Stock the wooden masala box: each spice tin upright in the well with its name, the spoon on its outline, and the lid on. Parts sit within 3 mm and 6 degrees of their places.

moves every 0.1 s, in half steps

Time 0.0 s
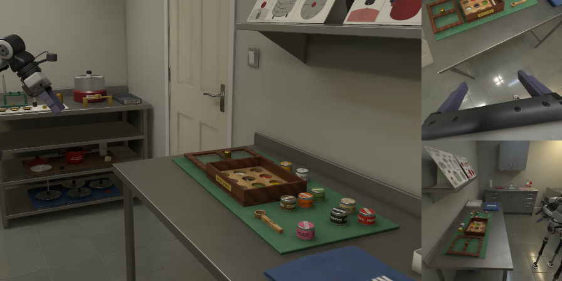C515 R386570595556582504520490403110e287578616

hold
R500494500
R500482500e500482500
R500466500e500466500
R500452500e500454500
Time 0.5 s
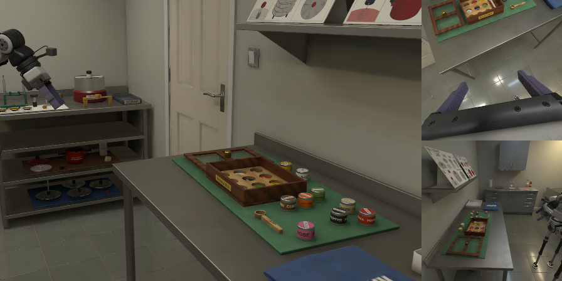C515 R386565595557582504520490403110e287574616

R500448500e503452499
R500454500e501456498
R500462500e500462500
R500462500e500462500
R500464500e499462502
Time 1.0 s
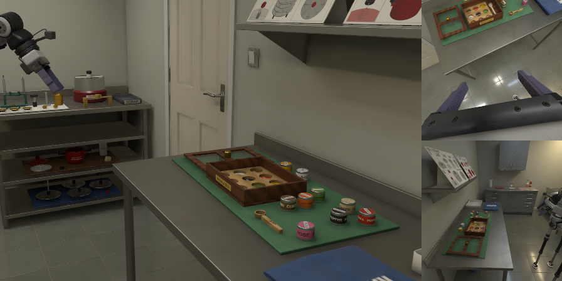C515 R386553595556582504520490403110e287562616

R500470500e497466501
R500482500e497476503
Re497492501
hold
hold
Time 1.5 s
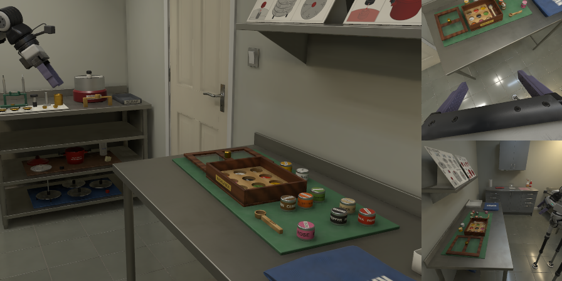C515 R386550595557582504520490403110e287557616

hold
hold
B501499500
B504495499
B508490497
B512485496
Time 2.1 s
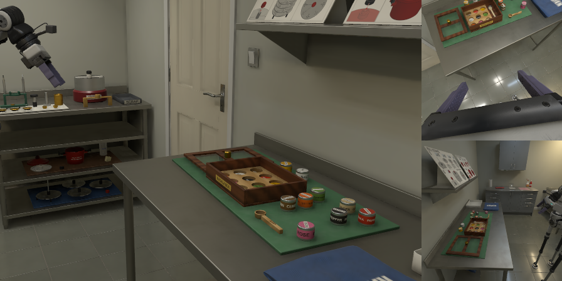C515 R389550594557582503520490403110e290557616

B516481495
B519477495
B522473493
B525469492
B528465491
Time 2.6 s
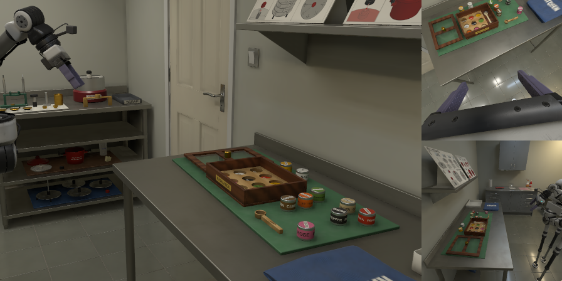C515 R407550588557582502518490402110e308557612

B531462491
B532460490
B534459490
B535457489
B536456489
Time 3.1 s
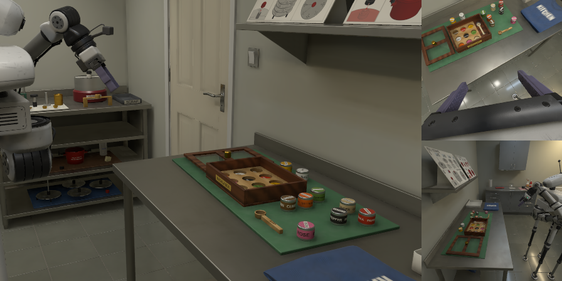C515 R437550576557582500514490401110e339557604

B536456489
B535456489
B535457489
B534458490
B533460490
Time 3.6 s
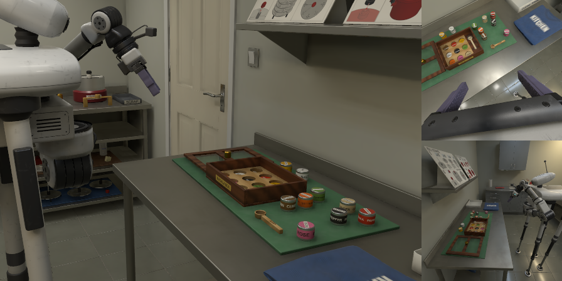C515 R468550562557582498510490401110e371557594

B530462491
B528465491
B526468492
B523472493
B520476494
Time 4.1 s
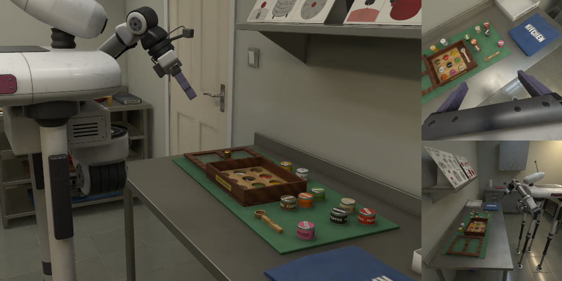C515 R493550551556583496507490401110e397557585

B516480495
B513484496
B509489497
B505494498
hold
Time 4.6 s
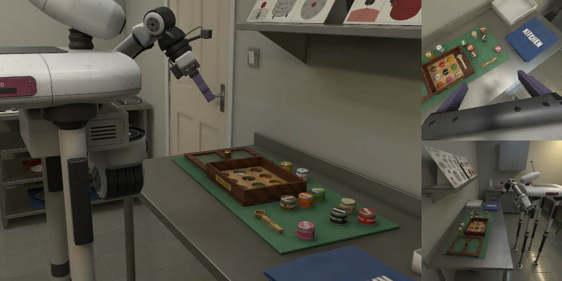C515 R503550545556583495506490401110e407557581

hold
hold
hold
hold
R515518507501496498497
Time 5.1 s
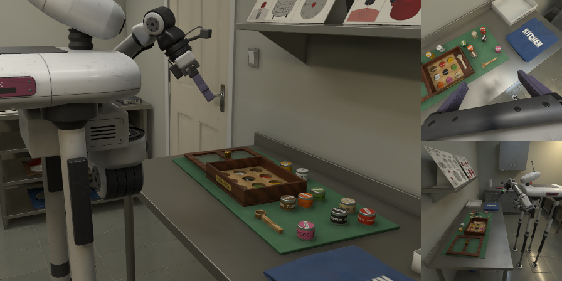C515 R503550545557582495506490401110e407557581

R533538513501490498491
R550558521503486499500
R561570526503482497490
R566576529504480495500
R568578529504480495493
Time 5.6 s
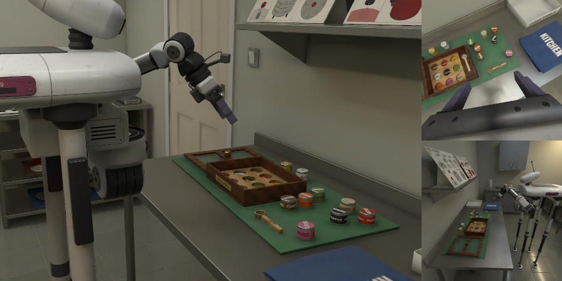C515 R517567552558581506521493402089e409557582

R568580529506480496500
R568580529506480496494e533484509
R566578529504480495500e554504525
R566578529504480495494e565512530
R568580529506480496500e576524535
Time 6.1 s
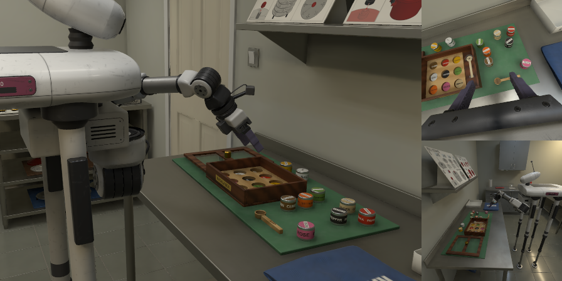C515 R535588560558579521538496408076e420556586

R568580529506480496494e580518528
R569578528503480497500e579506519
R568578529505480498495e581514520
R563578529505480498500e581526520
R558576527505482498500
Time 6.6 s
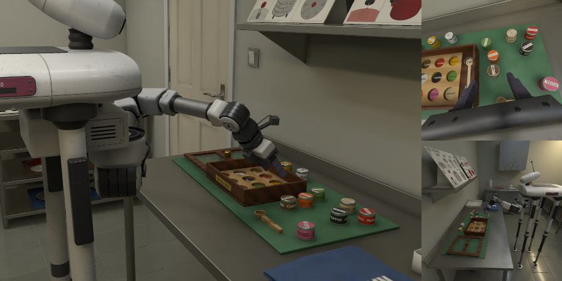C515 R553610568554577534554499416065e441561593

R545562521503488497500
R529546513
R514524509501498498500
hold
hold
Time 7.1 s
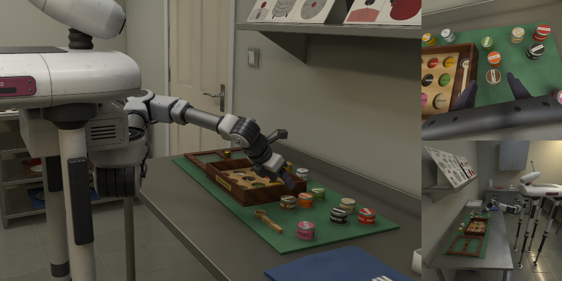C515 R558618571554576537557500418065e450565594

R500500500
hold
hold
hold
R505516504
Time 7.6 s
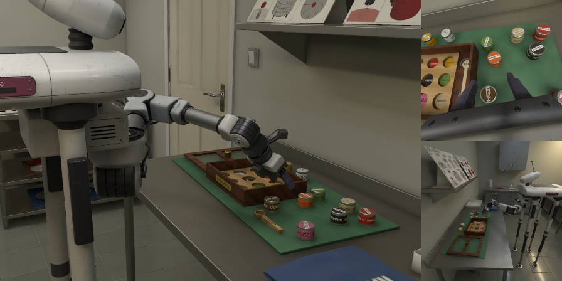C515 R558618571554576537557500418065e450565594

R512534508
R515546509
R517548510500498500460
R517550510500500500460
R517546510500500500460
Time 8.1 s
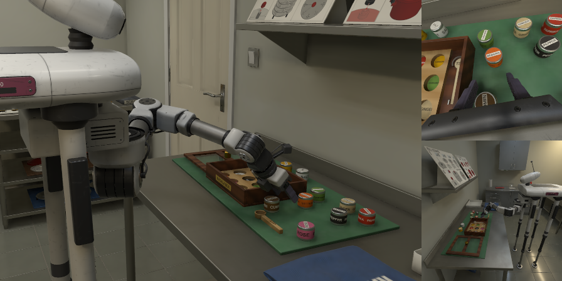C515 R562631573553576537557500418056e454572596

R512534508500500500460
R507518503500500500460
R501508503500500500466
hold
R500500500
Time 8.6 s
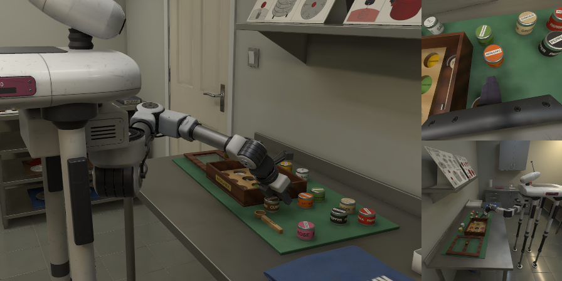C515 R564635574553576537557500418000e456575596

hold
hold
hold
R500484500
R498466499500500500523
R493452497e490466493
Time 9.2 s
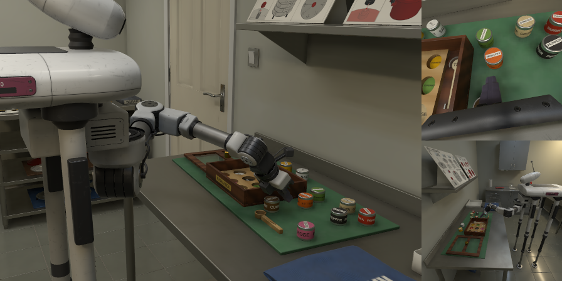C515 R564631574553576537557500418000e455573596

R488448492500500500540
R482462487500500500540
R478480485500500500540
R485494491500500500532
hold
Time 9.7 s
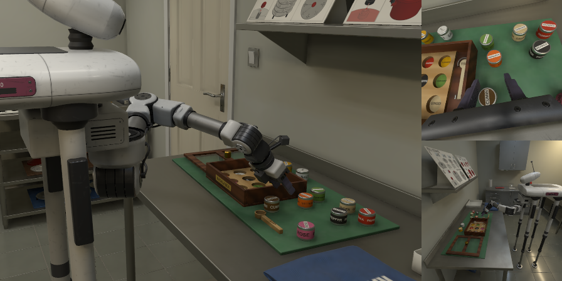C515 R559623571553576537557500418060e451568595

hold
hold
hold
R487506499
R472514498
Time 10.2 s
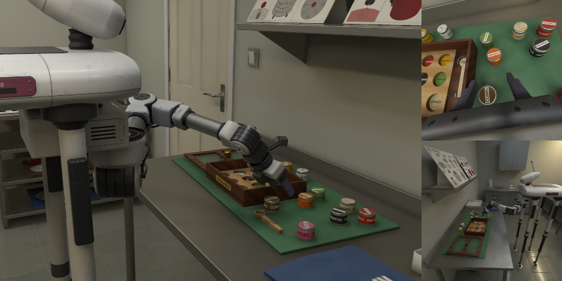C515 R558624571553576537557500418064e451568595

R457524498
R452532500500500500460
R470540504500500500460
R492542507500500500460
R504534506
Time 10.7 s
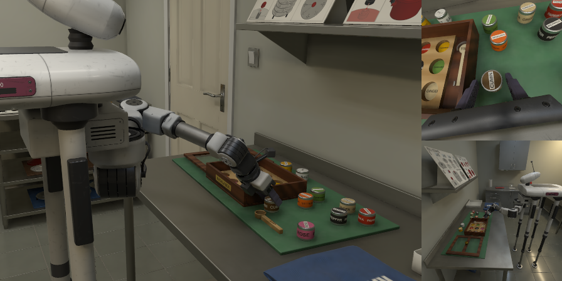C515 R550632572554576537557500418059e443573596

R505518504500500500460
R504508502500500500460
R502508501499500502490
R502508501499500502490
R502508501499500502490
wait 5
R502482501e497478497
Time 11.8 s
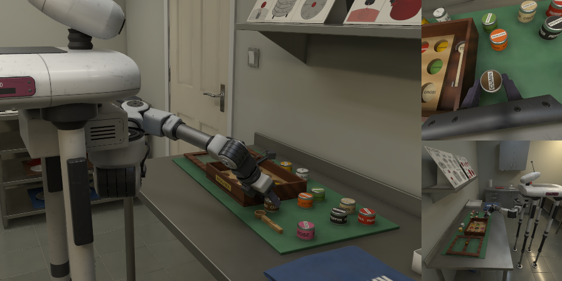C515 R551634572554575538557500418044e444574597

R501452503
R500420513500498500500
R499408530500494500500
R498428565500488500500
R497458596500482500500
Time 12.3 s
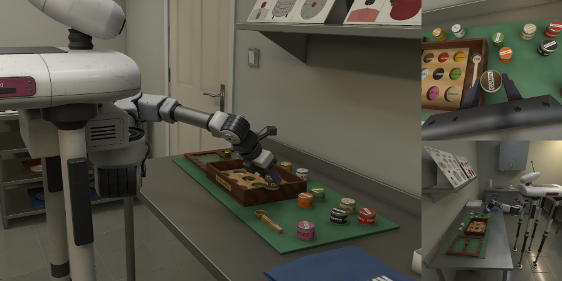C515 R551617577552576539560500420044e439564594

R497482611501478498500
R497494616501478498500
R496500617500478500500
R494500616500478500500e496502500
R495500615503476499500
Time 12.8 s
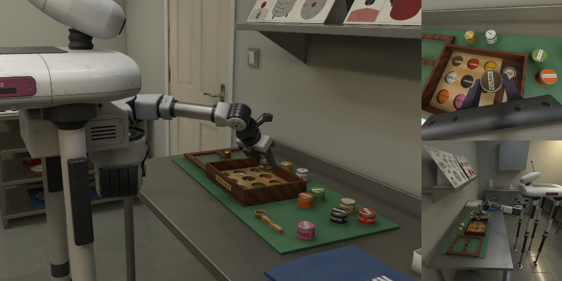C515 R549614610543576548575499434044e435566594

R495500615503476499500
R497500616500478500500
R495500615500478500500
R496500613503478499500
R496502604503480499500
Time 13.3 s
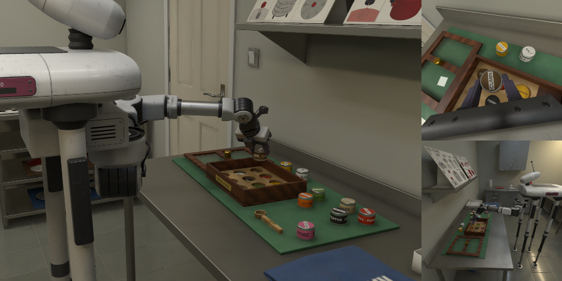C515 R547614641531576557588500452044e440569595

R496514580500484500500
R499522550500490500500
R501516522
R502506505
hold
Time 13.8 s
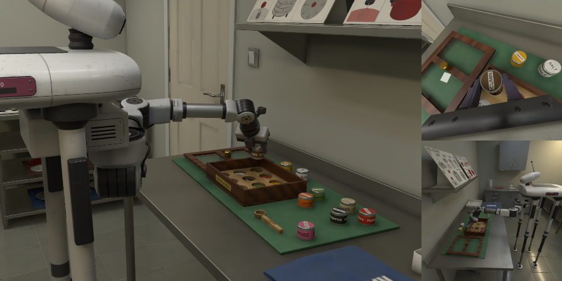C515 R546618653527576559591500459044e444572596

hold
hold
R495524496
R494546493
R495556496
R499550497
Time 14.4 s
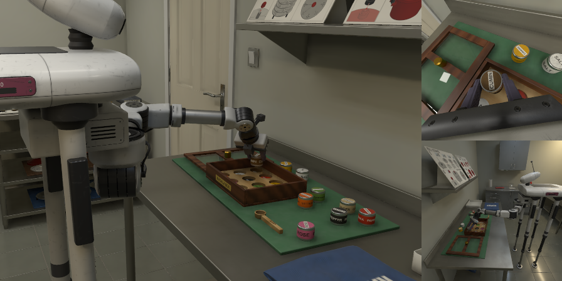C515 R546626652527576559591500459044e443575597

R500540500
R500530500
R500516500
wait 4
R500502500500500500510
R500502500500500500506
hold
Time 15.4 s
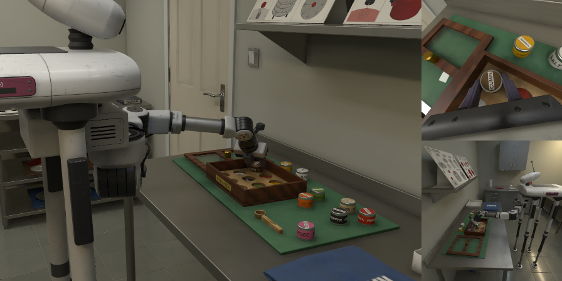C515 R546632652527576559591500459044e443579597

hold
hold
R500500500
hold
hold
R500474500
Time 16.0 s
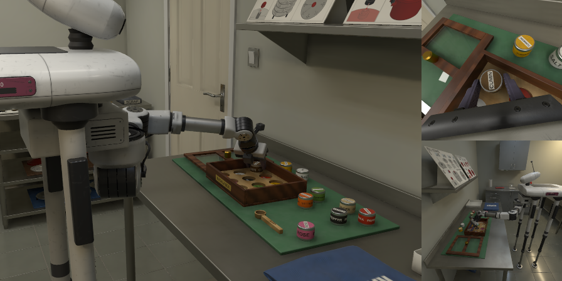C515 R546632652527576559591500459050e443579597

R502446496
R511426481500504500500
R525426461500508500503
R542452433500514500500
R555484411500520500504e521482497
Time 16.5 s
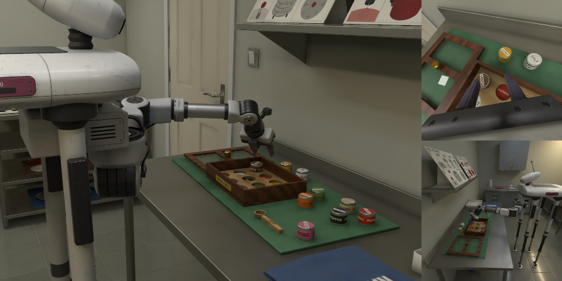C515 R551617644530576558589500454054e444571596

R561502403500522500500e528488497
R562504401500522500500
R562504401500522500500
R562504401500524500500
R560504400500524500503
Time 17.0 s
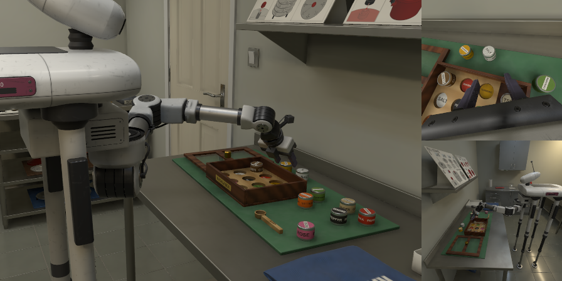C515 R569617615543576550575500434058e454569595

R560502400501522498500
R562502401501522498500
R562502401500522500500
R560502400500522500500
R560502400500522500503
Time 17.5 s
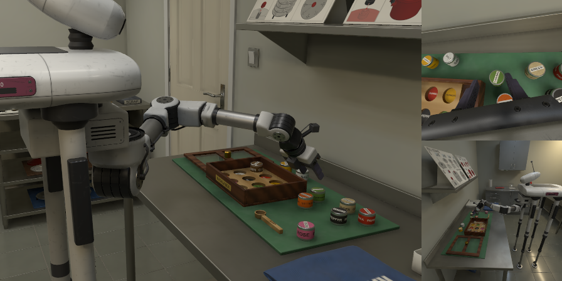C515 R586618588552575540561500420061e469570593

R560502400500522500500e561500482
R560502400499524497500e564496477
R560502400499524497500e562502476
R559504402500522500503
R560508404500522500500
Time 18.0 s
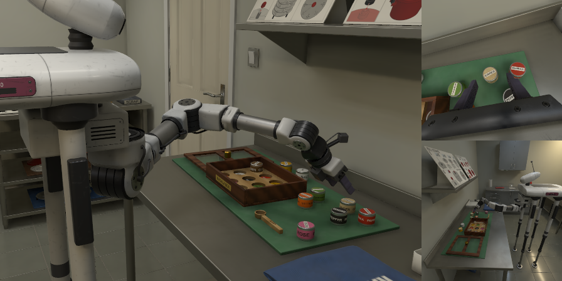C515 R603619562560575528543500410063e486570587

R557512410501520498500
R547520436501516498500
R535526463500510500500
R517518486
hold
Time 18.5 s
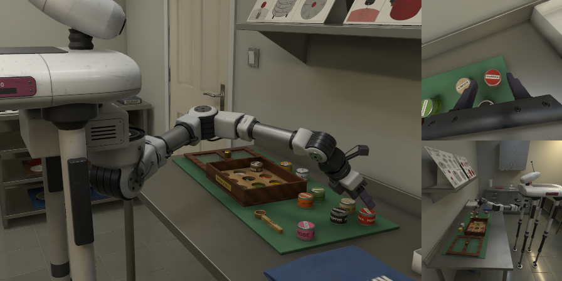C515 R612624550562575523534500406063e498574581

R500500500
hold
hold
R507516503
R515534505500500500460
R522546506500500500460
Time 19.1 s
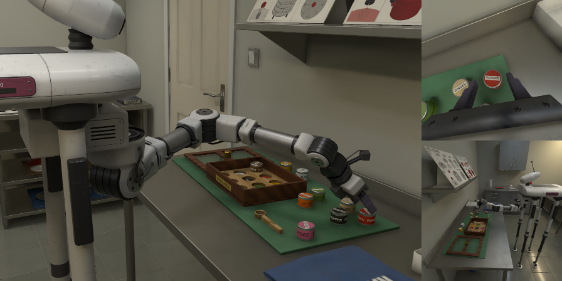C515 R614628551563575522534500406063e499576581

R520546505500500500460
R514534504
R510518502498500499460
R504508502500500500460
R500508500500500500490
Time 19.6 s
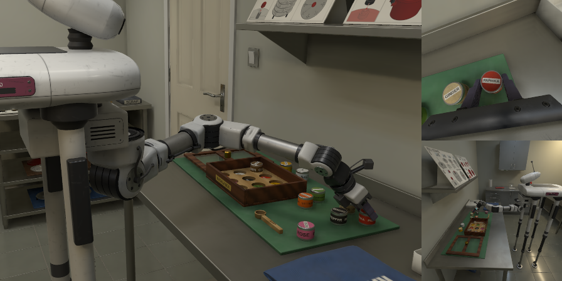C515 R617634551563574523534500406044e502581580

R500508500500500500490
R500508500500500500490
hold
hold
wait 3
R500482500
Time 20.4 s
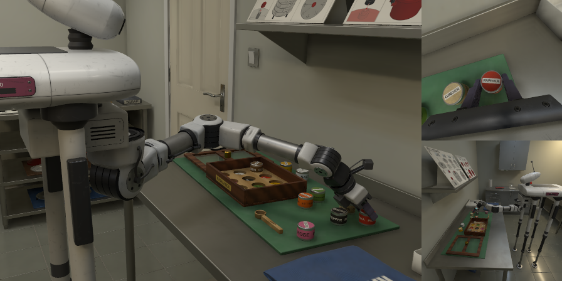C515 R617634551563574523534500406044e501581580

R498454504
R492420512
R479406526500496500500
R460428552500492500500e455456521
R444460578500488500500e437470532
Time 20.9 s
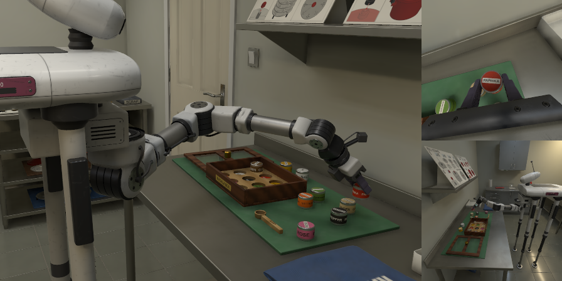C515 R611615560562574525537500407044e496571582

R436486591500486500500e427488539
R434496595499486502500e423494537
R434500595499486502500
R432500594500484500500
R432502594500484500500
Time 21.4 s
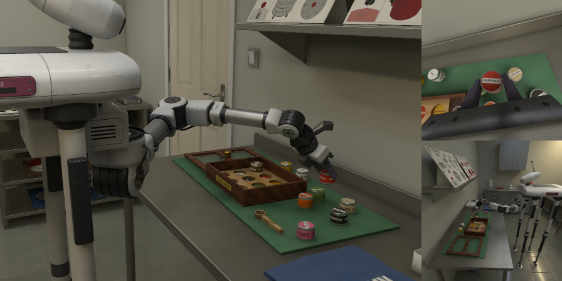C515 R593614584558574533550500413044e475569591

R432502594500486500500
R432502594500486500500
R432500594500486500500
R432500594500486500500
R432500594500486500500
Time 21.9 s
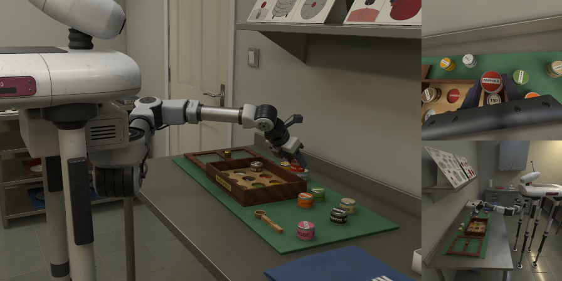C515 R574615609553575540560500420044e455571596

R432500594500484500500e439498503
R432500594502484501500e443496500
R433502592502486501500
R438506586500486500500
R453514564500490500500
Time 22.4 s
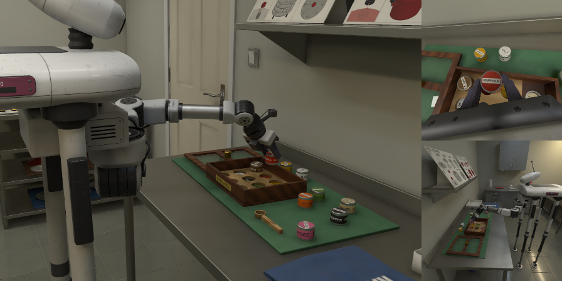C515 R556615633547574547570500429044e440572596

R470522541500494500500
R486516520
hold
hold
R501500498
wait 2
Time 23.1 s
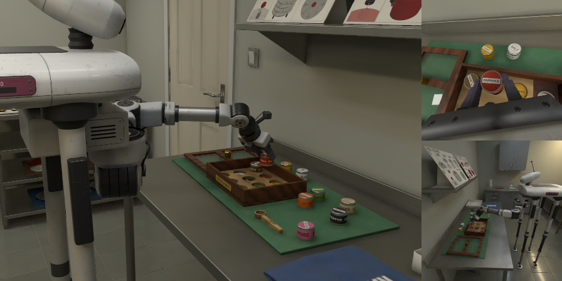C515 R553618637547575548572500430044e437574596

hold
R500524500
R499548502
R499556502
R500550500
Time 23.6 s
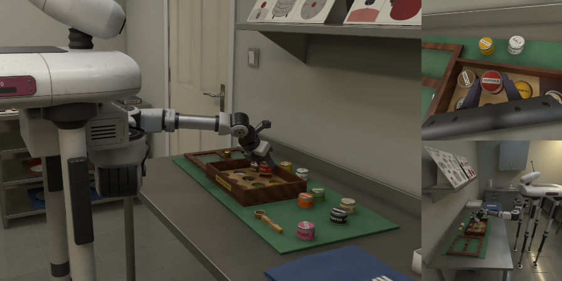C515 R553628637547575548572500430044e437578597

R501540498
R500530500
R500516500
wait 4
R498508499497500501510
R498508499497500501507
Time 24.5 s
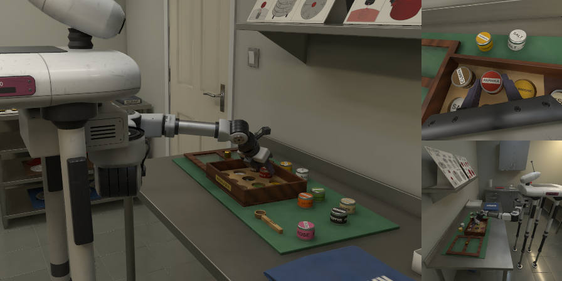C515 R553632637547574548571500430044e437581597

hold
hold
hold
hold
R500500500
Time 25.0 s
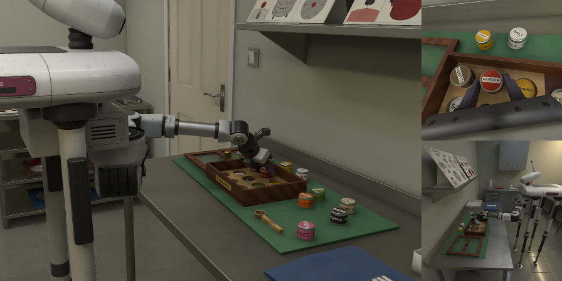C515 R553633637547575547571500430051e437582597

hold
hold
R500476500
R502452501
R507428508499498502500
R519424520498496504507
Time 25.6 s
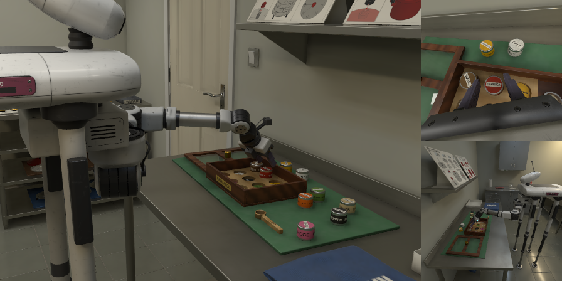C515 R554621638546575547572500431051e438577597

R542448542495494506500
R559484563491492509511
R567510569490492508500
R565518565492492507500
R547524551496494505500
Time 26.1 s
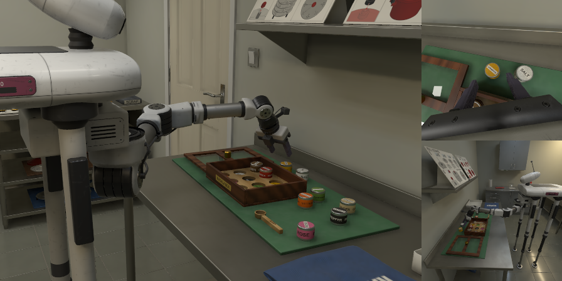C515 R568619652538581544576500435062e461576596

R529528533497496503500
R512522517
hold
R500500500
hold
hold
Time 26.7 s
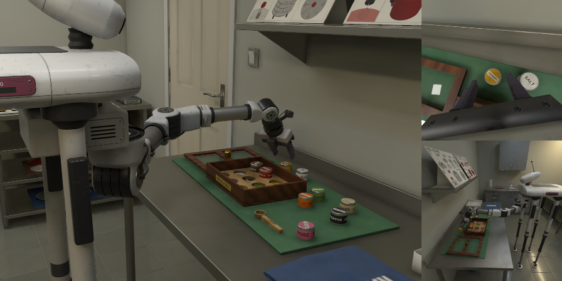C515 R572623657536583543577500436062e469579595

hold
R505518504
R511536510500500500460
R514550513500500500460
R512550512500500500460
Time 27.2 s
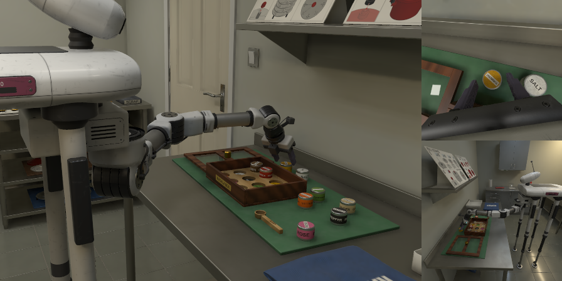C515 R574631659536583543577500436057e471582595

R509536509
R506520505500500500460
R501512503500500500490
R501512503500500500490
R501512503500500500490
hold
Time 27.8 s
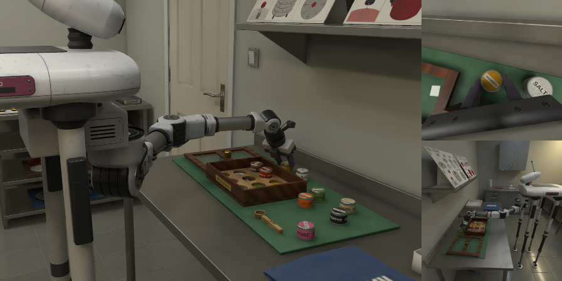C515 R575633659537582544577500436044e473585594

R501512503499500502500
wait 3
R499488502
R498460499
R496422489
R489406471500502500500
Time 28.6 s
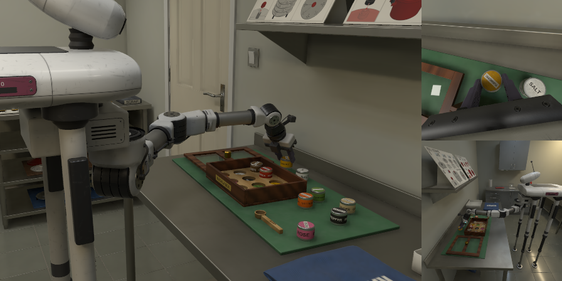C515 R575625659536583543577500436044e473580594

R478426443500504500500
R468460417500506500500
R461484403500508500500
R459496397499508502500
R459504397497506501500
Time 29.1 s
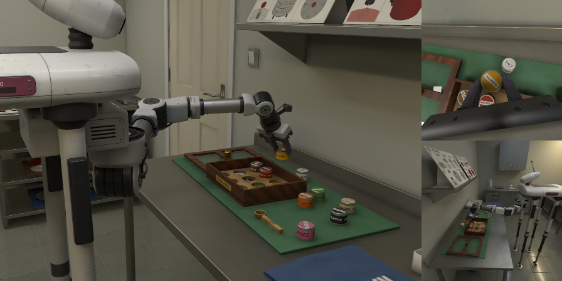C515 R568614640538582542574500433044e456571596

R463510404497506501500
R472518427
R483524452500504500500
R493520477
hold
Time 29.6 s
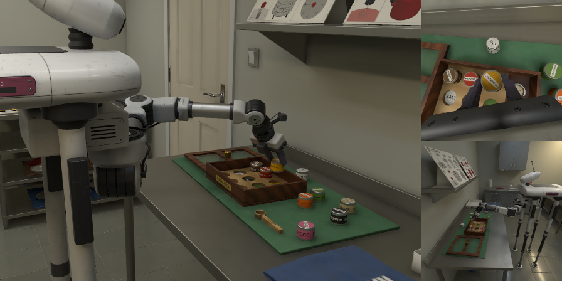C515 R561618621540582540571500430044e447570596

hold
hold
hold
R497492497
R494486495
R495488496
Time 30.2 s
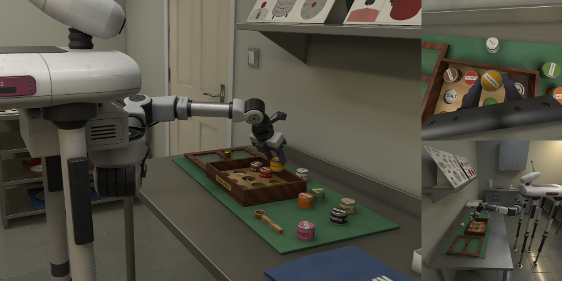C515 R560617620540582540571500429044e447569596

hold
hold
hold
hold
R499524502
R499548502
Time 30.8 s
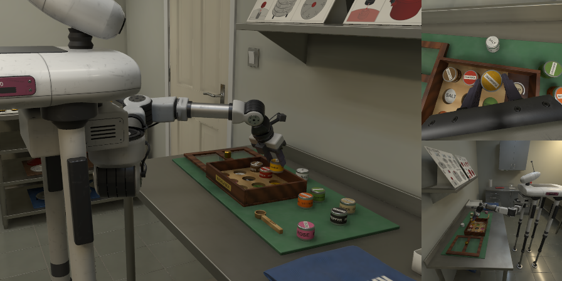C515 R560620620540582540571500430044e447570596

R499558502
R500552500
R500540500
R500530500
R500516500
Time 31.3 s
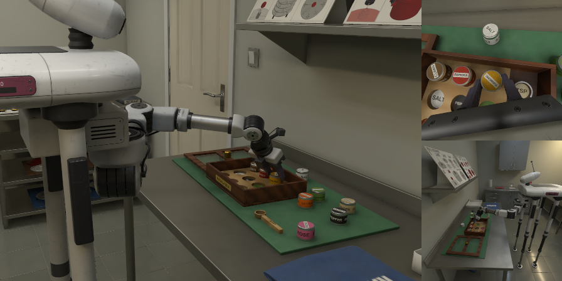C515 R560630621540582540571500429044e447576597

hold
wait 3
R500500500499500502510
R500500500499500502507
hold
hold
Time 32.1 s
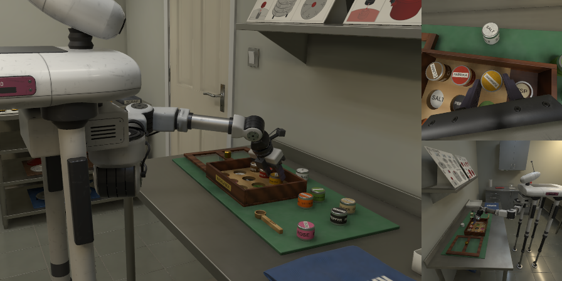C515 R560631620540583540571500429051e447576597

hold
hold
R500500500
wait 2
R500478500e497482497
R502454501
R514434509501498498500
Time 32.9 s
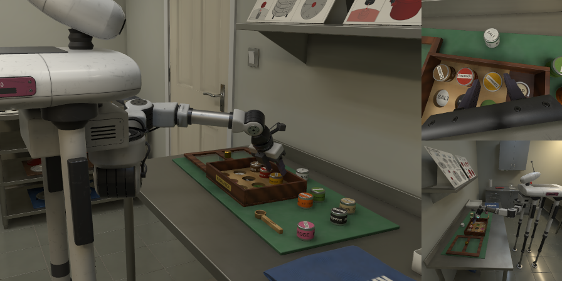C515 R560625621539583540571500430051e447573596

R531432519502498496507
R556458535503496497500
R577490547504494495512
R584512552504494495500
R577520549504494495509
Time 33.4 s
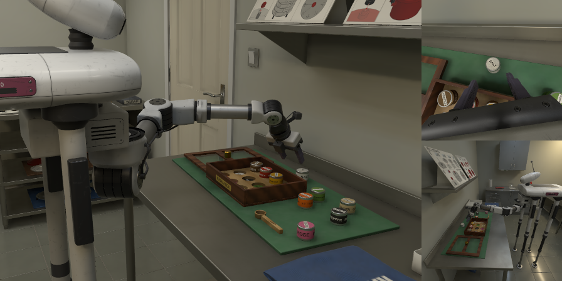C515 R577619632540580544574500433064e462572595

R556526537504496495500
R535528525
R516520514
hold
hold
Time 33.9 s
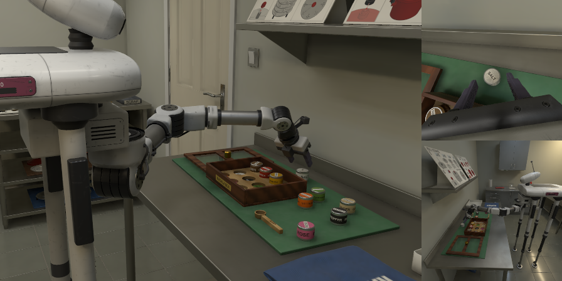C515 R584623636541579546575500434064e471576594

hold
hold
R506518505
R510536511500500500460
R513548515500500500460
R513548515500500500460
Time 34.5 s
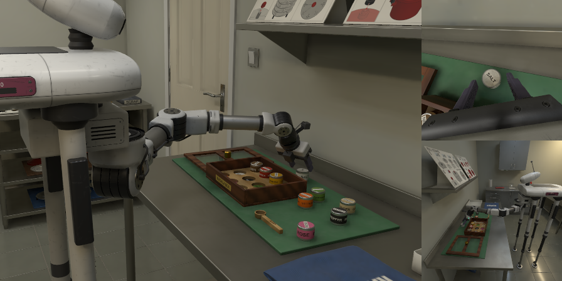C515 R585629638541579546575500434060e473580594

R510536511500500500460
R506520505500500500460
R503518503500500500490
R501518503499500502490
R501518503499500502490
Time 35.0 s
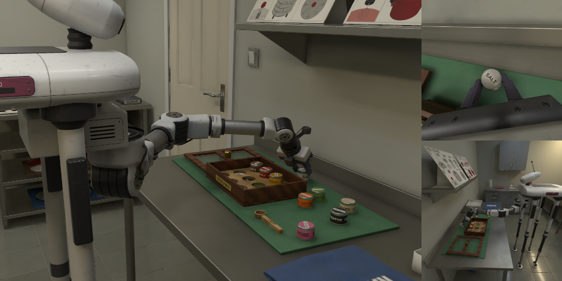C515 R587633640542578547575500434044e475582594

hold
hold
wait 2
R501490503
R499462502
R488424503499496502500
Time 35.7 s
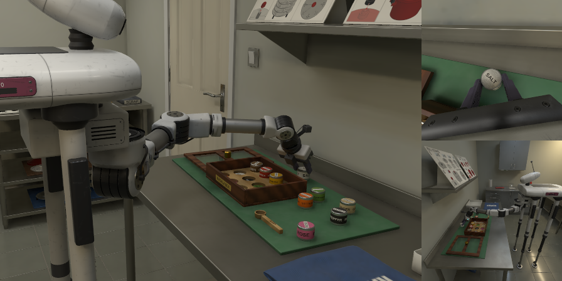C515 R587630640541579546575500434044e475580593

R466404502500494500500
R433426506500488500500
R405462511500482500500
R389488515500480500500
R385496515500480500500
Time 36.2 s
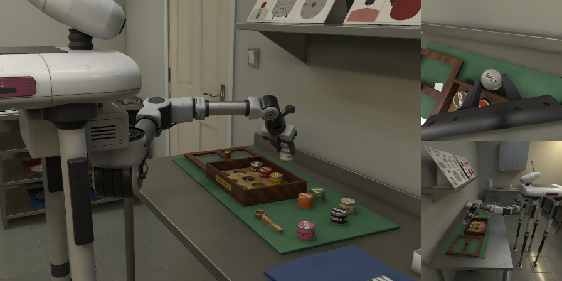C515 R568614642535578551582500443044e459570595

R383502514499478502500
R384504512499478502500
R384504512500478500500
R390506513500480500500
R418516510497486501500
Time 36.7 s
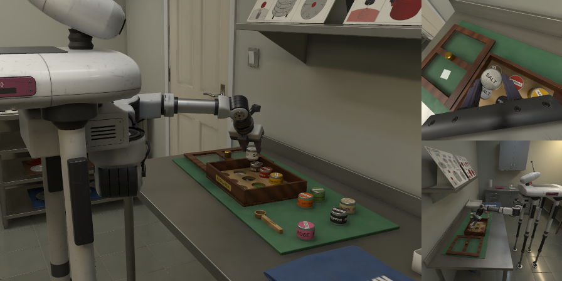C515 R540615644526578557591500459044e435567594

R449524505497490501500
R477520502
hold
hold
hold
hold
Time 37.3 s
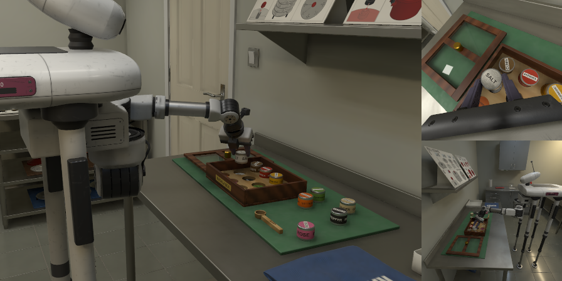C515 R530618645522579557593500464044e430568593

R497486497500504500500
R496474494497510501500
R495480491497514503500
R495494491497514503500
R497502497497510501500
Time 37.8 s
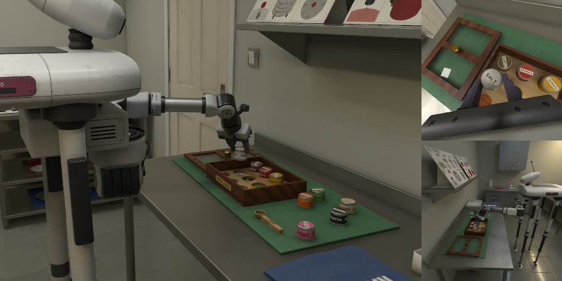C515 R529615644526581553590500455044e427567592

hold
R500500500
hold
hold
R500526500
R500550500
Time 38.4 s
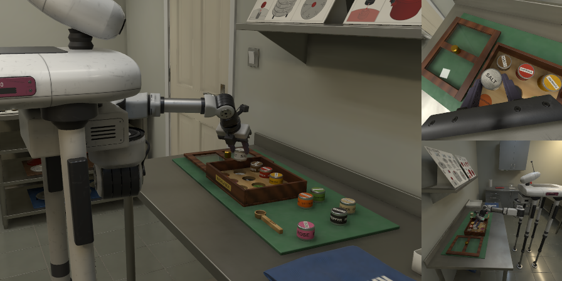C515 R529617644527581553589500455044e426568593

R500558500e502520505
R500550500
R500538500
R500530500
R501516498
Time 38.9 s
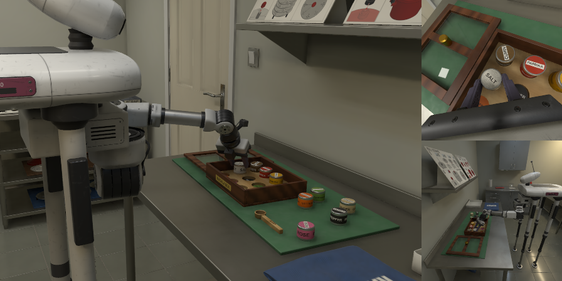C515 R529629644527581553589500455044e427573594

hold
R501500498
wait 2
R500500500500500500510
R500500500500500500507
hold
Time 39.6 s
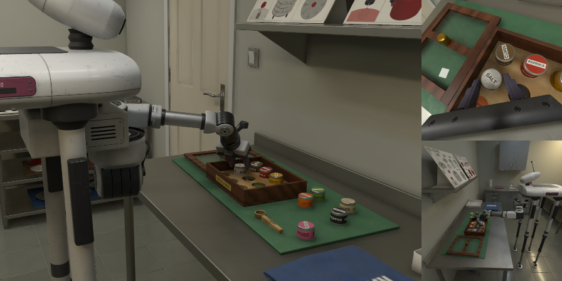C515 R530630644527581553589500455052e427573594

hold
R500500500
hold
hold
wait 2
R500476500
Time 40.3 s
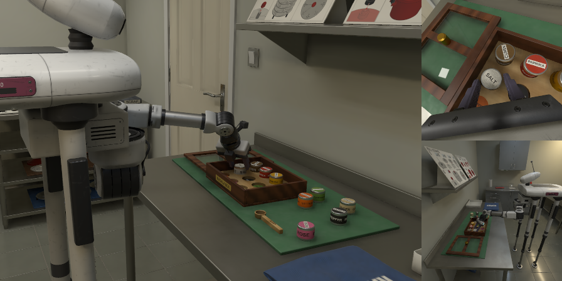C515 R530630644527581553589500455051e427573594

R502452496
R510432483500504500500
R520430465500508500503
R539454439501514498500
R551486418501518498500
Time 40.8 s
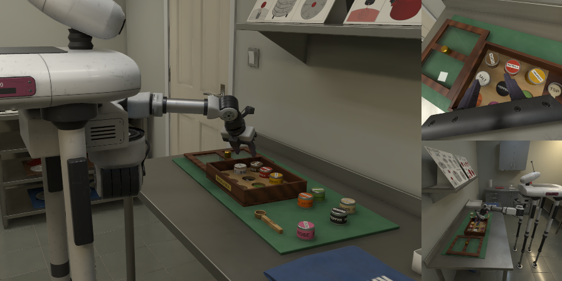C515 R536615634531580551585500448054e428566592

R557502410503520499500
R558504408503520499500
R559506406501520498500
R558506408500520500503
R558504408500520500500
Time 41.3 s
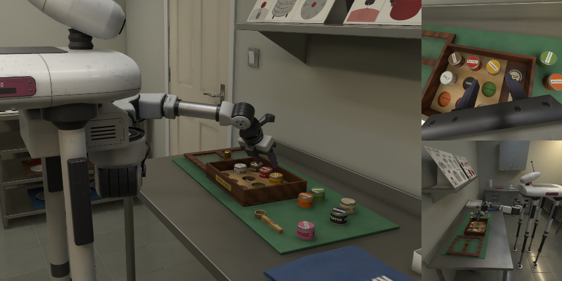C515 R552616610541579546574500433057e438565594

R558504408501522498500e550492501
R556504407501522498500
R556504407501520498503
R559504406501520498500
R559504406501520498500
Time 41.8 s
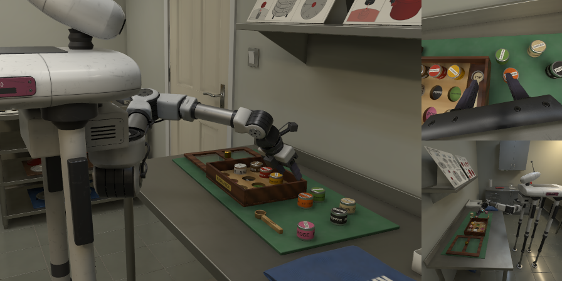C515 R568617585550578538560500420060e453564594

R556504407501520498500
R556504407501520498500
R556504407502520496500
R558504408502520496504
R557508412501520498500
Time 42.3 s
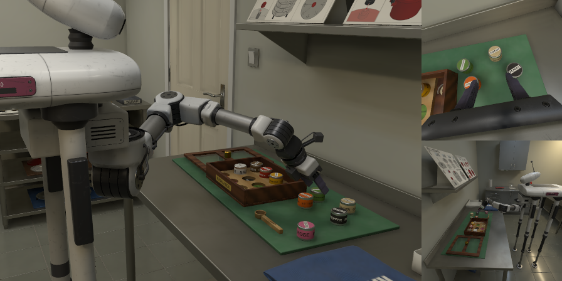C515 R584618560558576529545500411060e472565591

R555514420499520497500e565508479
R544522443499514497500
R530526468500508500500
R517518488500504500500
hold
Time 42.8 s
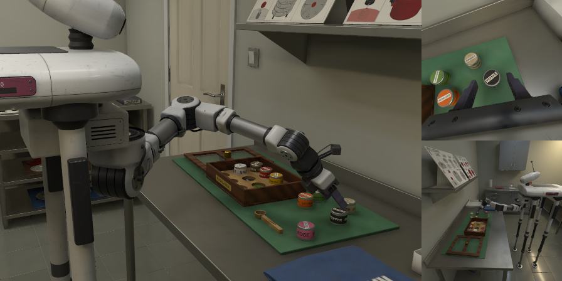C515 R593623550561576524536500407064e485568587

hold
hold
hold
R505516503
R513534506500500500460
R518546508500500500460
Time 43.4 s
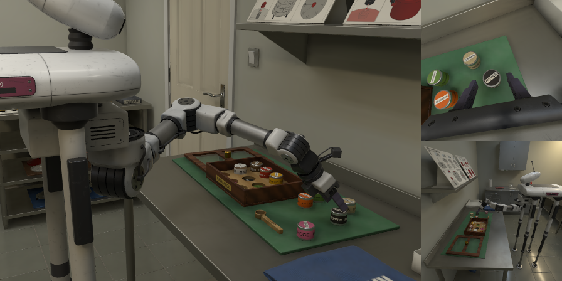C515 R594627550561576523536500407064e486571587

R520546509500500500460
R513534506
R506518505500500500460
R503508503500500500460
R501508503500500500490
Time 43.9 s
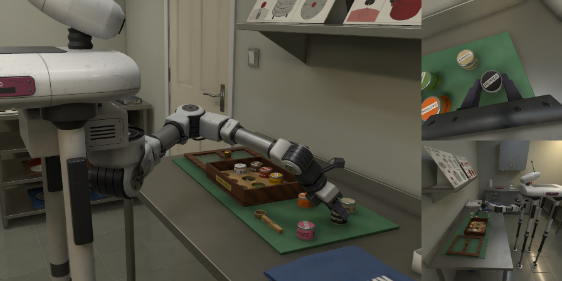C515 R597633552561576524536500407045e488575587

R501508503500500500490
R501508503499500502490
hold
hold
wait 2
R500486500
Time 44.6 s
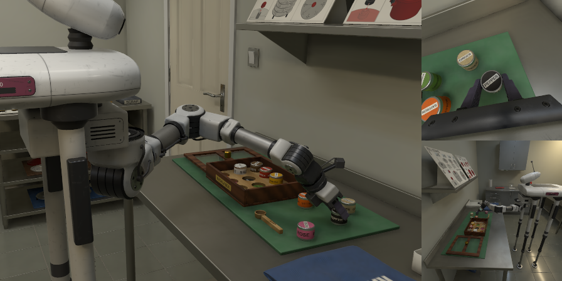C515 R597633552561576524536500407044e488575587

R499460502
R494426508500498500500
R484410521501496498500
R466428544500492500500
R451454568500488500500e434470518
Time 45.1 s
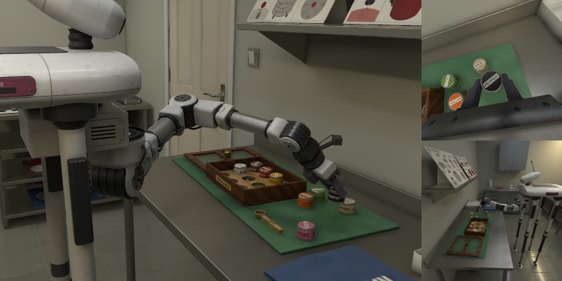C515 R593617557560576525539500408044e482567588

R442478583500486500500e424480522
R437494588500484500500
R436500590500484500500
R435502587500484500500
R435502587500484500500
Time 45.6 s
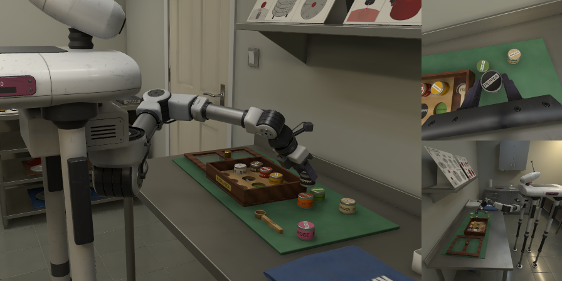C515 R576614579556576533551500414044e460565593

R435502587500484500500
R437502588500484500500
R437500588500486500500e430498498
R435500587502486501500
R435500587501484503500
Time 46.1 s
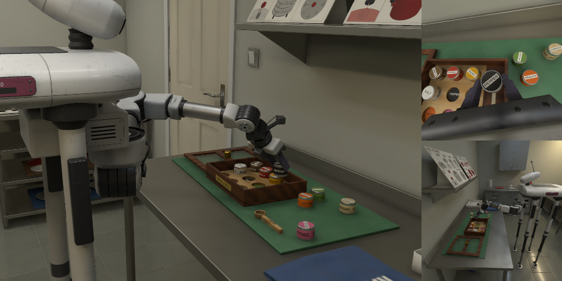C515 R560614600552576540562500421044e440565594

R435500587500484500500
R437500588500484500500
R438502586500484500500
R441506579500486500500
R455514559500490500500
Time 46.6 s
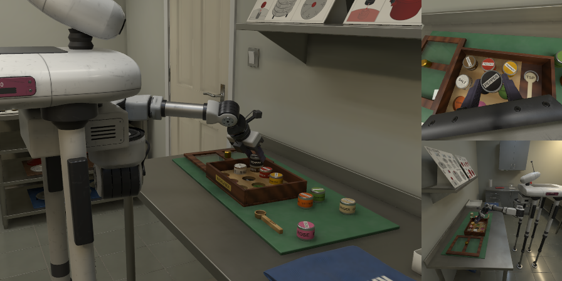C515 R541615625544576547573500432044e426568592

R472522536500494500500
R488516516
hold
hold
hold
hold
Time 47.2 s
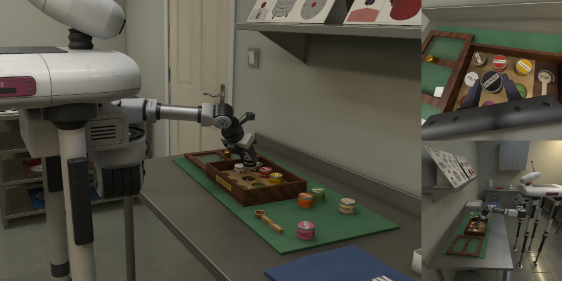C515 R537618630543576549575500434044e423570592

R499524502
R498548504
R499556502
R500550500
R500540500e503514503
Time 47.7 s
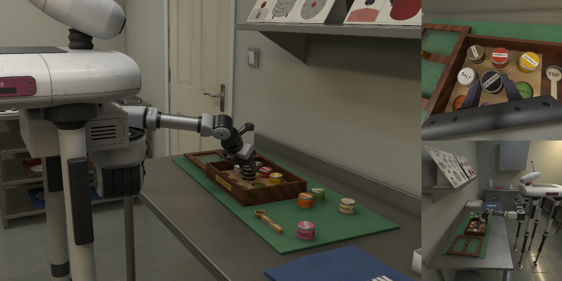C515 R537629630543576549575500434044e423576593

R500530500
R500518500
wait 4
R498510499499500502510
R498510499499500502507
hold
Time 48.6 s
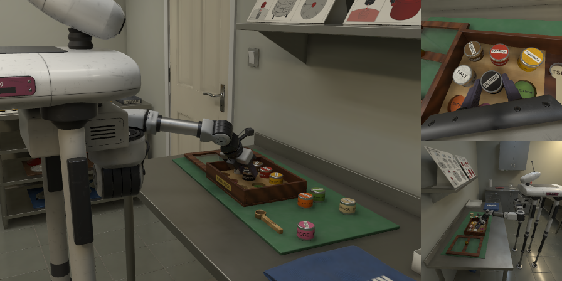C515 R537631630544575549575500434044e423576594

hold
hold
R500498500
hold
hold
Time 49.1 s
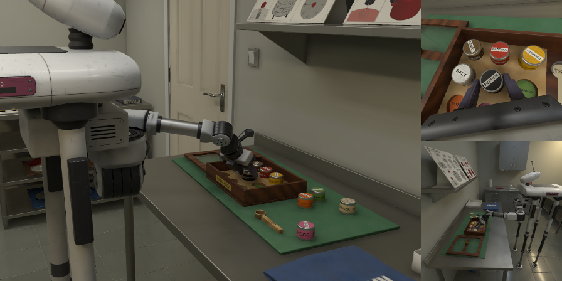C515 R537633630543576549575500434051e423577594

R500478500
R501452498
R507430494500496500500
R518424484500494500503
R541448464500488500500
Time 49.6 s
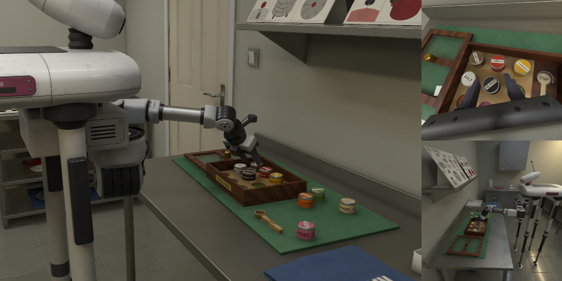C515 R540618628542576550577500436051e425570593

R561478445500480500504
R572498436500476500500
R574502435500476500503
R572504434500478500500
R572504434500478500500e613486489
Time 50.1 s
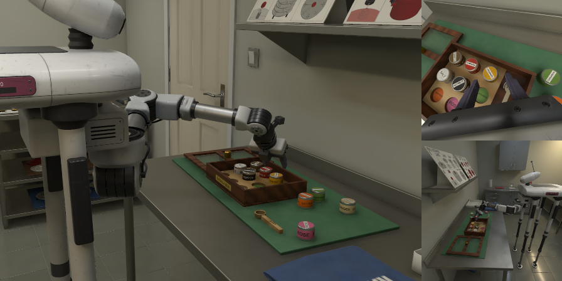C515 R559617611530576558589500454058e451565594

R572504434500476500500
R573502433500476500504
R571504434500478500500
R570504435500478500500
R571508438500478500500
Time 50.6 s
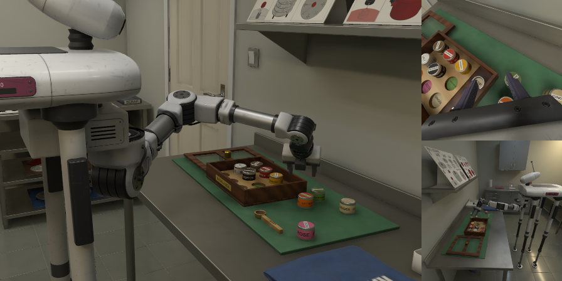C515 R579618594517576563597500474062e482564587

R568514443500480500500
R550522464500484500500
R529526485501490498503
R512518497
R504506500
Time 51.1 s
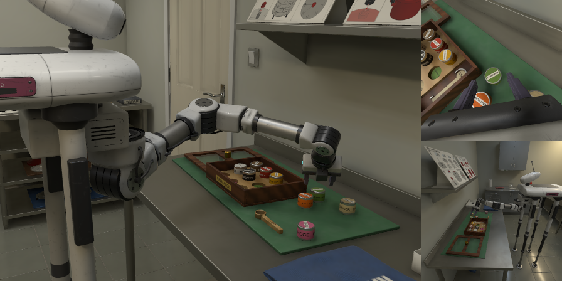C515 R588623587510576565599500484065e498569579

hold
hold
hold
R502518510
R505536518
R507548523
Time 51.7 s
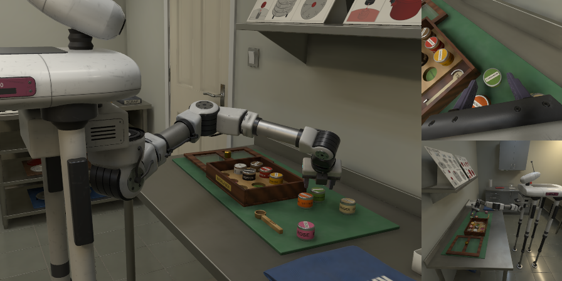C515 R589628590511576564599500484065e498571580

R509548524500500500460
R505534518500500500460
R502520510500500500460
R500508504500500500500
R501502503500500500460
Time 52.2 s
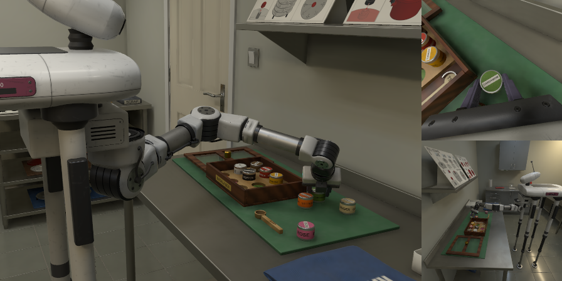C515 R590635593510576565599500484045e499575581

R500500500500500500490
R500500500500500500490
R500500500500500500490
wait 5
R500476500
R497448501
R489420504500504500500
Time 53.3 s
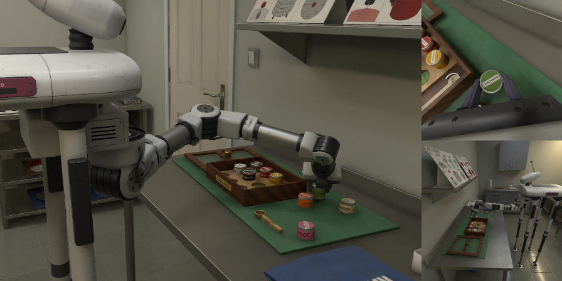C515 R590629593511576565599500484045e498572580

R478412510500508500500
R451428524500514500500
R425456538500522500500
R410482546500528500500
R406496547499530502500
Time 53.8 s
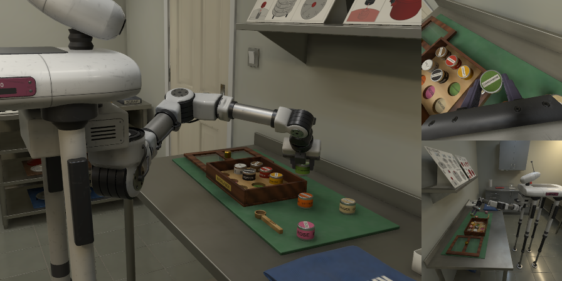C515 R575614600521576562595500468045e477562589

R406500545499530502500
R406502545500528500500
R406504545500528500500
R414506542500526500500
R436514530499520502500
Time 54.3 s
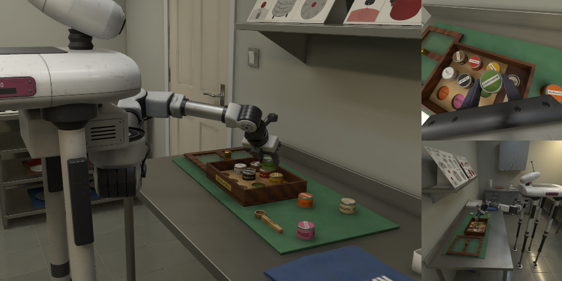C515 R552615611535576555584500446045e440564594

R460522519499512502500
R482518509500506500500
hold
hold
hold
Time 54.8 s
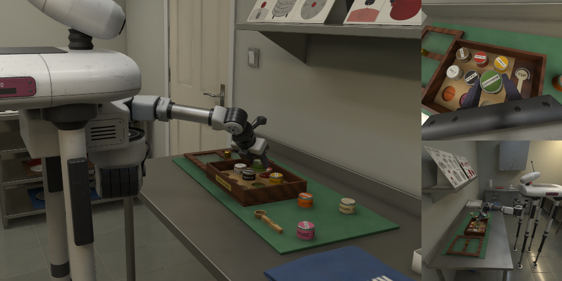C515 R545618614540576552579500439045e433566593

hold
R500518500
R499536502
R499546502
R498548499
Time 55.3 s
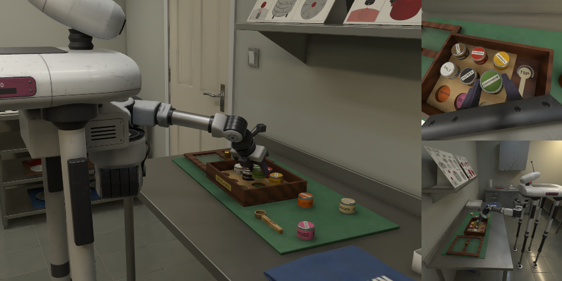C515 R545624614540576552580500439045e433570594

R499540497
R500530500
R500524500
R500518500
R500510500
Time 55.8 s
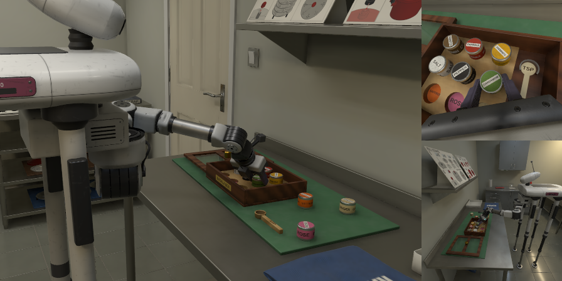C515 R545632614540576552580500439045e434574595

hold
hold
hold
hold
R500502500500500500510
R500502500500500500506
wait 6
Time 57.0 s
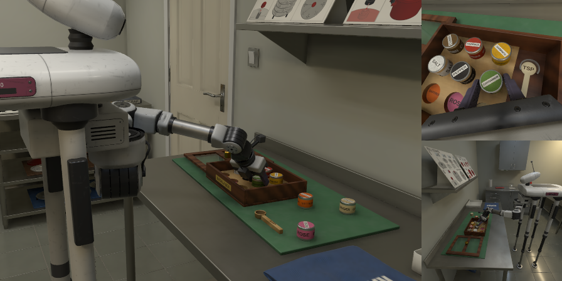C515 R545633614540576552580500439051e433575596

R500478500
R500454500e499468493
R504432495499502502500
R514422484497504503504
R535444457492510507500
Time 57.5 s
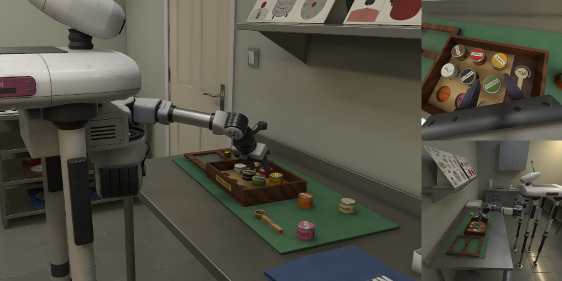C515 R546620613540577550579500438051e434567594

R555474433488516512507
R565492422484520515500
R566498420483522517503
R566500420483522517500
R566502420486520516500
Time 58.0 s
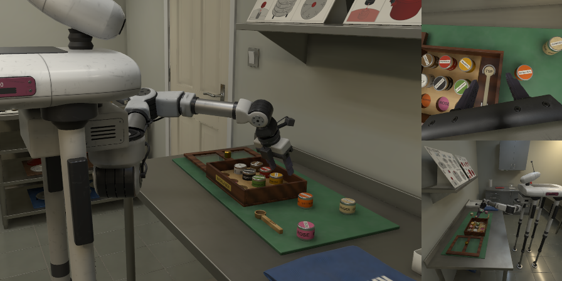C515 R562616593536588532566500425061e454564594

R562508423488518516500
R558514432489518515503
R544522452490514511500
R528526473495508506500
R511518490
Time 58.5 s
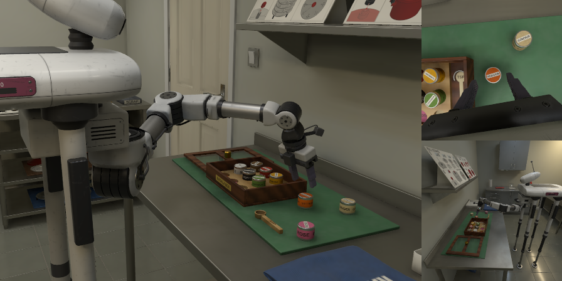C515 R575620579529594520556500417064e473566591

R503506497
R500500500500500500500
hold
hold
R503518503
R506538505
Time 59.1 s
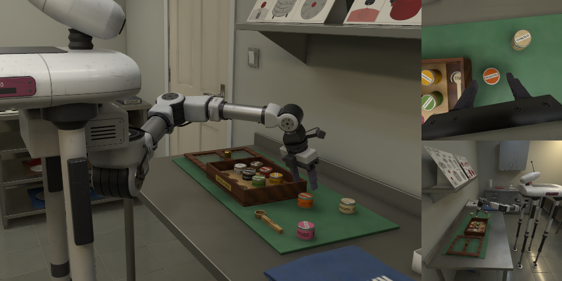C515 R576623578529594519556500417064e473567591

R507552508
R508552506500500500460
R506538507500500500460
R503520503500500500460
R501508503
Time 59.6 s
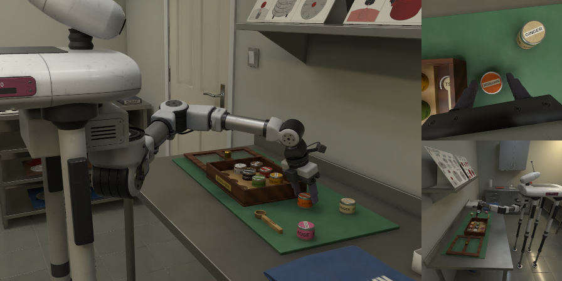C515 R578634580528594519556500417057e475572592

R500502500500500500460
R500500500500500500460
R500500500500500500490
R500500500500500500490
R500500500500500500490
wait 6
R500476500
R498450499
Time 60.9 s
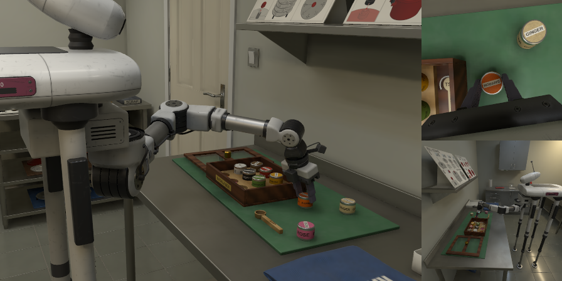C515 R578632580528594519556500417044e475572592

R493424506500498500500
R483412517500496500500
R460426539500490500500
R440454558500486500500
R427480572500484500500
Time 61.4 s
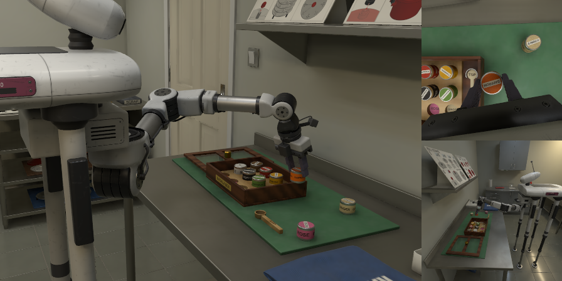C515 R570614587527594521561500421044e466563592

R423494575500482500500
R421500576500480500500
R421502576500480500500
R423502576499482502500
R423500576499482502500
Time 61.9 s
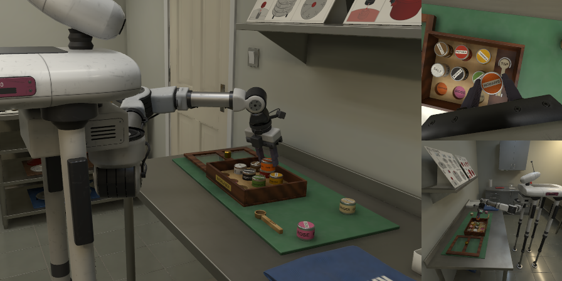C515 R549614607524594525573500432044e445563594

R421500576500482500500
R421500576500482500500
R423500576500482500500
R423500576502480501500
R424502573502482501500
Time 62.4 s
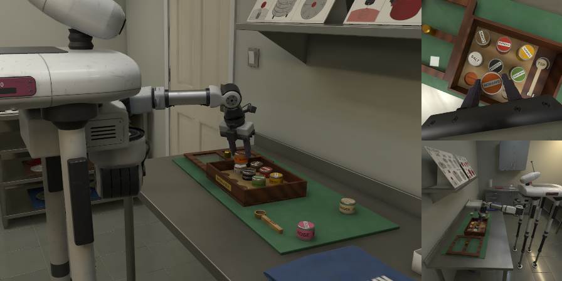C515 R527614627519594529584500446044e429564592

R429504568500484500500
R446514550500488500500
R468522531500492500500
R486518516
hold
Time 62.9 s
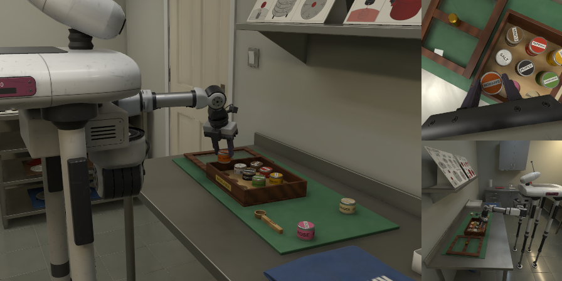C515 R515617639516594530589500454044e421567591

hold
hold
hold
R499516497
R496534498
R496546500
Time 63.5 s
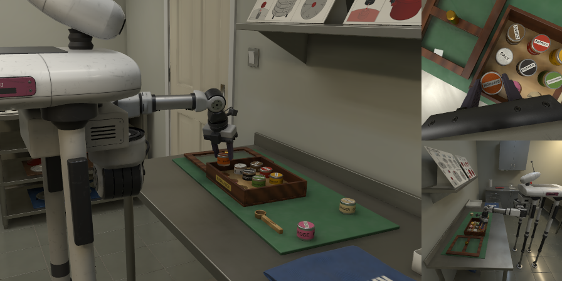C515 R515620638516594530589500454044e421568591

R498550499
R500542500
R500530500
R500522500
R500518500
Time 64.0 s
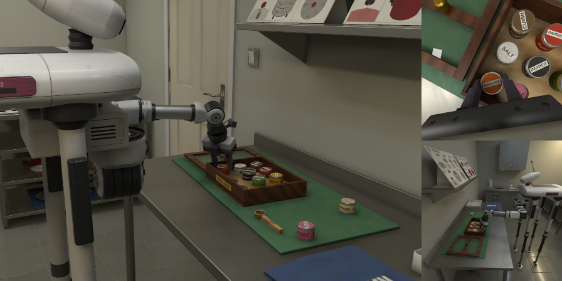C515 R514631638516594530589500454044e420573592

R500512500
hold
hold
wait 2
R500502500500498500510
R500502500500498500506
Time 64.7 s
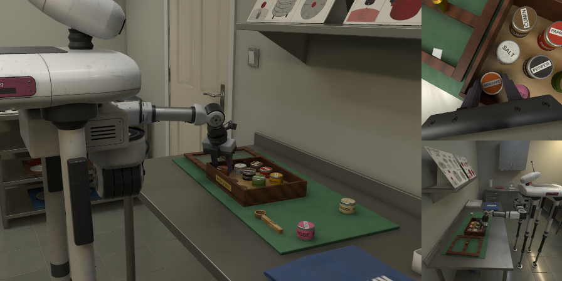C515 R514632638516594531589500455044e420573592

hold
hold
hold
hold
hold
hold
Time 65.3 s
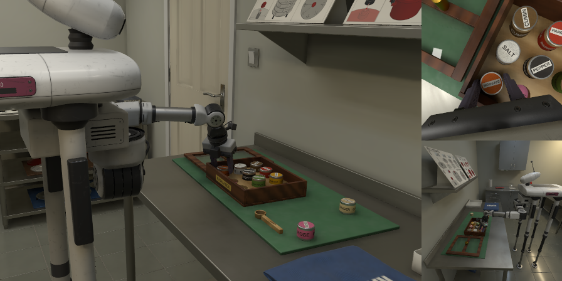C515 R514632638516594531589500455050e420573592

R500474500
R502446496500502500500
R509430476500506500500
R520432452503510499503
R531456424505516498500
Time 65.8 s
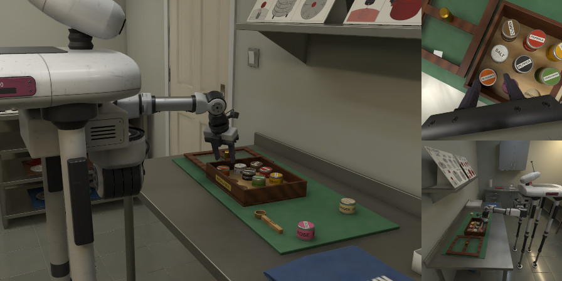C515 R517619634517593531587500451050e420567590

R538486403506522496504e501494498
R544502395504524495500
R545504393504524495504
R543502392504522495500
R543500392504522495500
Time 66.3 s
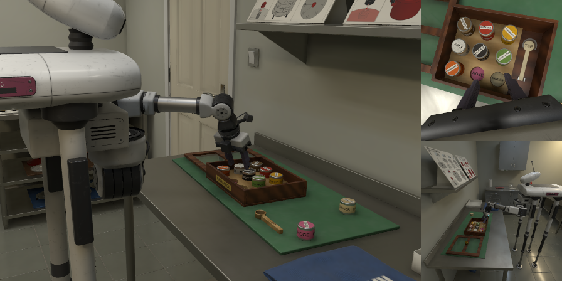C515 R528618606527591532576500434055e423565591

R545502393504524495500
R545502393504524495503
R543502392503524495500
R543500392503524495500
R543500392503524495500
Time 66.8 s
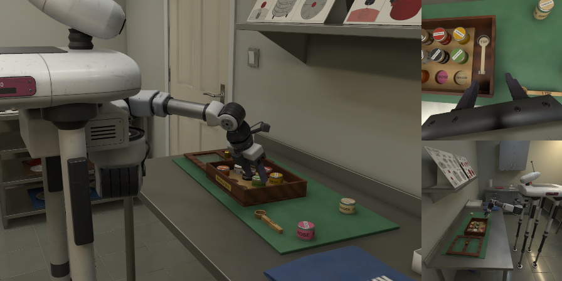C515 R541618578538588528559500420058e434562592

R543502392503524495503
R543502392503522493500
R543502392503522493500
R544500390503524495500
R543500392503524495500e591508494
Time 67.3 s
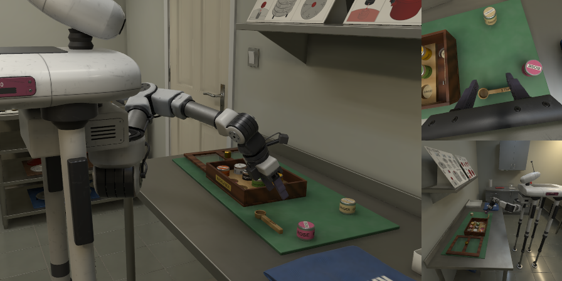C515 R553618549548585522541500409061e455559592

R544506395501522494500e595516491
R544512401501522494503e591512485
R536520428501516494500
R527526457500510496500
R515518483
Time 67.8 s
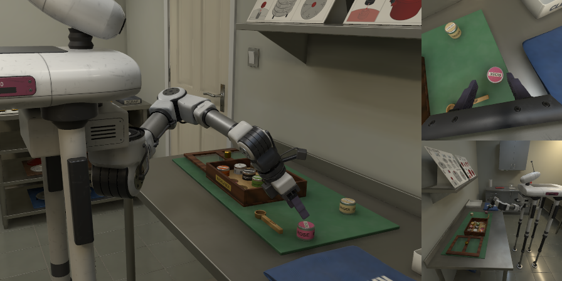C515 R563622527555582515526500403064e476563589

R505506494500502500500
hold
hold
R499500502
hold
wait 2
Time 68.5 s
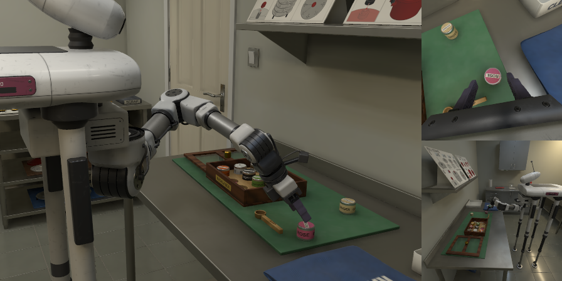C515 R564623527555582514525500403064e477563589

R508518502
R516536503
R520548505
R518548504500500500460
R514534502500500500460
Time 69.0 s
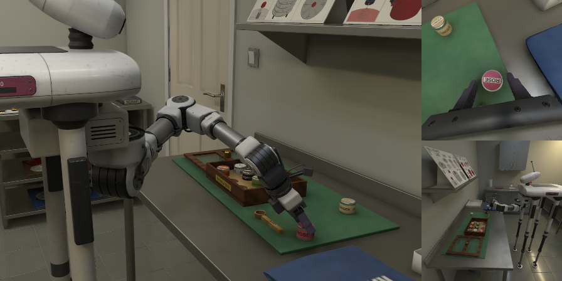C515 R568632528555582514525500403064e481568589

R509518500500500500460
R504508502500500500460
R499504502500500500460
R499502502500500500490
R500504500500500500490
R500504500500500500490
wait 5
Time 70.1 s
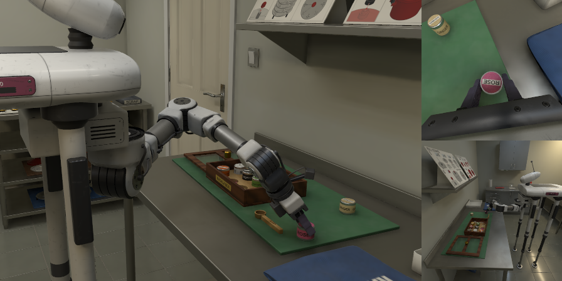C515 R569634528555582514525500403044e482570589

R499478502
R498448504
R494420513500498500500
R485410528500496500500
R473430558500492500500
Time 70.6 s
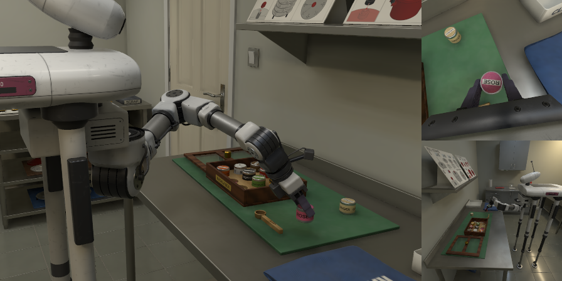C515 R567619531555582515526500403044e476563589

R460460585500490500500
R454484600500488500500
R452496603500488500500
R451502605500488500500
R451502605500486500500e399512504
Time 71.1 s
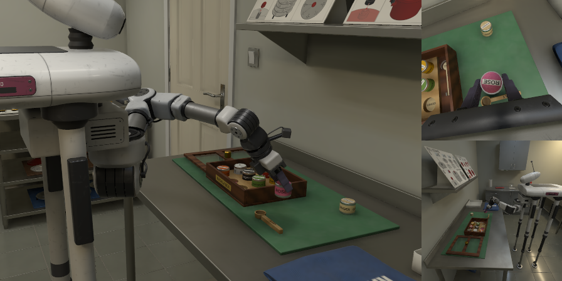C515 R555614556553582520536499407044e449565594

R450500603502486501500
R450500603502488501500
R451500605500488500500
R451502605500486500500
R452500603500486500500
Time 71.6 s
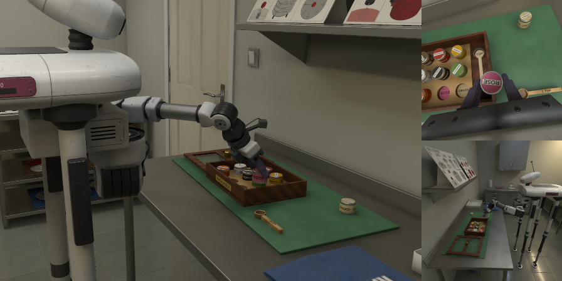C515 R541614584551582526547500412044e425569593

R452500603500488500500
R449500604500488500500
R450500603502486501500
R453500602502486501500
R455504596500488500500
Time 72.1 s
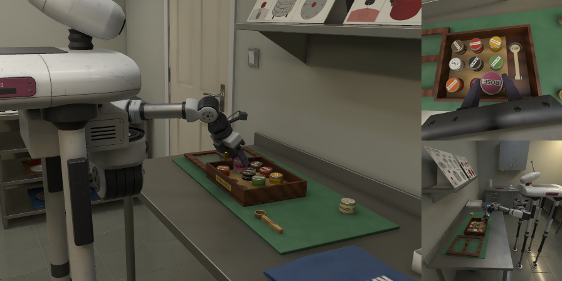C515 R527614611547582532557500418044e411574588

R464514572500492500500
R477522545500494500500
R491518520
hold
hold
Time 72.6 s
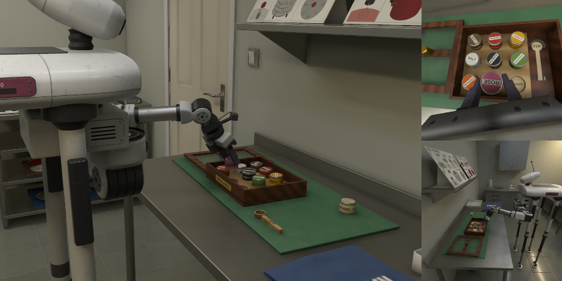C515 R522618622545582534561500420044e407578587

hold
hold
R501524503
R502546505
R503556503
R500550500
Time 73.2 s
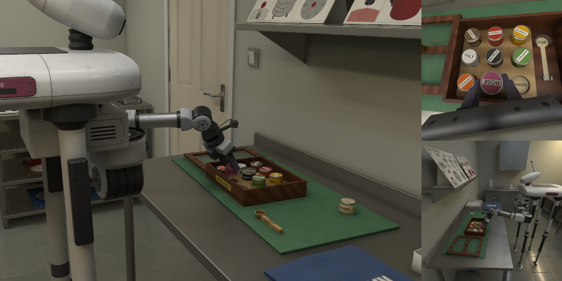C515 R522626623545582534561500421044e407582588

R500540500
R500530500
hold
R501504498
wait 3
R500502500500500500510
R500502500500500500506
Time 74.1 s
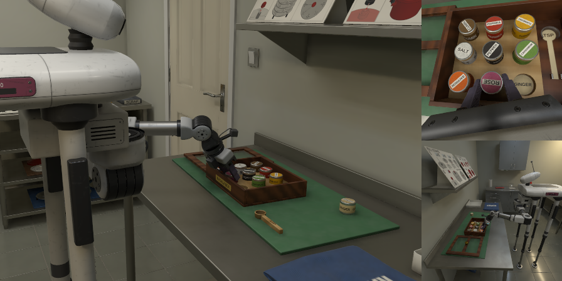C515 R522632623545582534561500420044e407585588

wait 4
R500500500
hold
hold
hold
R500476500
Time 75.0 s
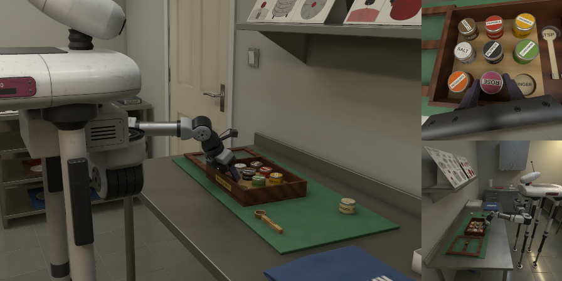C515 R522633623545582534561500420050e407585588

R501452498
R510430492500502500500
R529424480500504500503
R555448462500506500500
R575482447502508501504
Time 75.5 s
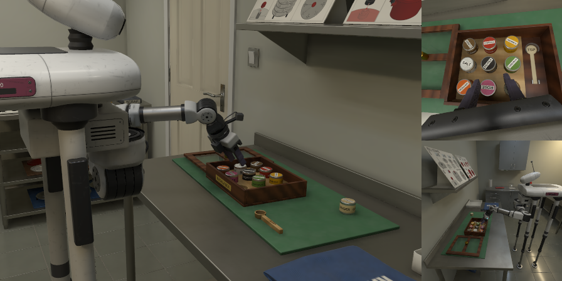C515 R528617618546582533559500419050e412577590

R586498438501508498500
R589502438501508498500
R586502438501508498500
R586502438500510500503
R586502438500510500500
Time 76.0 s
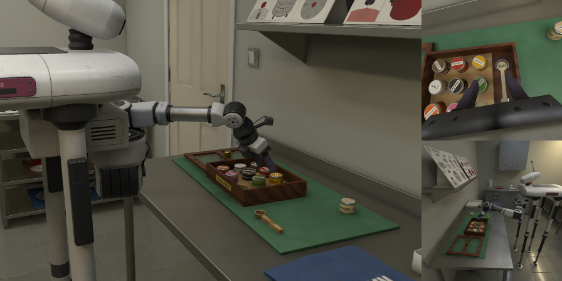C515 R552617602549582530552500415057e434574595

R587502437501508498500
R587502437501508498500
R589500438501510498503
R587500437501510498500
R586502438501508498500
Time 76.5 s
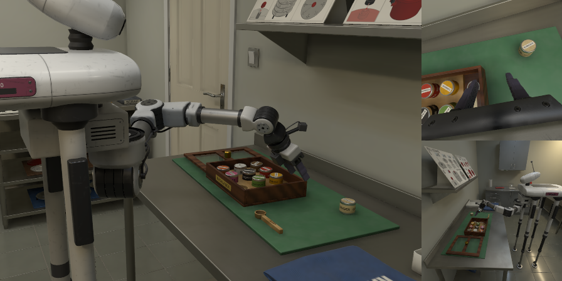C515 R576618586552581526545500411060e459573596

R586502438501508498500
R586502438501510498503
R584506442498510499500
R579512449498508499500
R561520464501506498500
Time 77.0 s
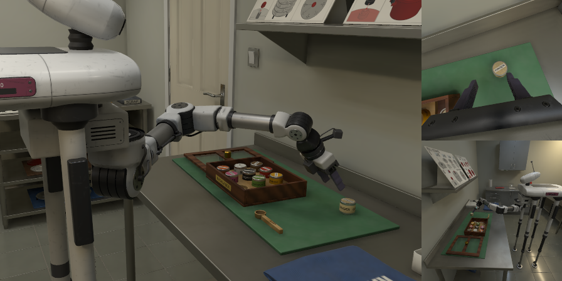C515 R599619571554581522538500407063e483574589

R541524479
R520516494
hold
hold
R498500499
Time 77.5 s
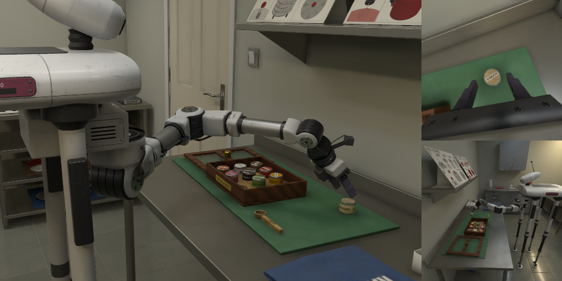C515 R604623568555581522536500407063e488576587

hold
hold
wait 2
R507518503
R515536507
R518548508
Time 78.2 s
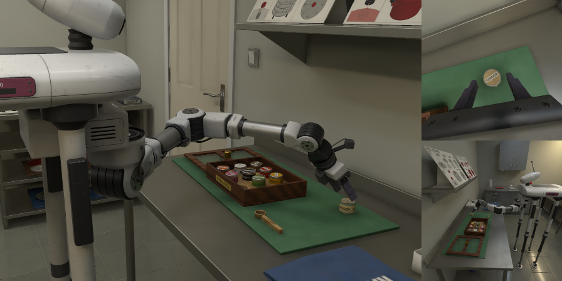C515 R606627569555581522536500407063e489578587

R519548507500500500460
R514536504500500500460
R507520503500500500460
R503508503500500500460
R502504501500500500490
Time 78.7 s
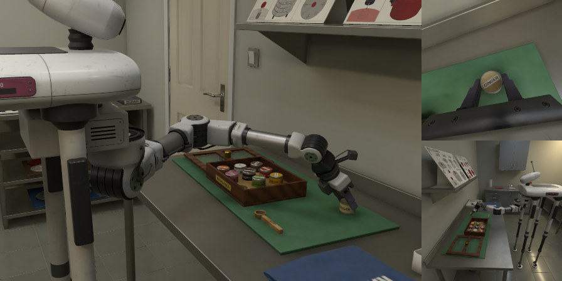C515 R609634570555581521536500407045e491582586

R500504500500500500490
R500504500500500500490
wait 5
R500480500
R499452502
R491422505
R476410509500498500500
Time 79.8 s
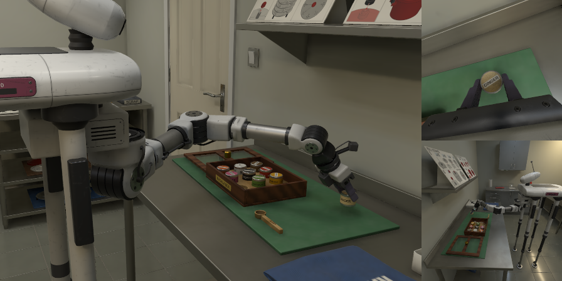C515 R608628570555581522536500407045e490578586

R447426524500494500500e450454517
R423454537500492500500e426466527
R408480546500492500500e411480531
R403496548500492500500
R400502549499490502500
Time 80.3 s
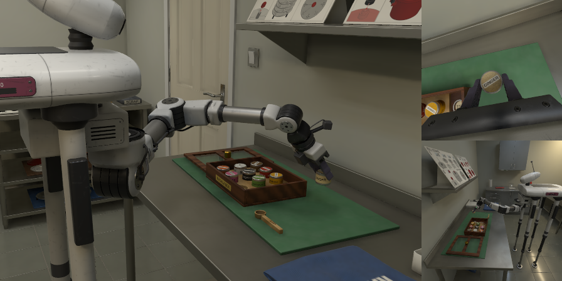C515 R588614580554580525542500409045e471570593

R400502549499490502500
R400504549499492502500
R400504549500492500500
R400502549500490500500
R400502549500490500500
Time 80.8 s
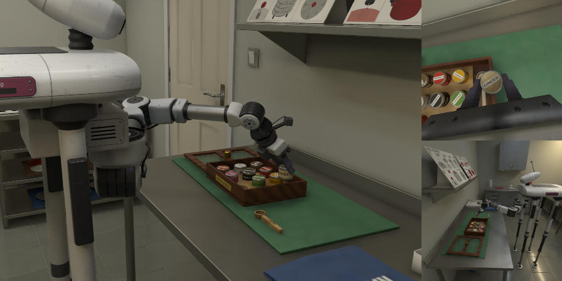C515 R564614591552580529549500413045e443571596

R401502547499490502500
R401502547499490502500
R404502546500492500500
R411504545500492500500
R434514533
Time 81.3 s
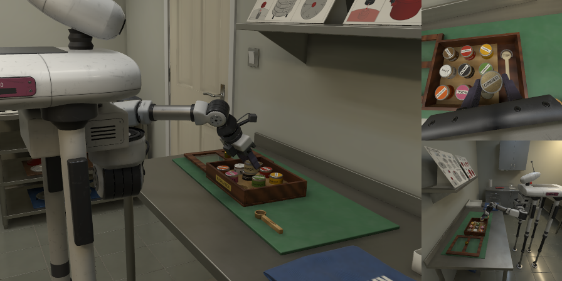C515 R535615604549580534557500418045e417574591

R459522521499496502500
R482518509
R495508502
hold
hold
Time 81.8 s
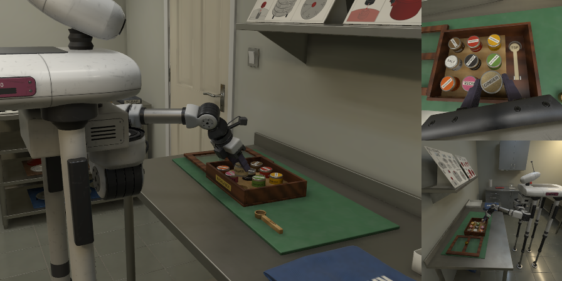C515 R529618606548581534558500419045e412576589

hold
R499524502
R497548503
R497556501
R500550500
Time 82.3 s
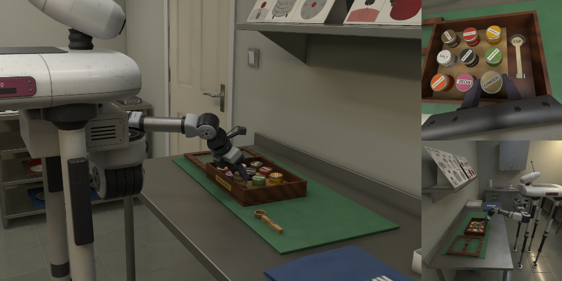C515 R529626607548581534558500419045e411580590

R500540500
R500530500
R498516499
hold
hold
R500506500
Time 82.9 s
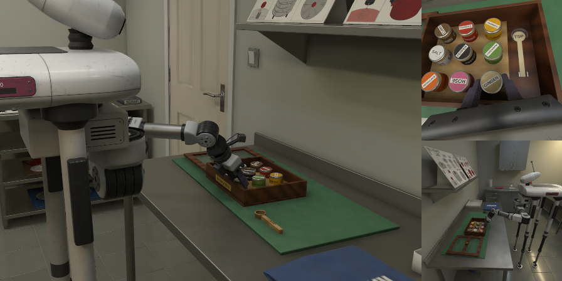C515 R529632607548581534558500419045e411584590

hold
hold
R500506500500500500510
R500506500500500500506
hold
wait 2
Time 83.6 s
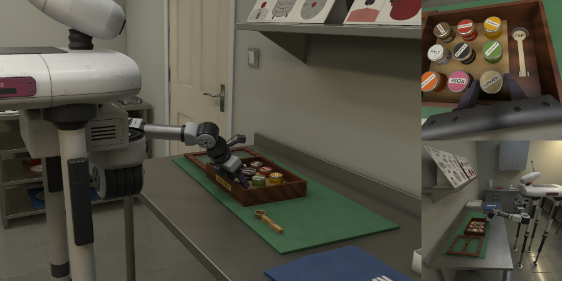C515 R529633607548580534558500419054e411584590

hold
hold
hold
R500474500
R501446498500498500500
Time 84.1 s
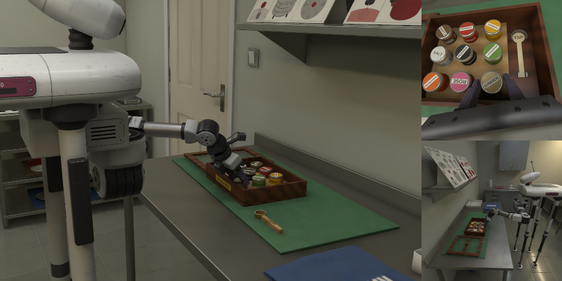C515 R529629607548580535558500419051e411583590

R504428482499488502500
R511426463498476504496e540432505
R520454434497460503500e572428511
R526486411496444505492
R528502401496438505500
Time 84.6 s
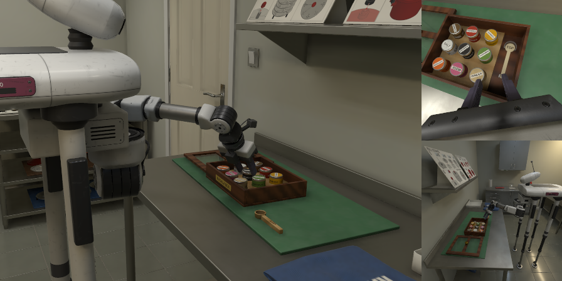C515 R534617591532583546582500443043e426567592

R529504399494436504497
R527506398493434501500
R527506395493434501497
R527504394493436501500
R527506394493436501496
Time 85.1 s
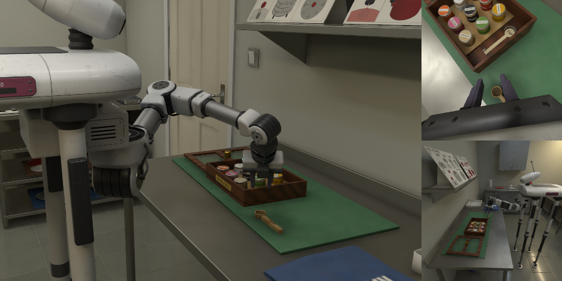C515 R541618563501586551600500499033e467557590

R527510394491436500500
R526514402492440498500
R518524429495454497500
R510530459496470498500
R504520482498486499500
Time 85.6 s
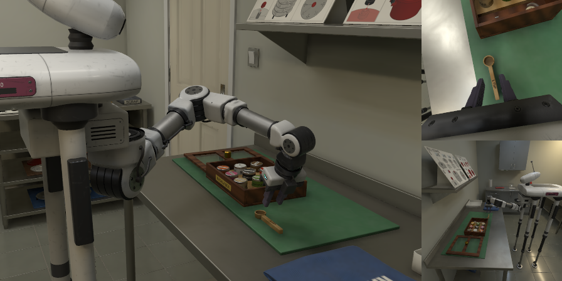C515 R547624544481588543592500540033e492560580

R503508495
hold
hold
hold
R498514504
R497528507e497500503
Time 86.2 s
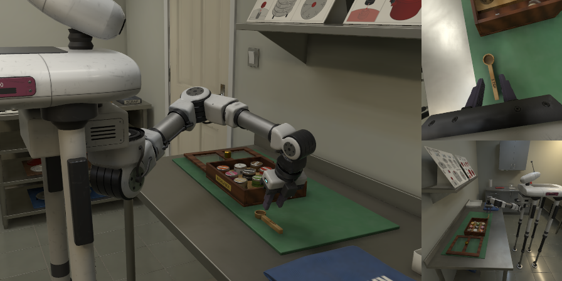C515 R546626545481588543592500540033e493561580

R495540511500498500500e496490498
R492544512e498496499
R493546510
R495542511
R498530508
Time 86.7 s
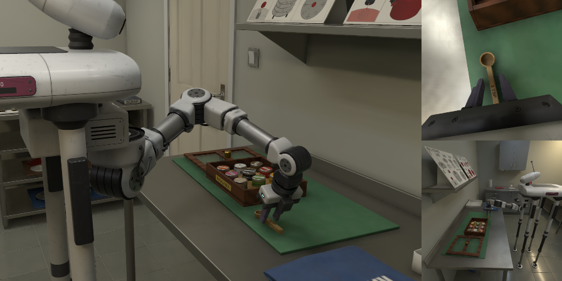C515 R545637547481588543591500541033e493562581

R498518504500498500500
R499508502
hold
R499502502500500500467
hold
hold
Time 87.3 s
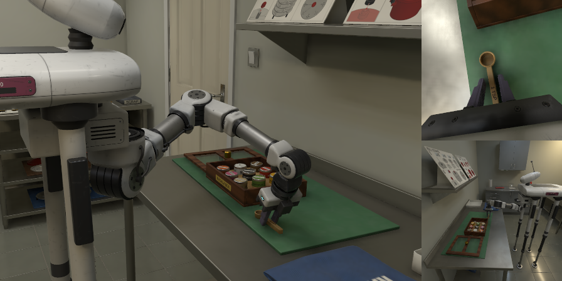C515 R545639548480588543591500542021e493563581

hold
R502502501
hold
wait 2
R500476500
R502448501500502500500
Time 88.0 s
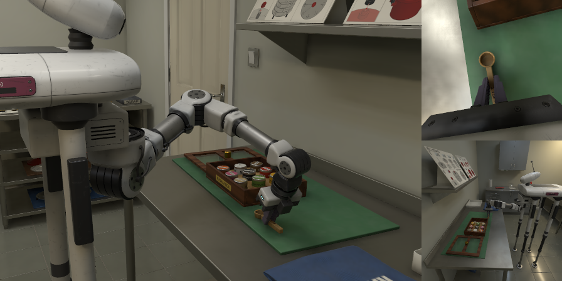C515 R545637548480588543591500542011e492562581

R502418505500506500500
R503406517500512500500
R507426541500532500500
R514460564500554500500
R517484576500564500500
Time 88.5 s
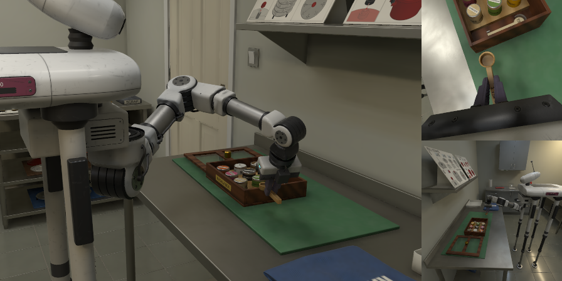C515 R546619554489588545597500525011e481553583

R517496576500566500500
R518502575502566501500e422530539
R519502573503566499500e424560544
R519502573500564500500e422564541
R517502572500564500500
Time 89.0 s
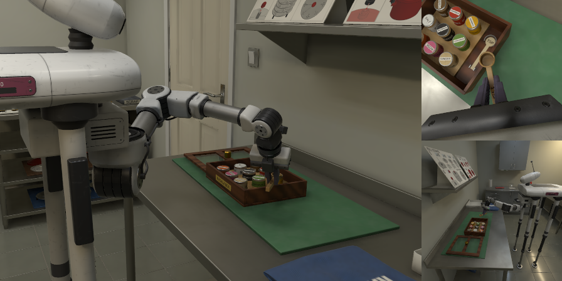C515 R551618576519589543592500460011e461563593

R515500571501566498500
R515500571501566498500
R514502568500564500500
R514506564502560501500
R510516549503546499500
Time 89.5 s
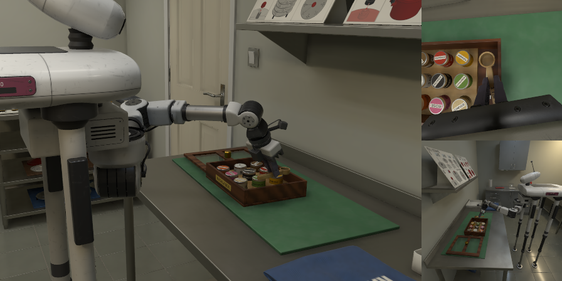C515 R555619595539589525554500416011e444574596

R505522531501532498500
R502516514500516500500
R502506505
hold
hold
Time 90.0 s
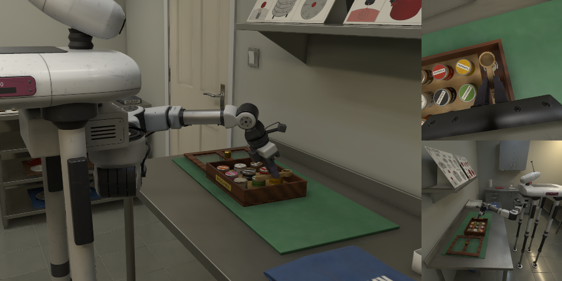C515 R556622599543588519541500409011e442578597

hold
R496514498500502500500
R496530500
R497542501
R498544499
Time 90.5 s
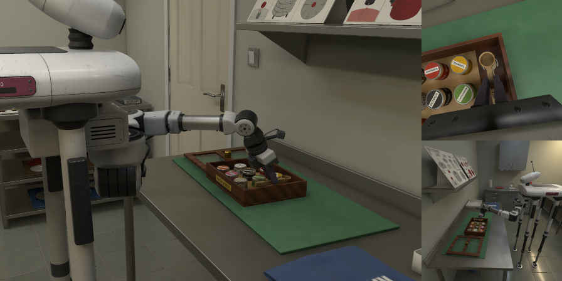C515 R555629599543588519541500409011e441581597

R498538499
R500528500
hold
R500504500
hold
R500500500
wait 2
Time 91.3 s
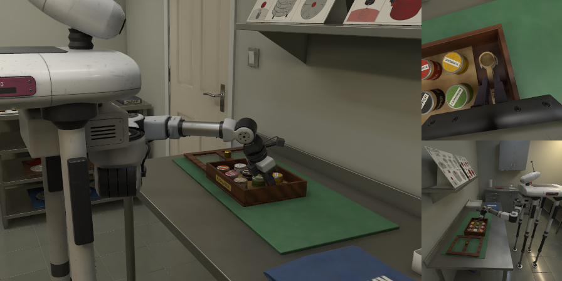C515 R555634599543588519541500409011e441584598

hold
R500508500
R501516498
R501518498
R500514500
R498508499
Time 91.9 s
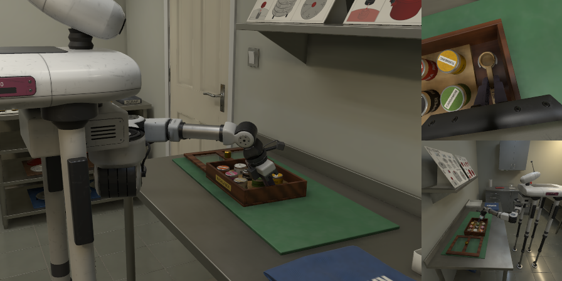C515 R555637599543588519541500409011e441586598

hold
hold
hold
hold
R500504500500500500510
R500504500500500500508
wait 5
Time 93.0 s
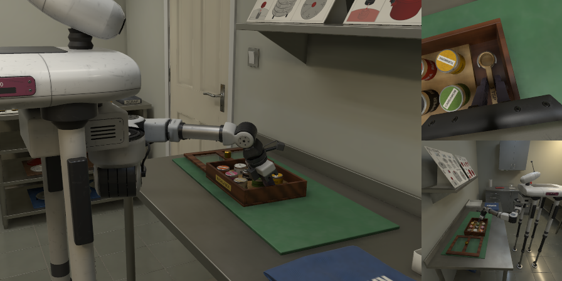C515 R555637598543588519540500409019e441586598

hold
hold
hold
R499478502
R498448504
R498416508500498500500
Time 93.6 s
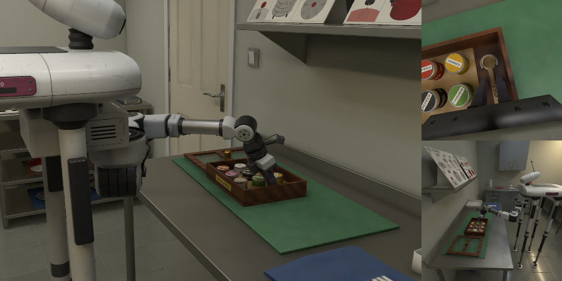C515 R555630599543588519541500409019e441583598

R493406519501492498504
R482432553502476496500
R471466590503460495508
R464490611505452494500
R460498614506450492504
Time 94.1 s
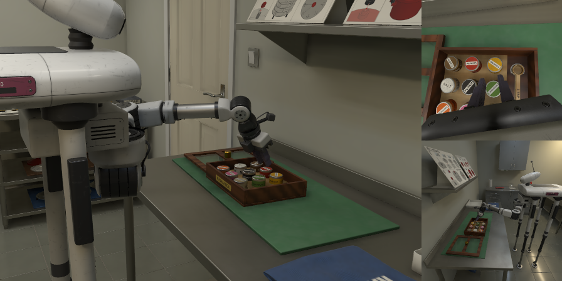C515 R548617619539586534566500425031e437575596

R460500614508450493500
R460500614507450494503
R459502613507452494500
R459500613509452495504
R457500612510450498500
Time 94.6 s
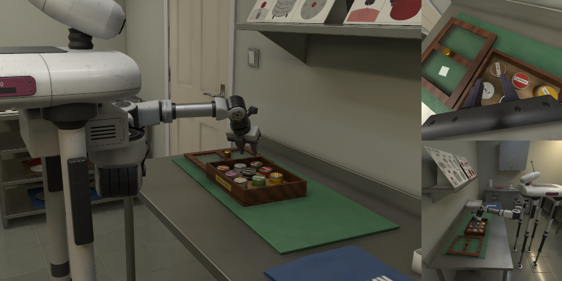C515 R537618646525582552591499458038e435575596

R458500610510450498504
R458500610510450498500
R458500610510450498503
R458504609509452500500
R460512600508458502500
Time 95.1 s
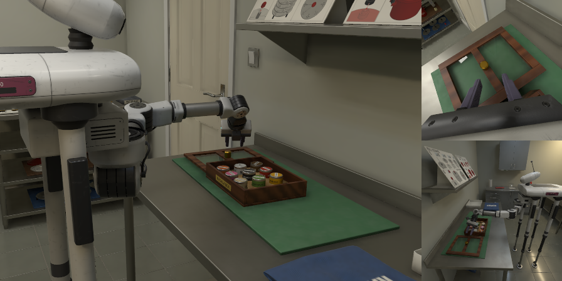C515 R524618678496576564600500507045e446575597

R472520575508470502500
R484524550506482501500
R494516523503492499500
hold
R500500500
hold
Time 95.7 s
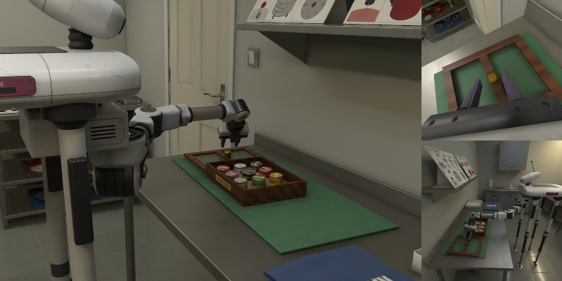C515 R520622687488574566598500519045e454579597

hold
hold
hold
R499518506
R498536514
R498550519
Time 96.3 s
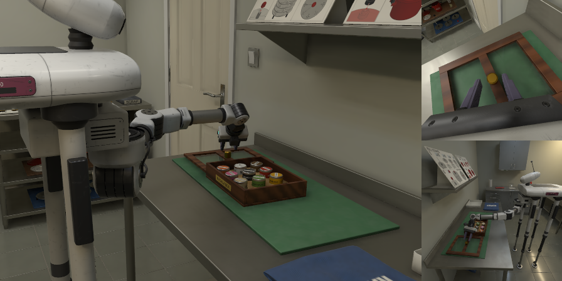C515 R520627689488574566598500518045e454581597

R498548519
R498534514
R496520509
R498508504
hold
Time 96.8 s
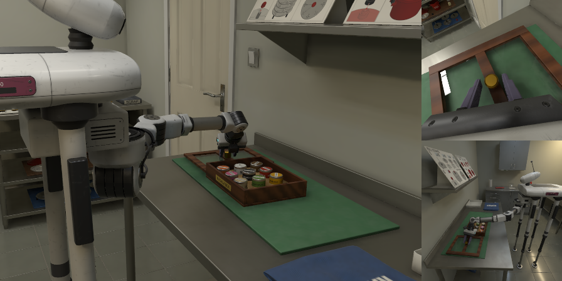C515 R519634692488574566598500518045e456585598

hold
R500500500500500500460
R500500500500500500460
R500500500500500500460
R500500500500500500463
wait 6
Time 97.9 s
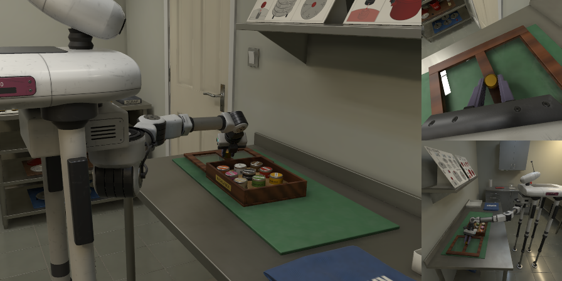C515 R519634692488574566598500518027e456585598

R500478500
R500452500
R500420500
R501406494500502500500
R511414472502518501500
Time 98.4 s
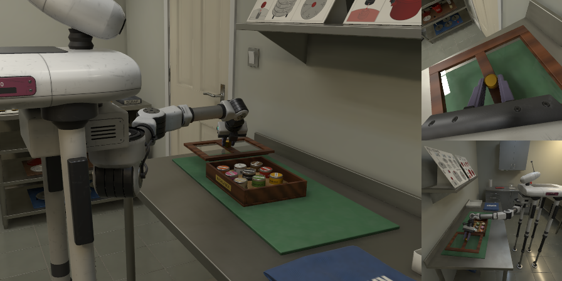C515 R520620692488575565598500518027e456578597

R519438445502536501500
R525468423500550500500
R527490413500558500500
R530504408500560500500
R530506406500560500500
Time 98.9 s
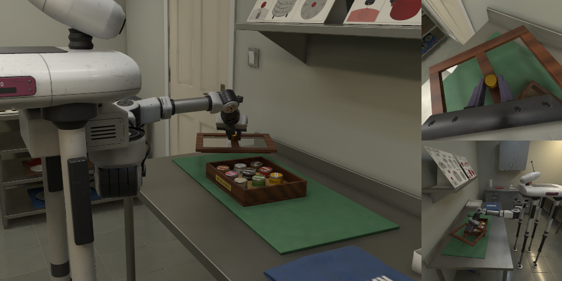C515 R526612672518574565596500473027e435574596

R530506406500560500500
R529504405500560500500
R529502403500560500500
R528504401498560499500
R528504401498560499500
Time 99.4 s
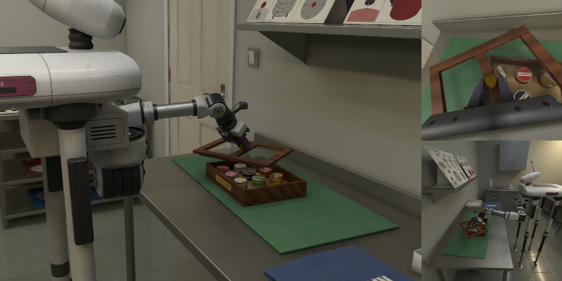C515 R534613647549574545568500426027e421578593

R526504402500560500500
R525504404500558500500
R522506411500554500500
R518514433500542500500
R511524457498528499500
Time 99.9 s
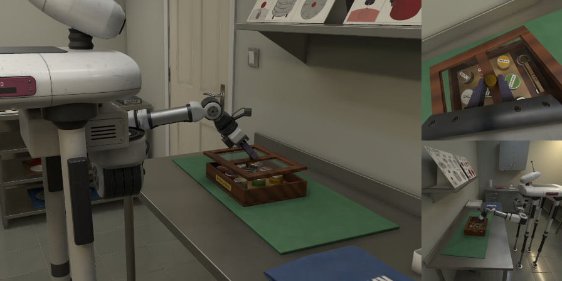C515 R541615624564575517524501403027e417586593

R506518478
R502506492
hold
hold
hold
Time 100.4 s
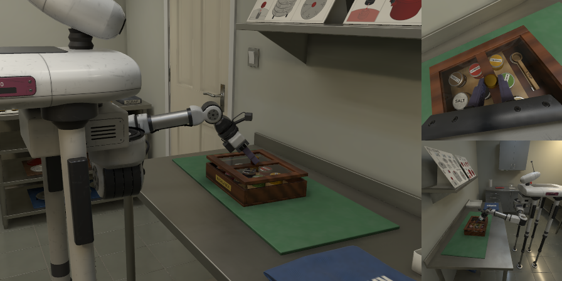C515 R542617621565575512519500402027e417588593

R497508501
R497518501
R498520499
R500516500
hold
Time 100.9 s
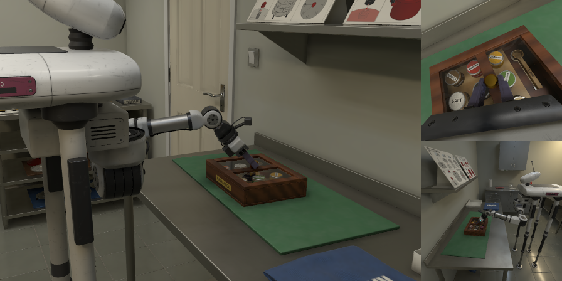C515 R541621622566574513519500402027e417590593

R500502500
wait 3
R500502500500502500519
hold
hold
R500502500500500500500
hold
hold
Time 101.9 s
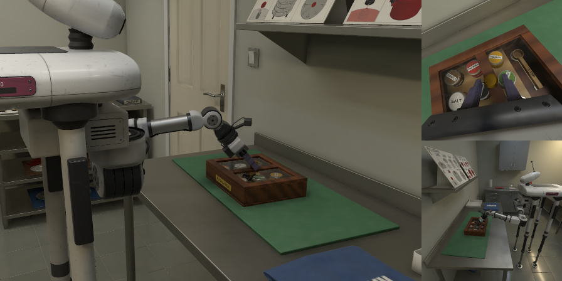C515 R541622622566574512519500402046e417591593

hold
hold
R494488499
R486468498
R474444494
R464424492
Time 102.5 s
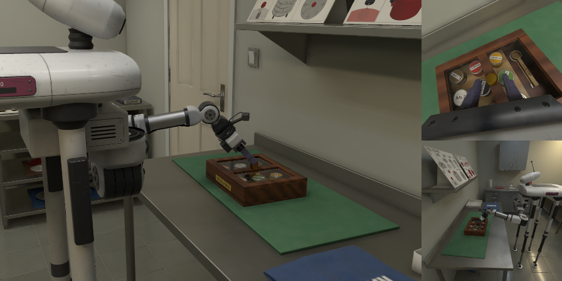C515 R538615621566574512519500402046e414588592

R460414492
R459410494
R463420494
R474440494
R484464497
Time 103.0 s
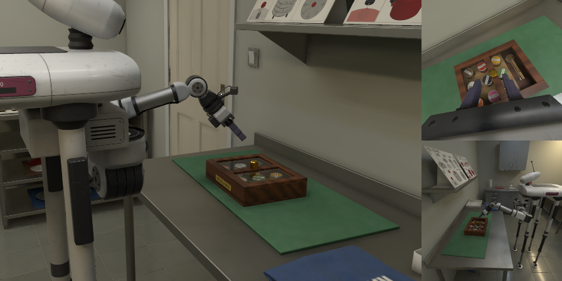C515 R528594619566574512519500402046e408578588

R494486499
hold
hold
hold
R500500500
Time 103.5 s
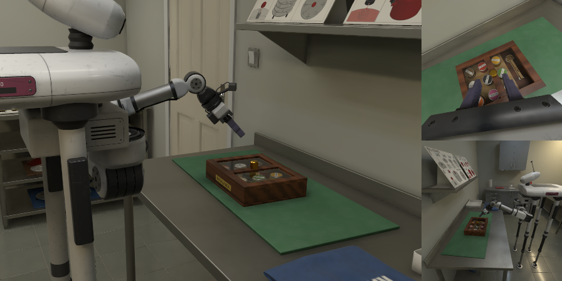C515 R528592619566574512519500402046e408578588

hold
hold
hold
hold
hold
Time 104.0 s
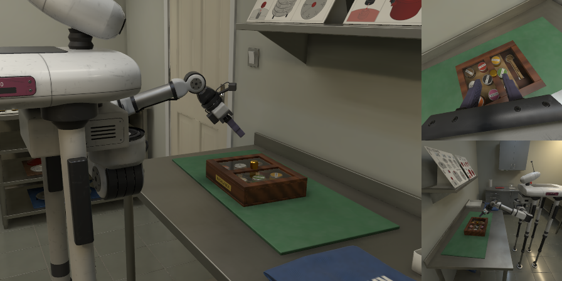C515 R528592619566574512519500402046e408578588

done
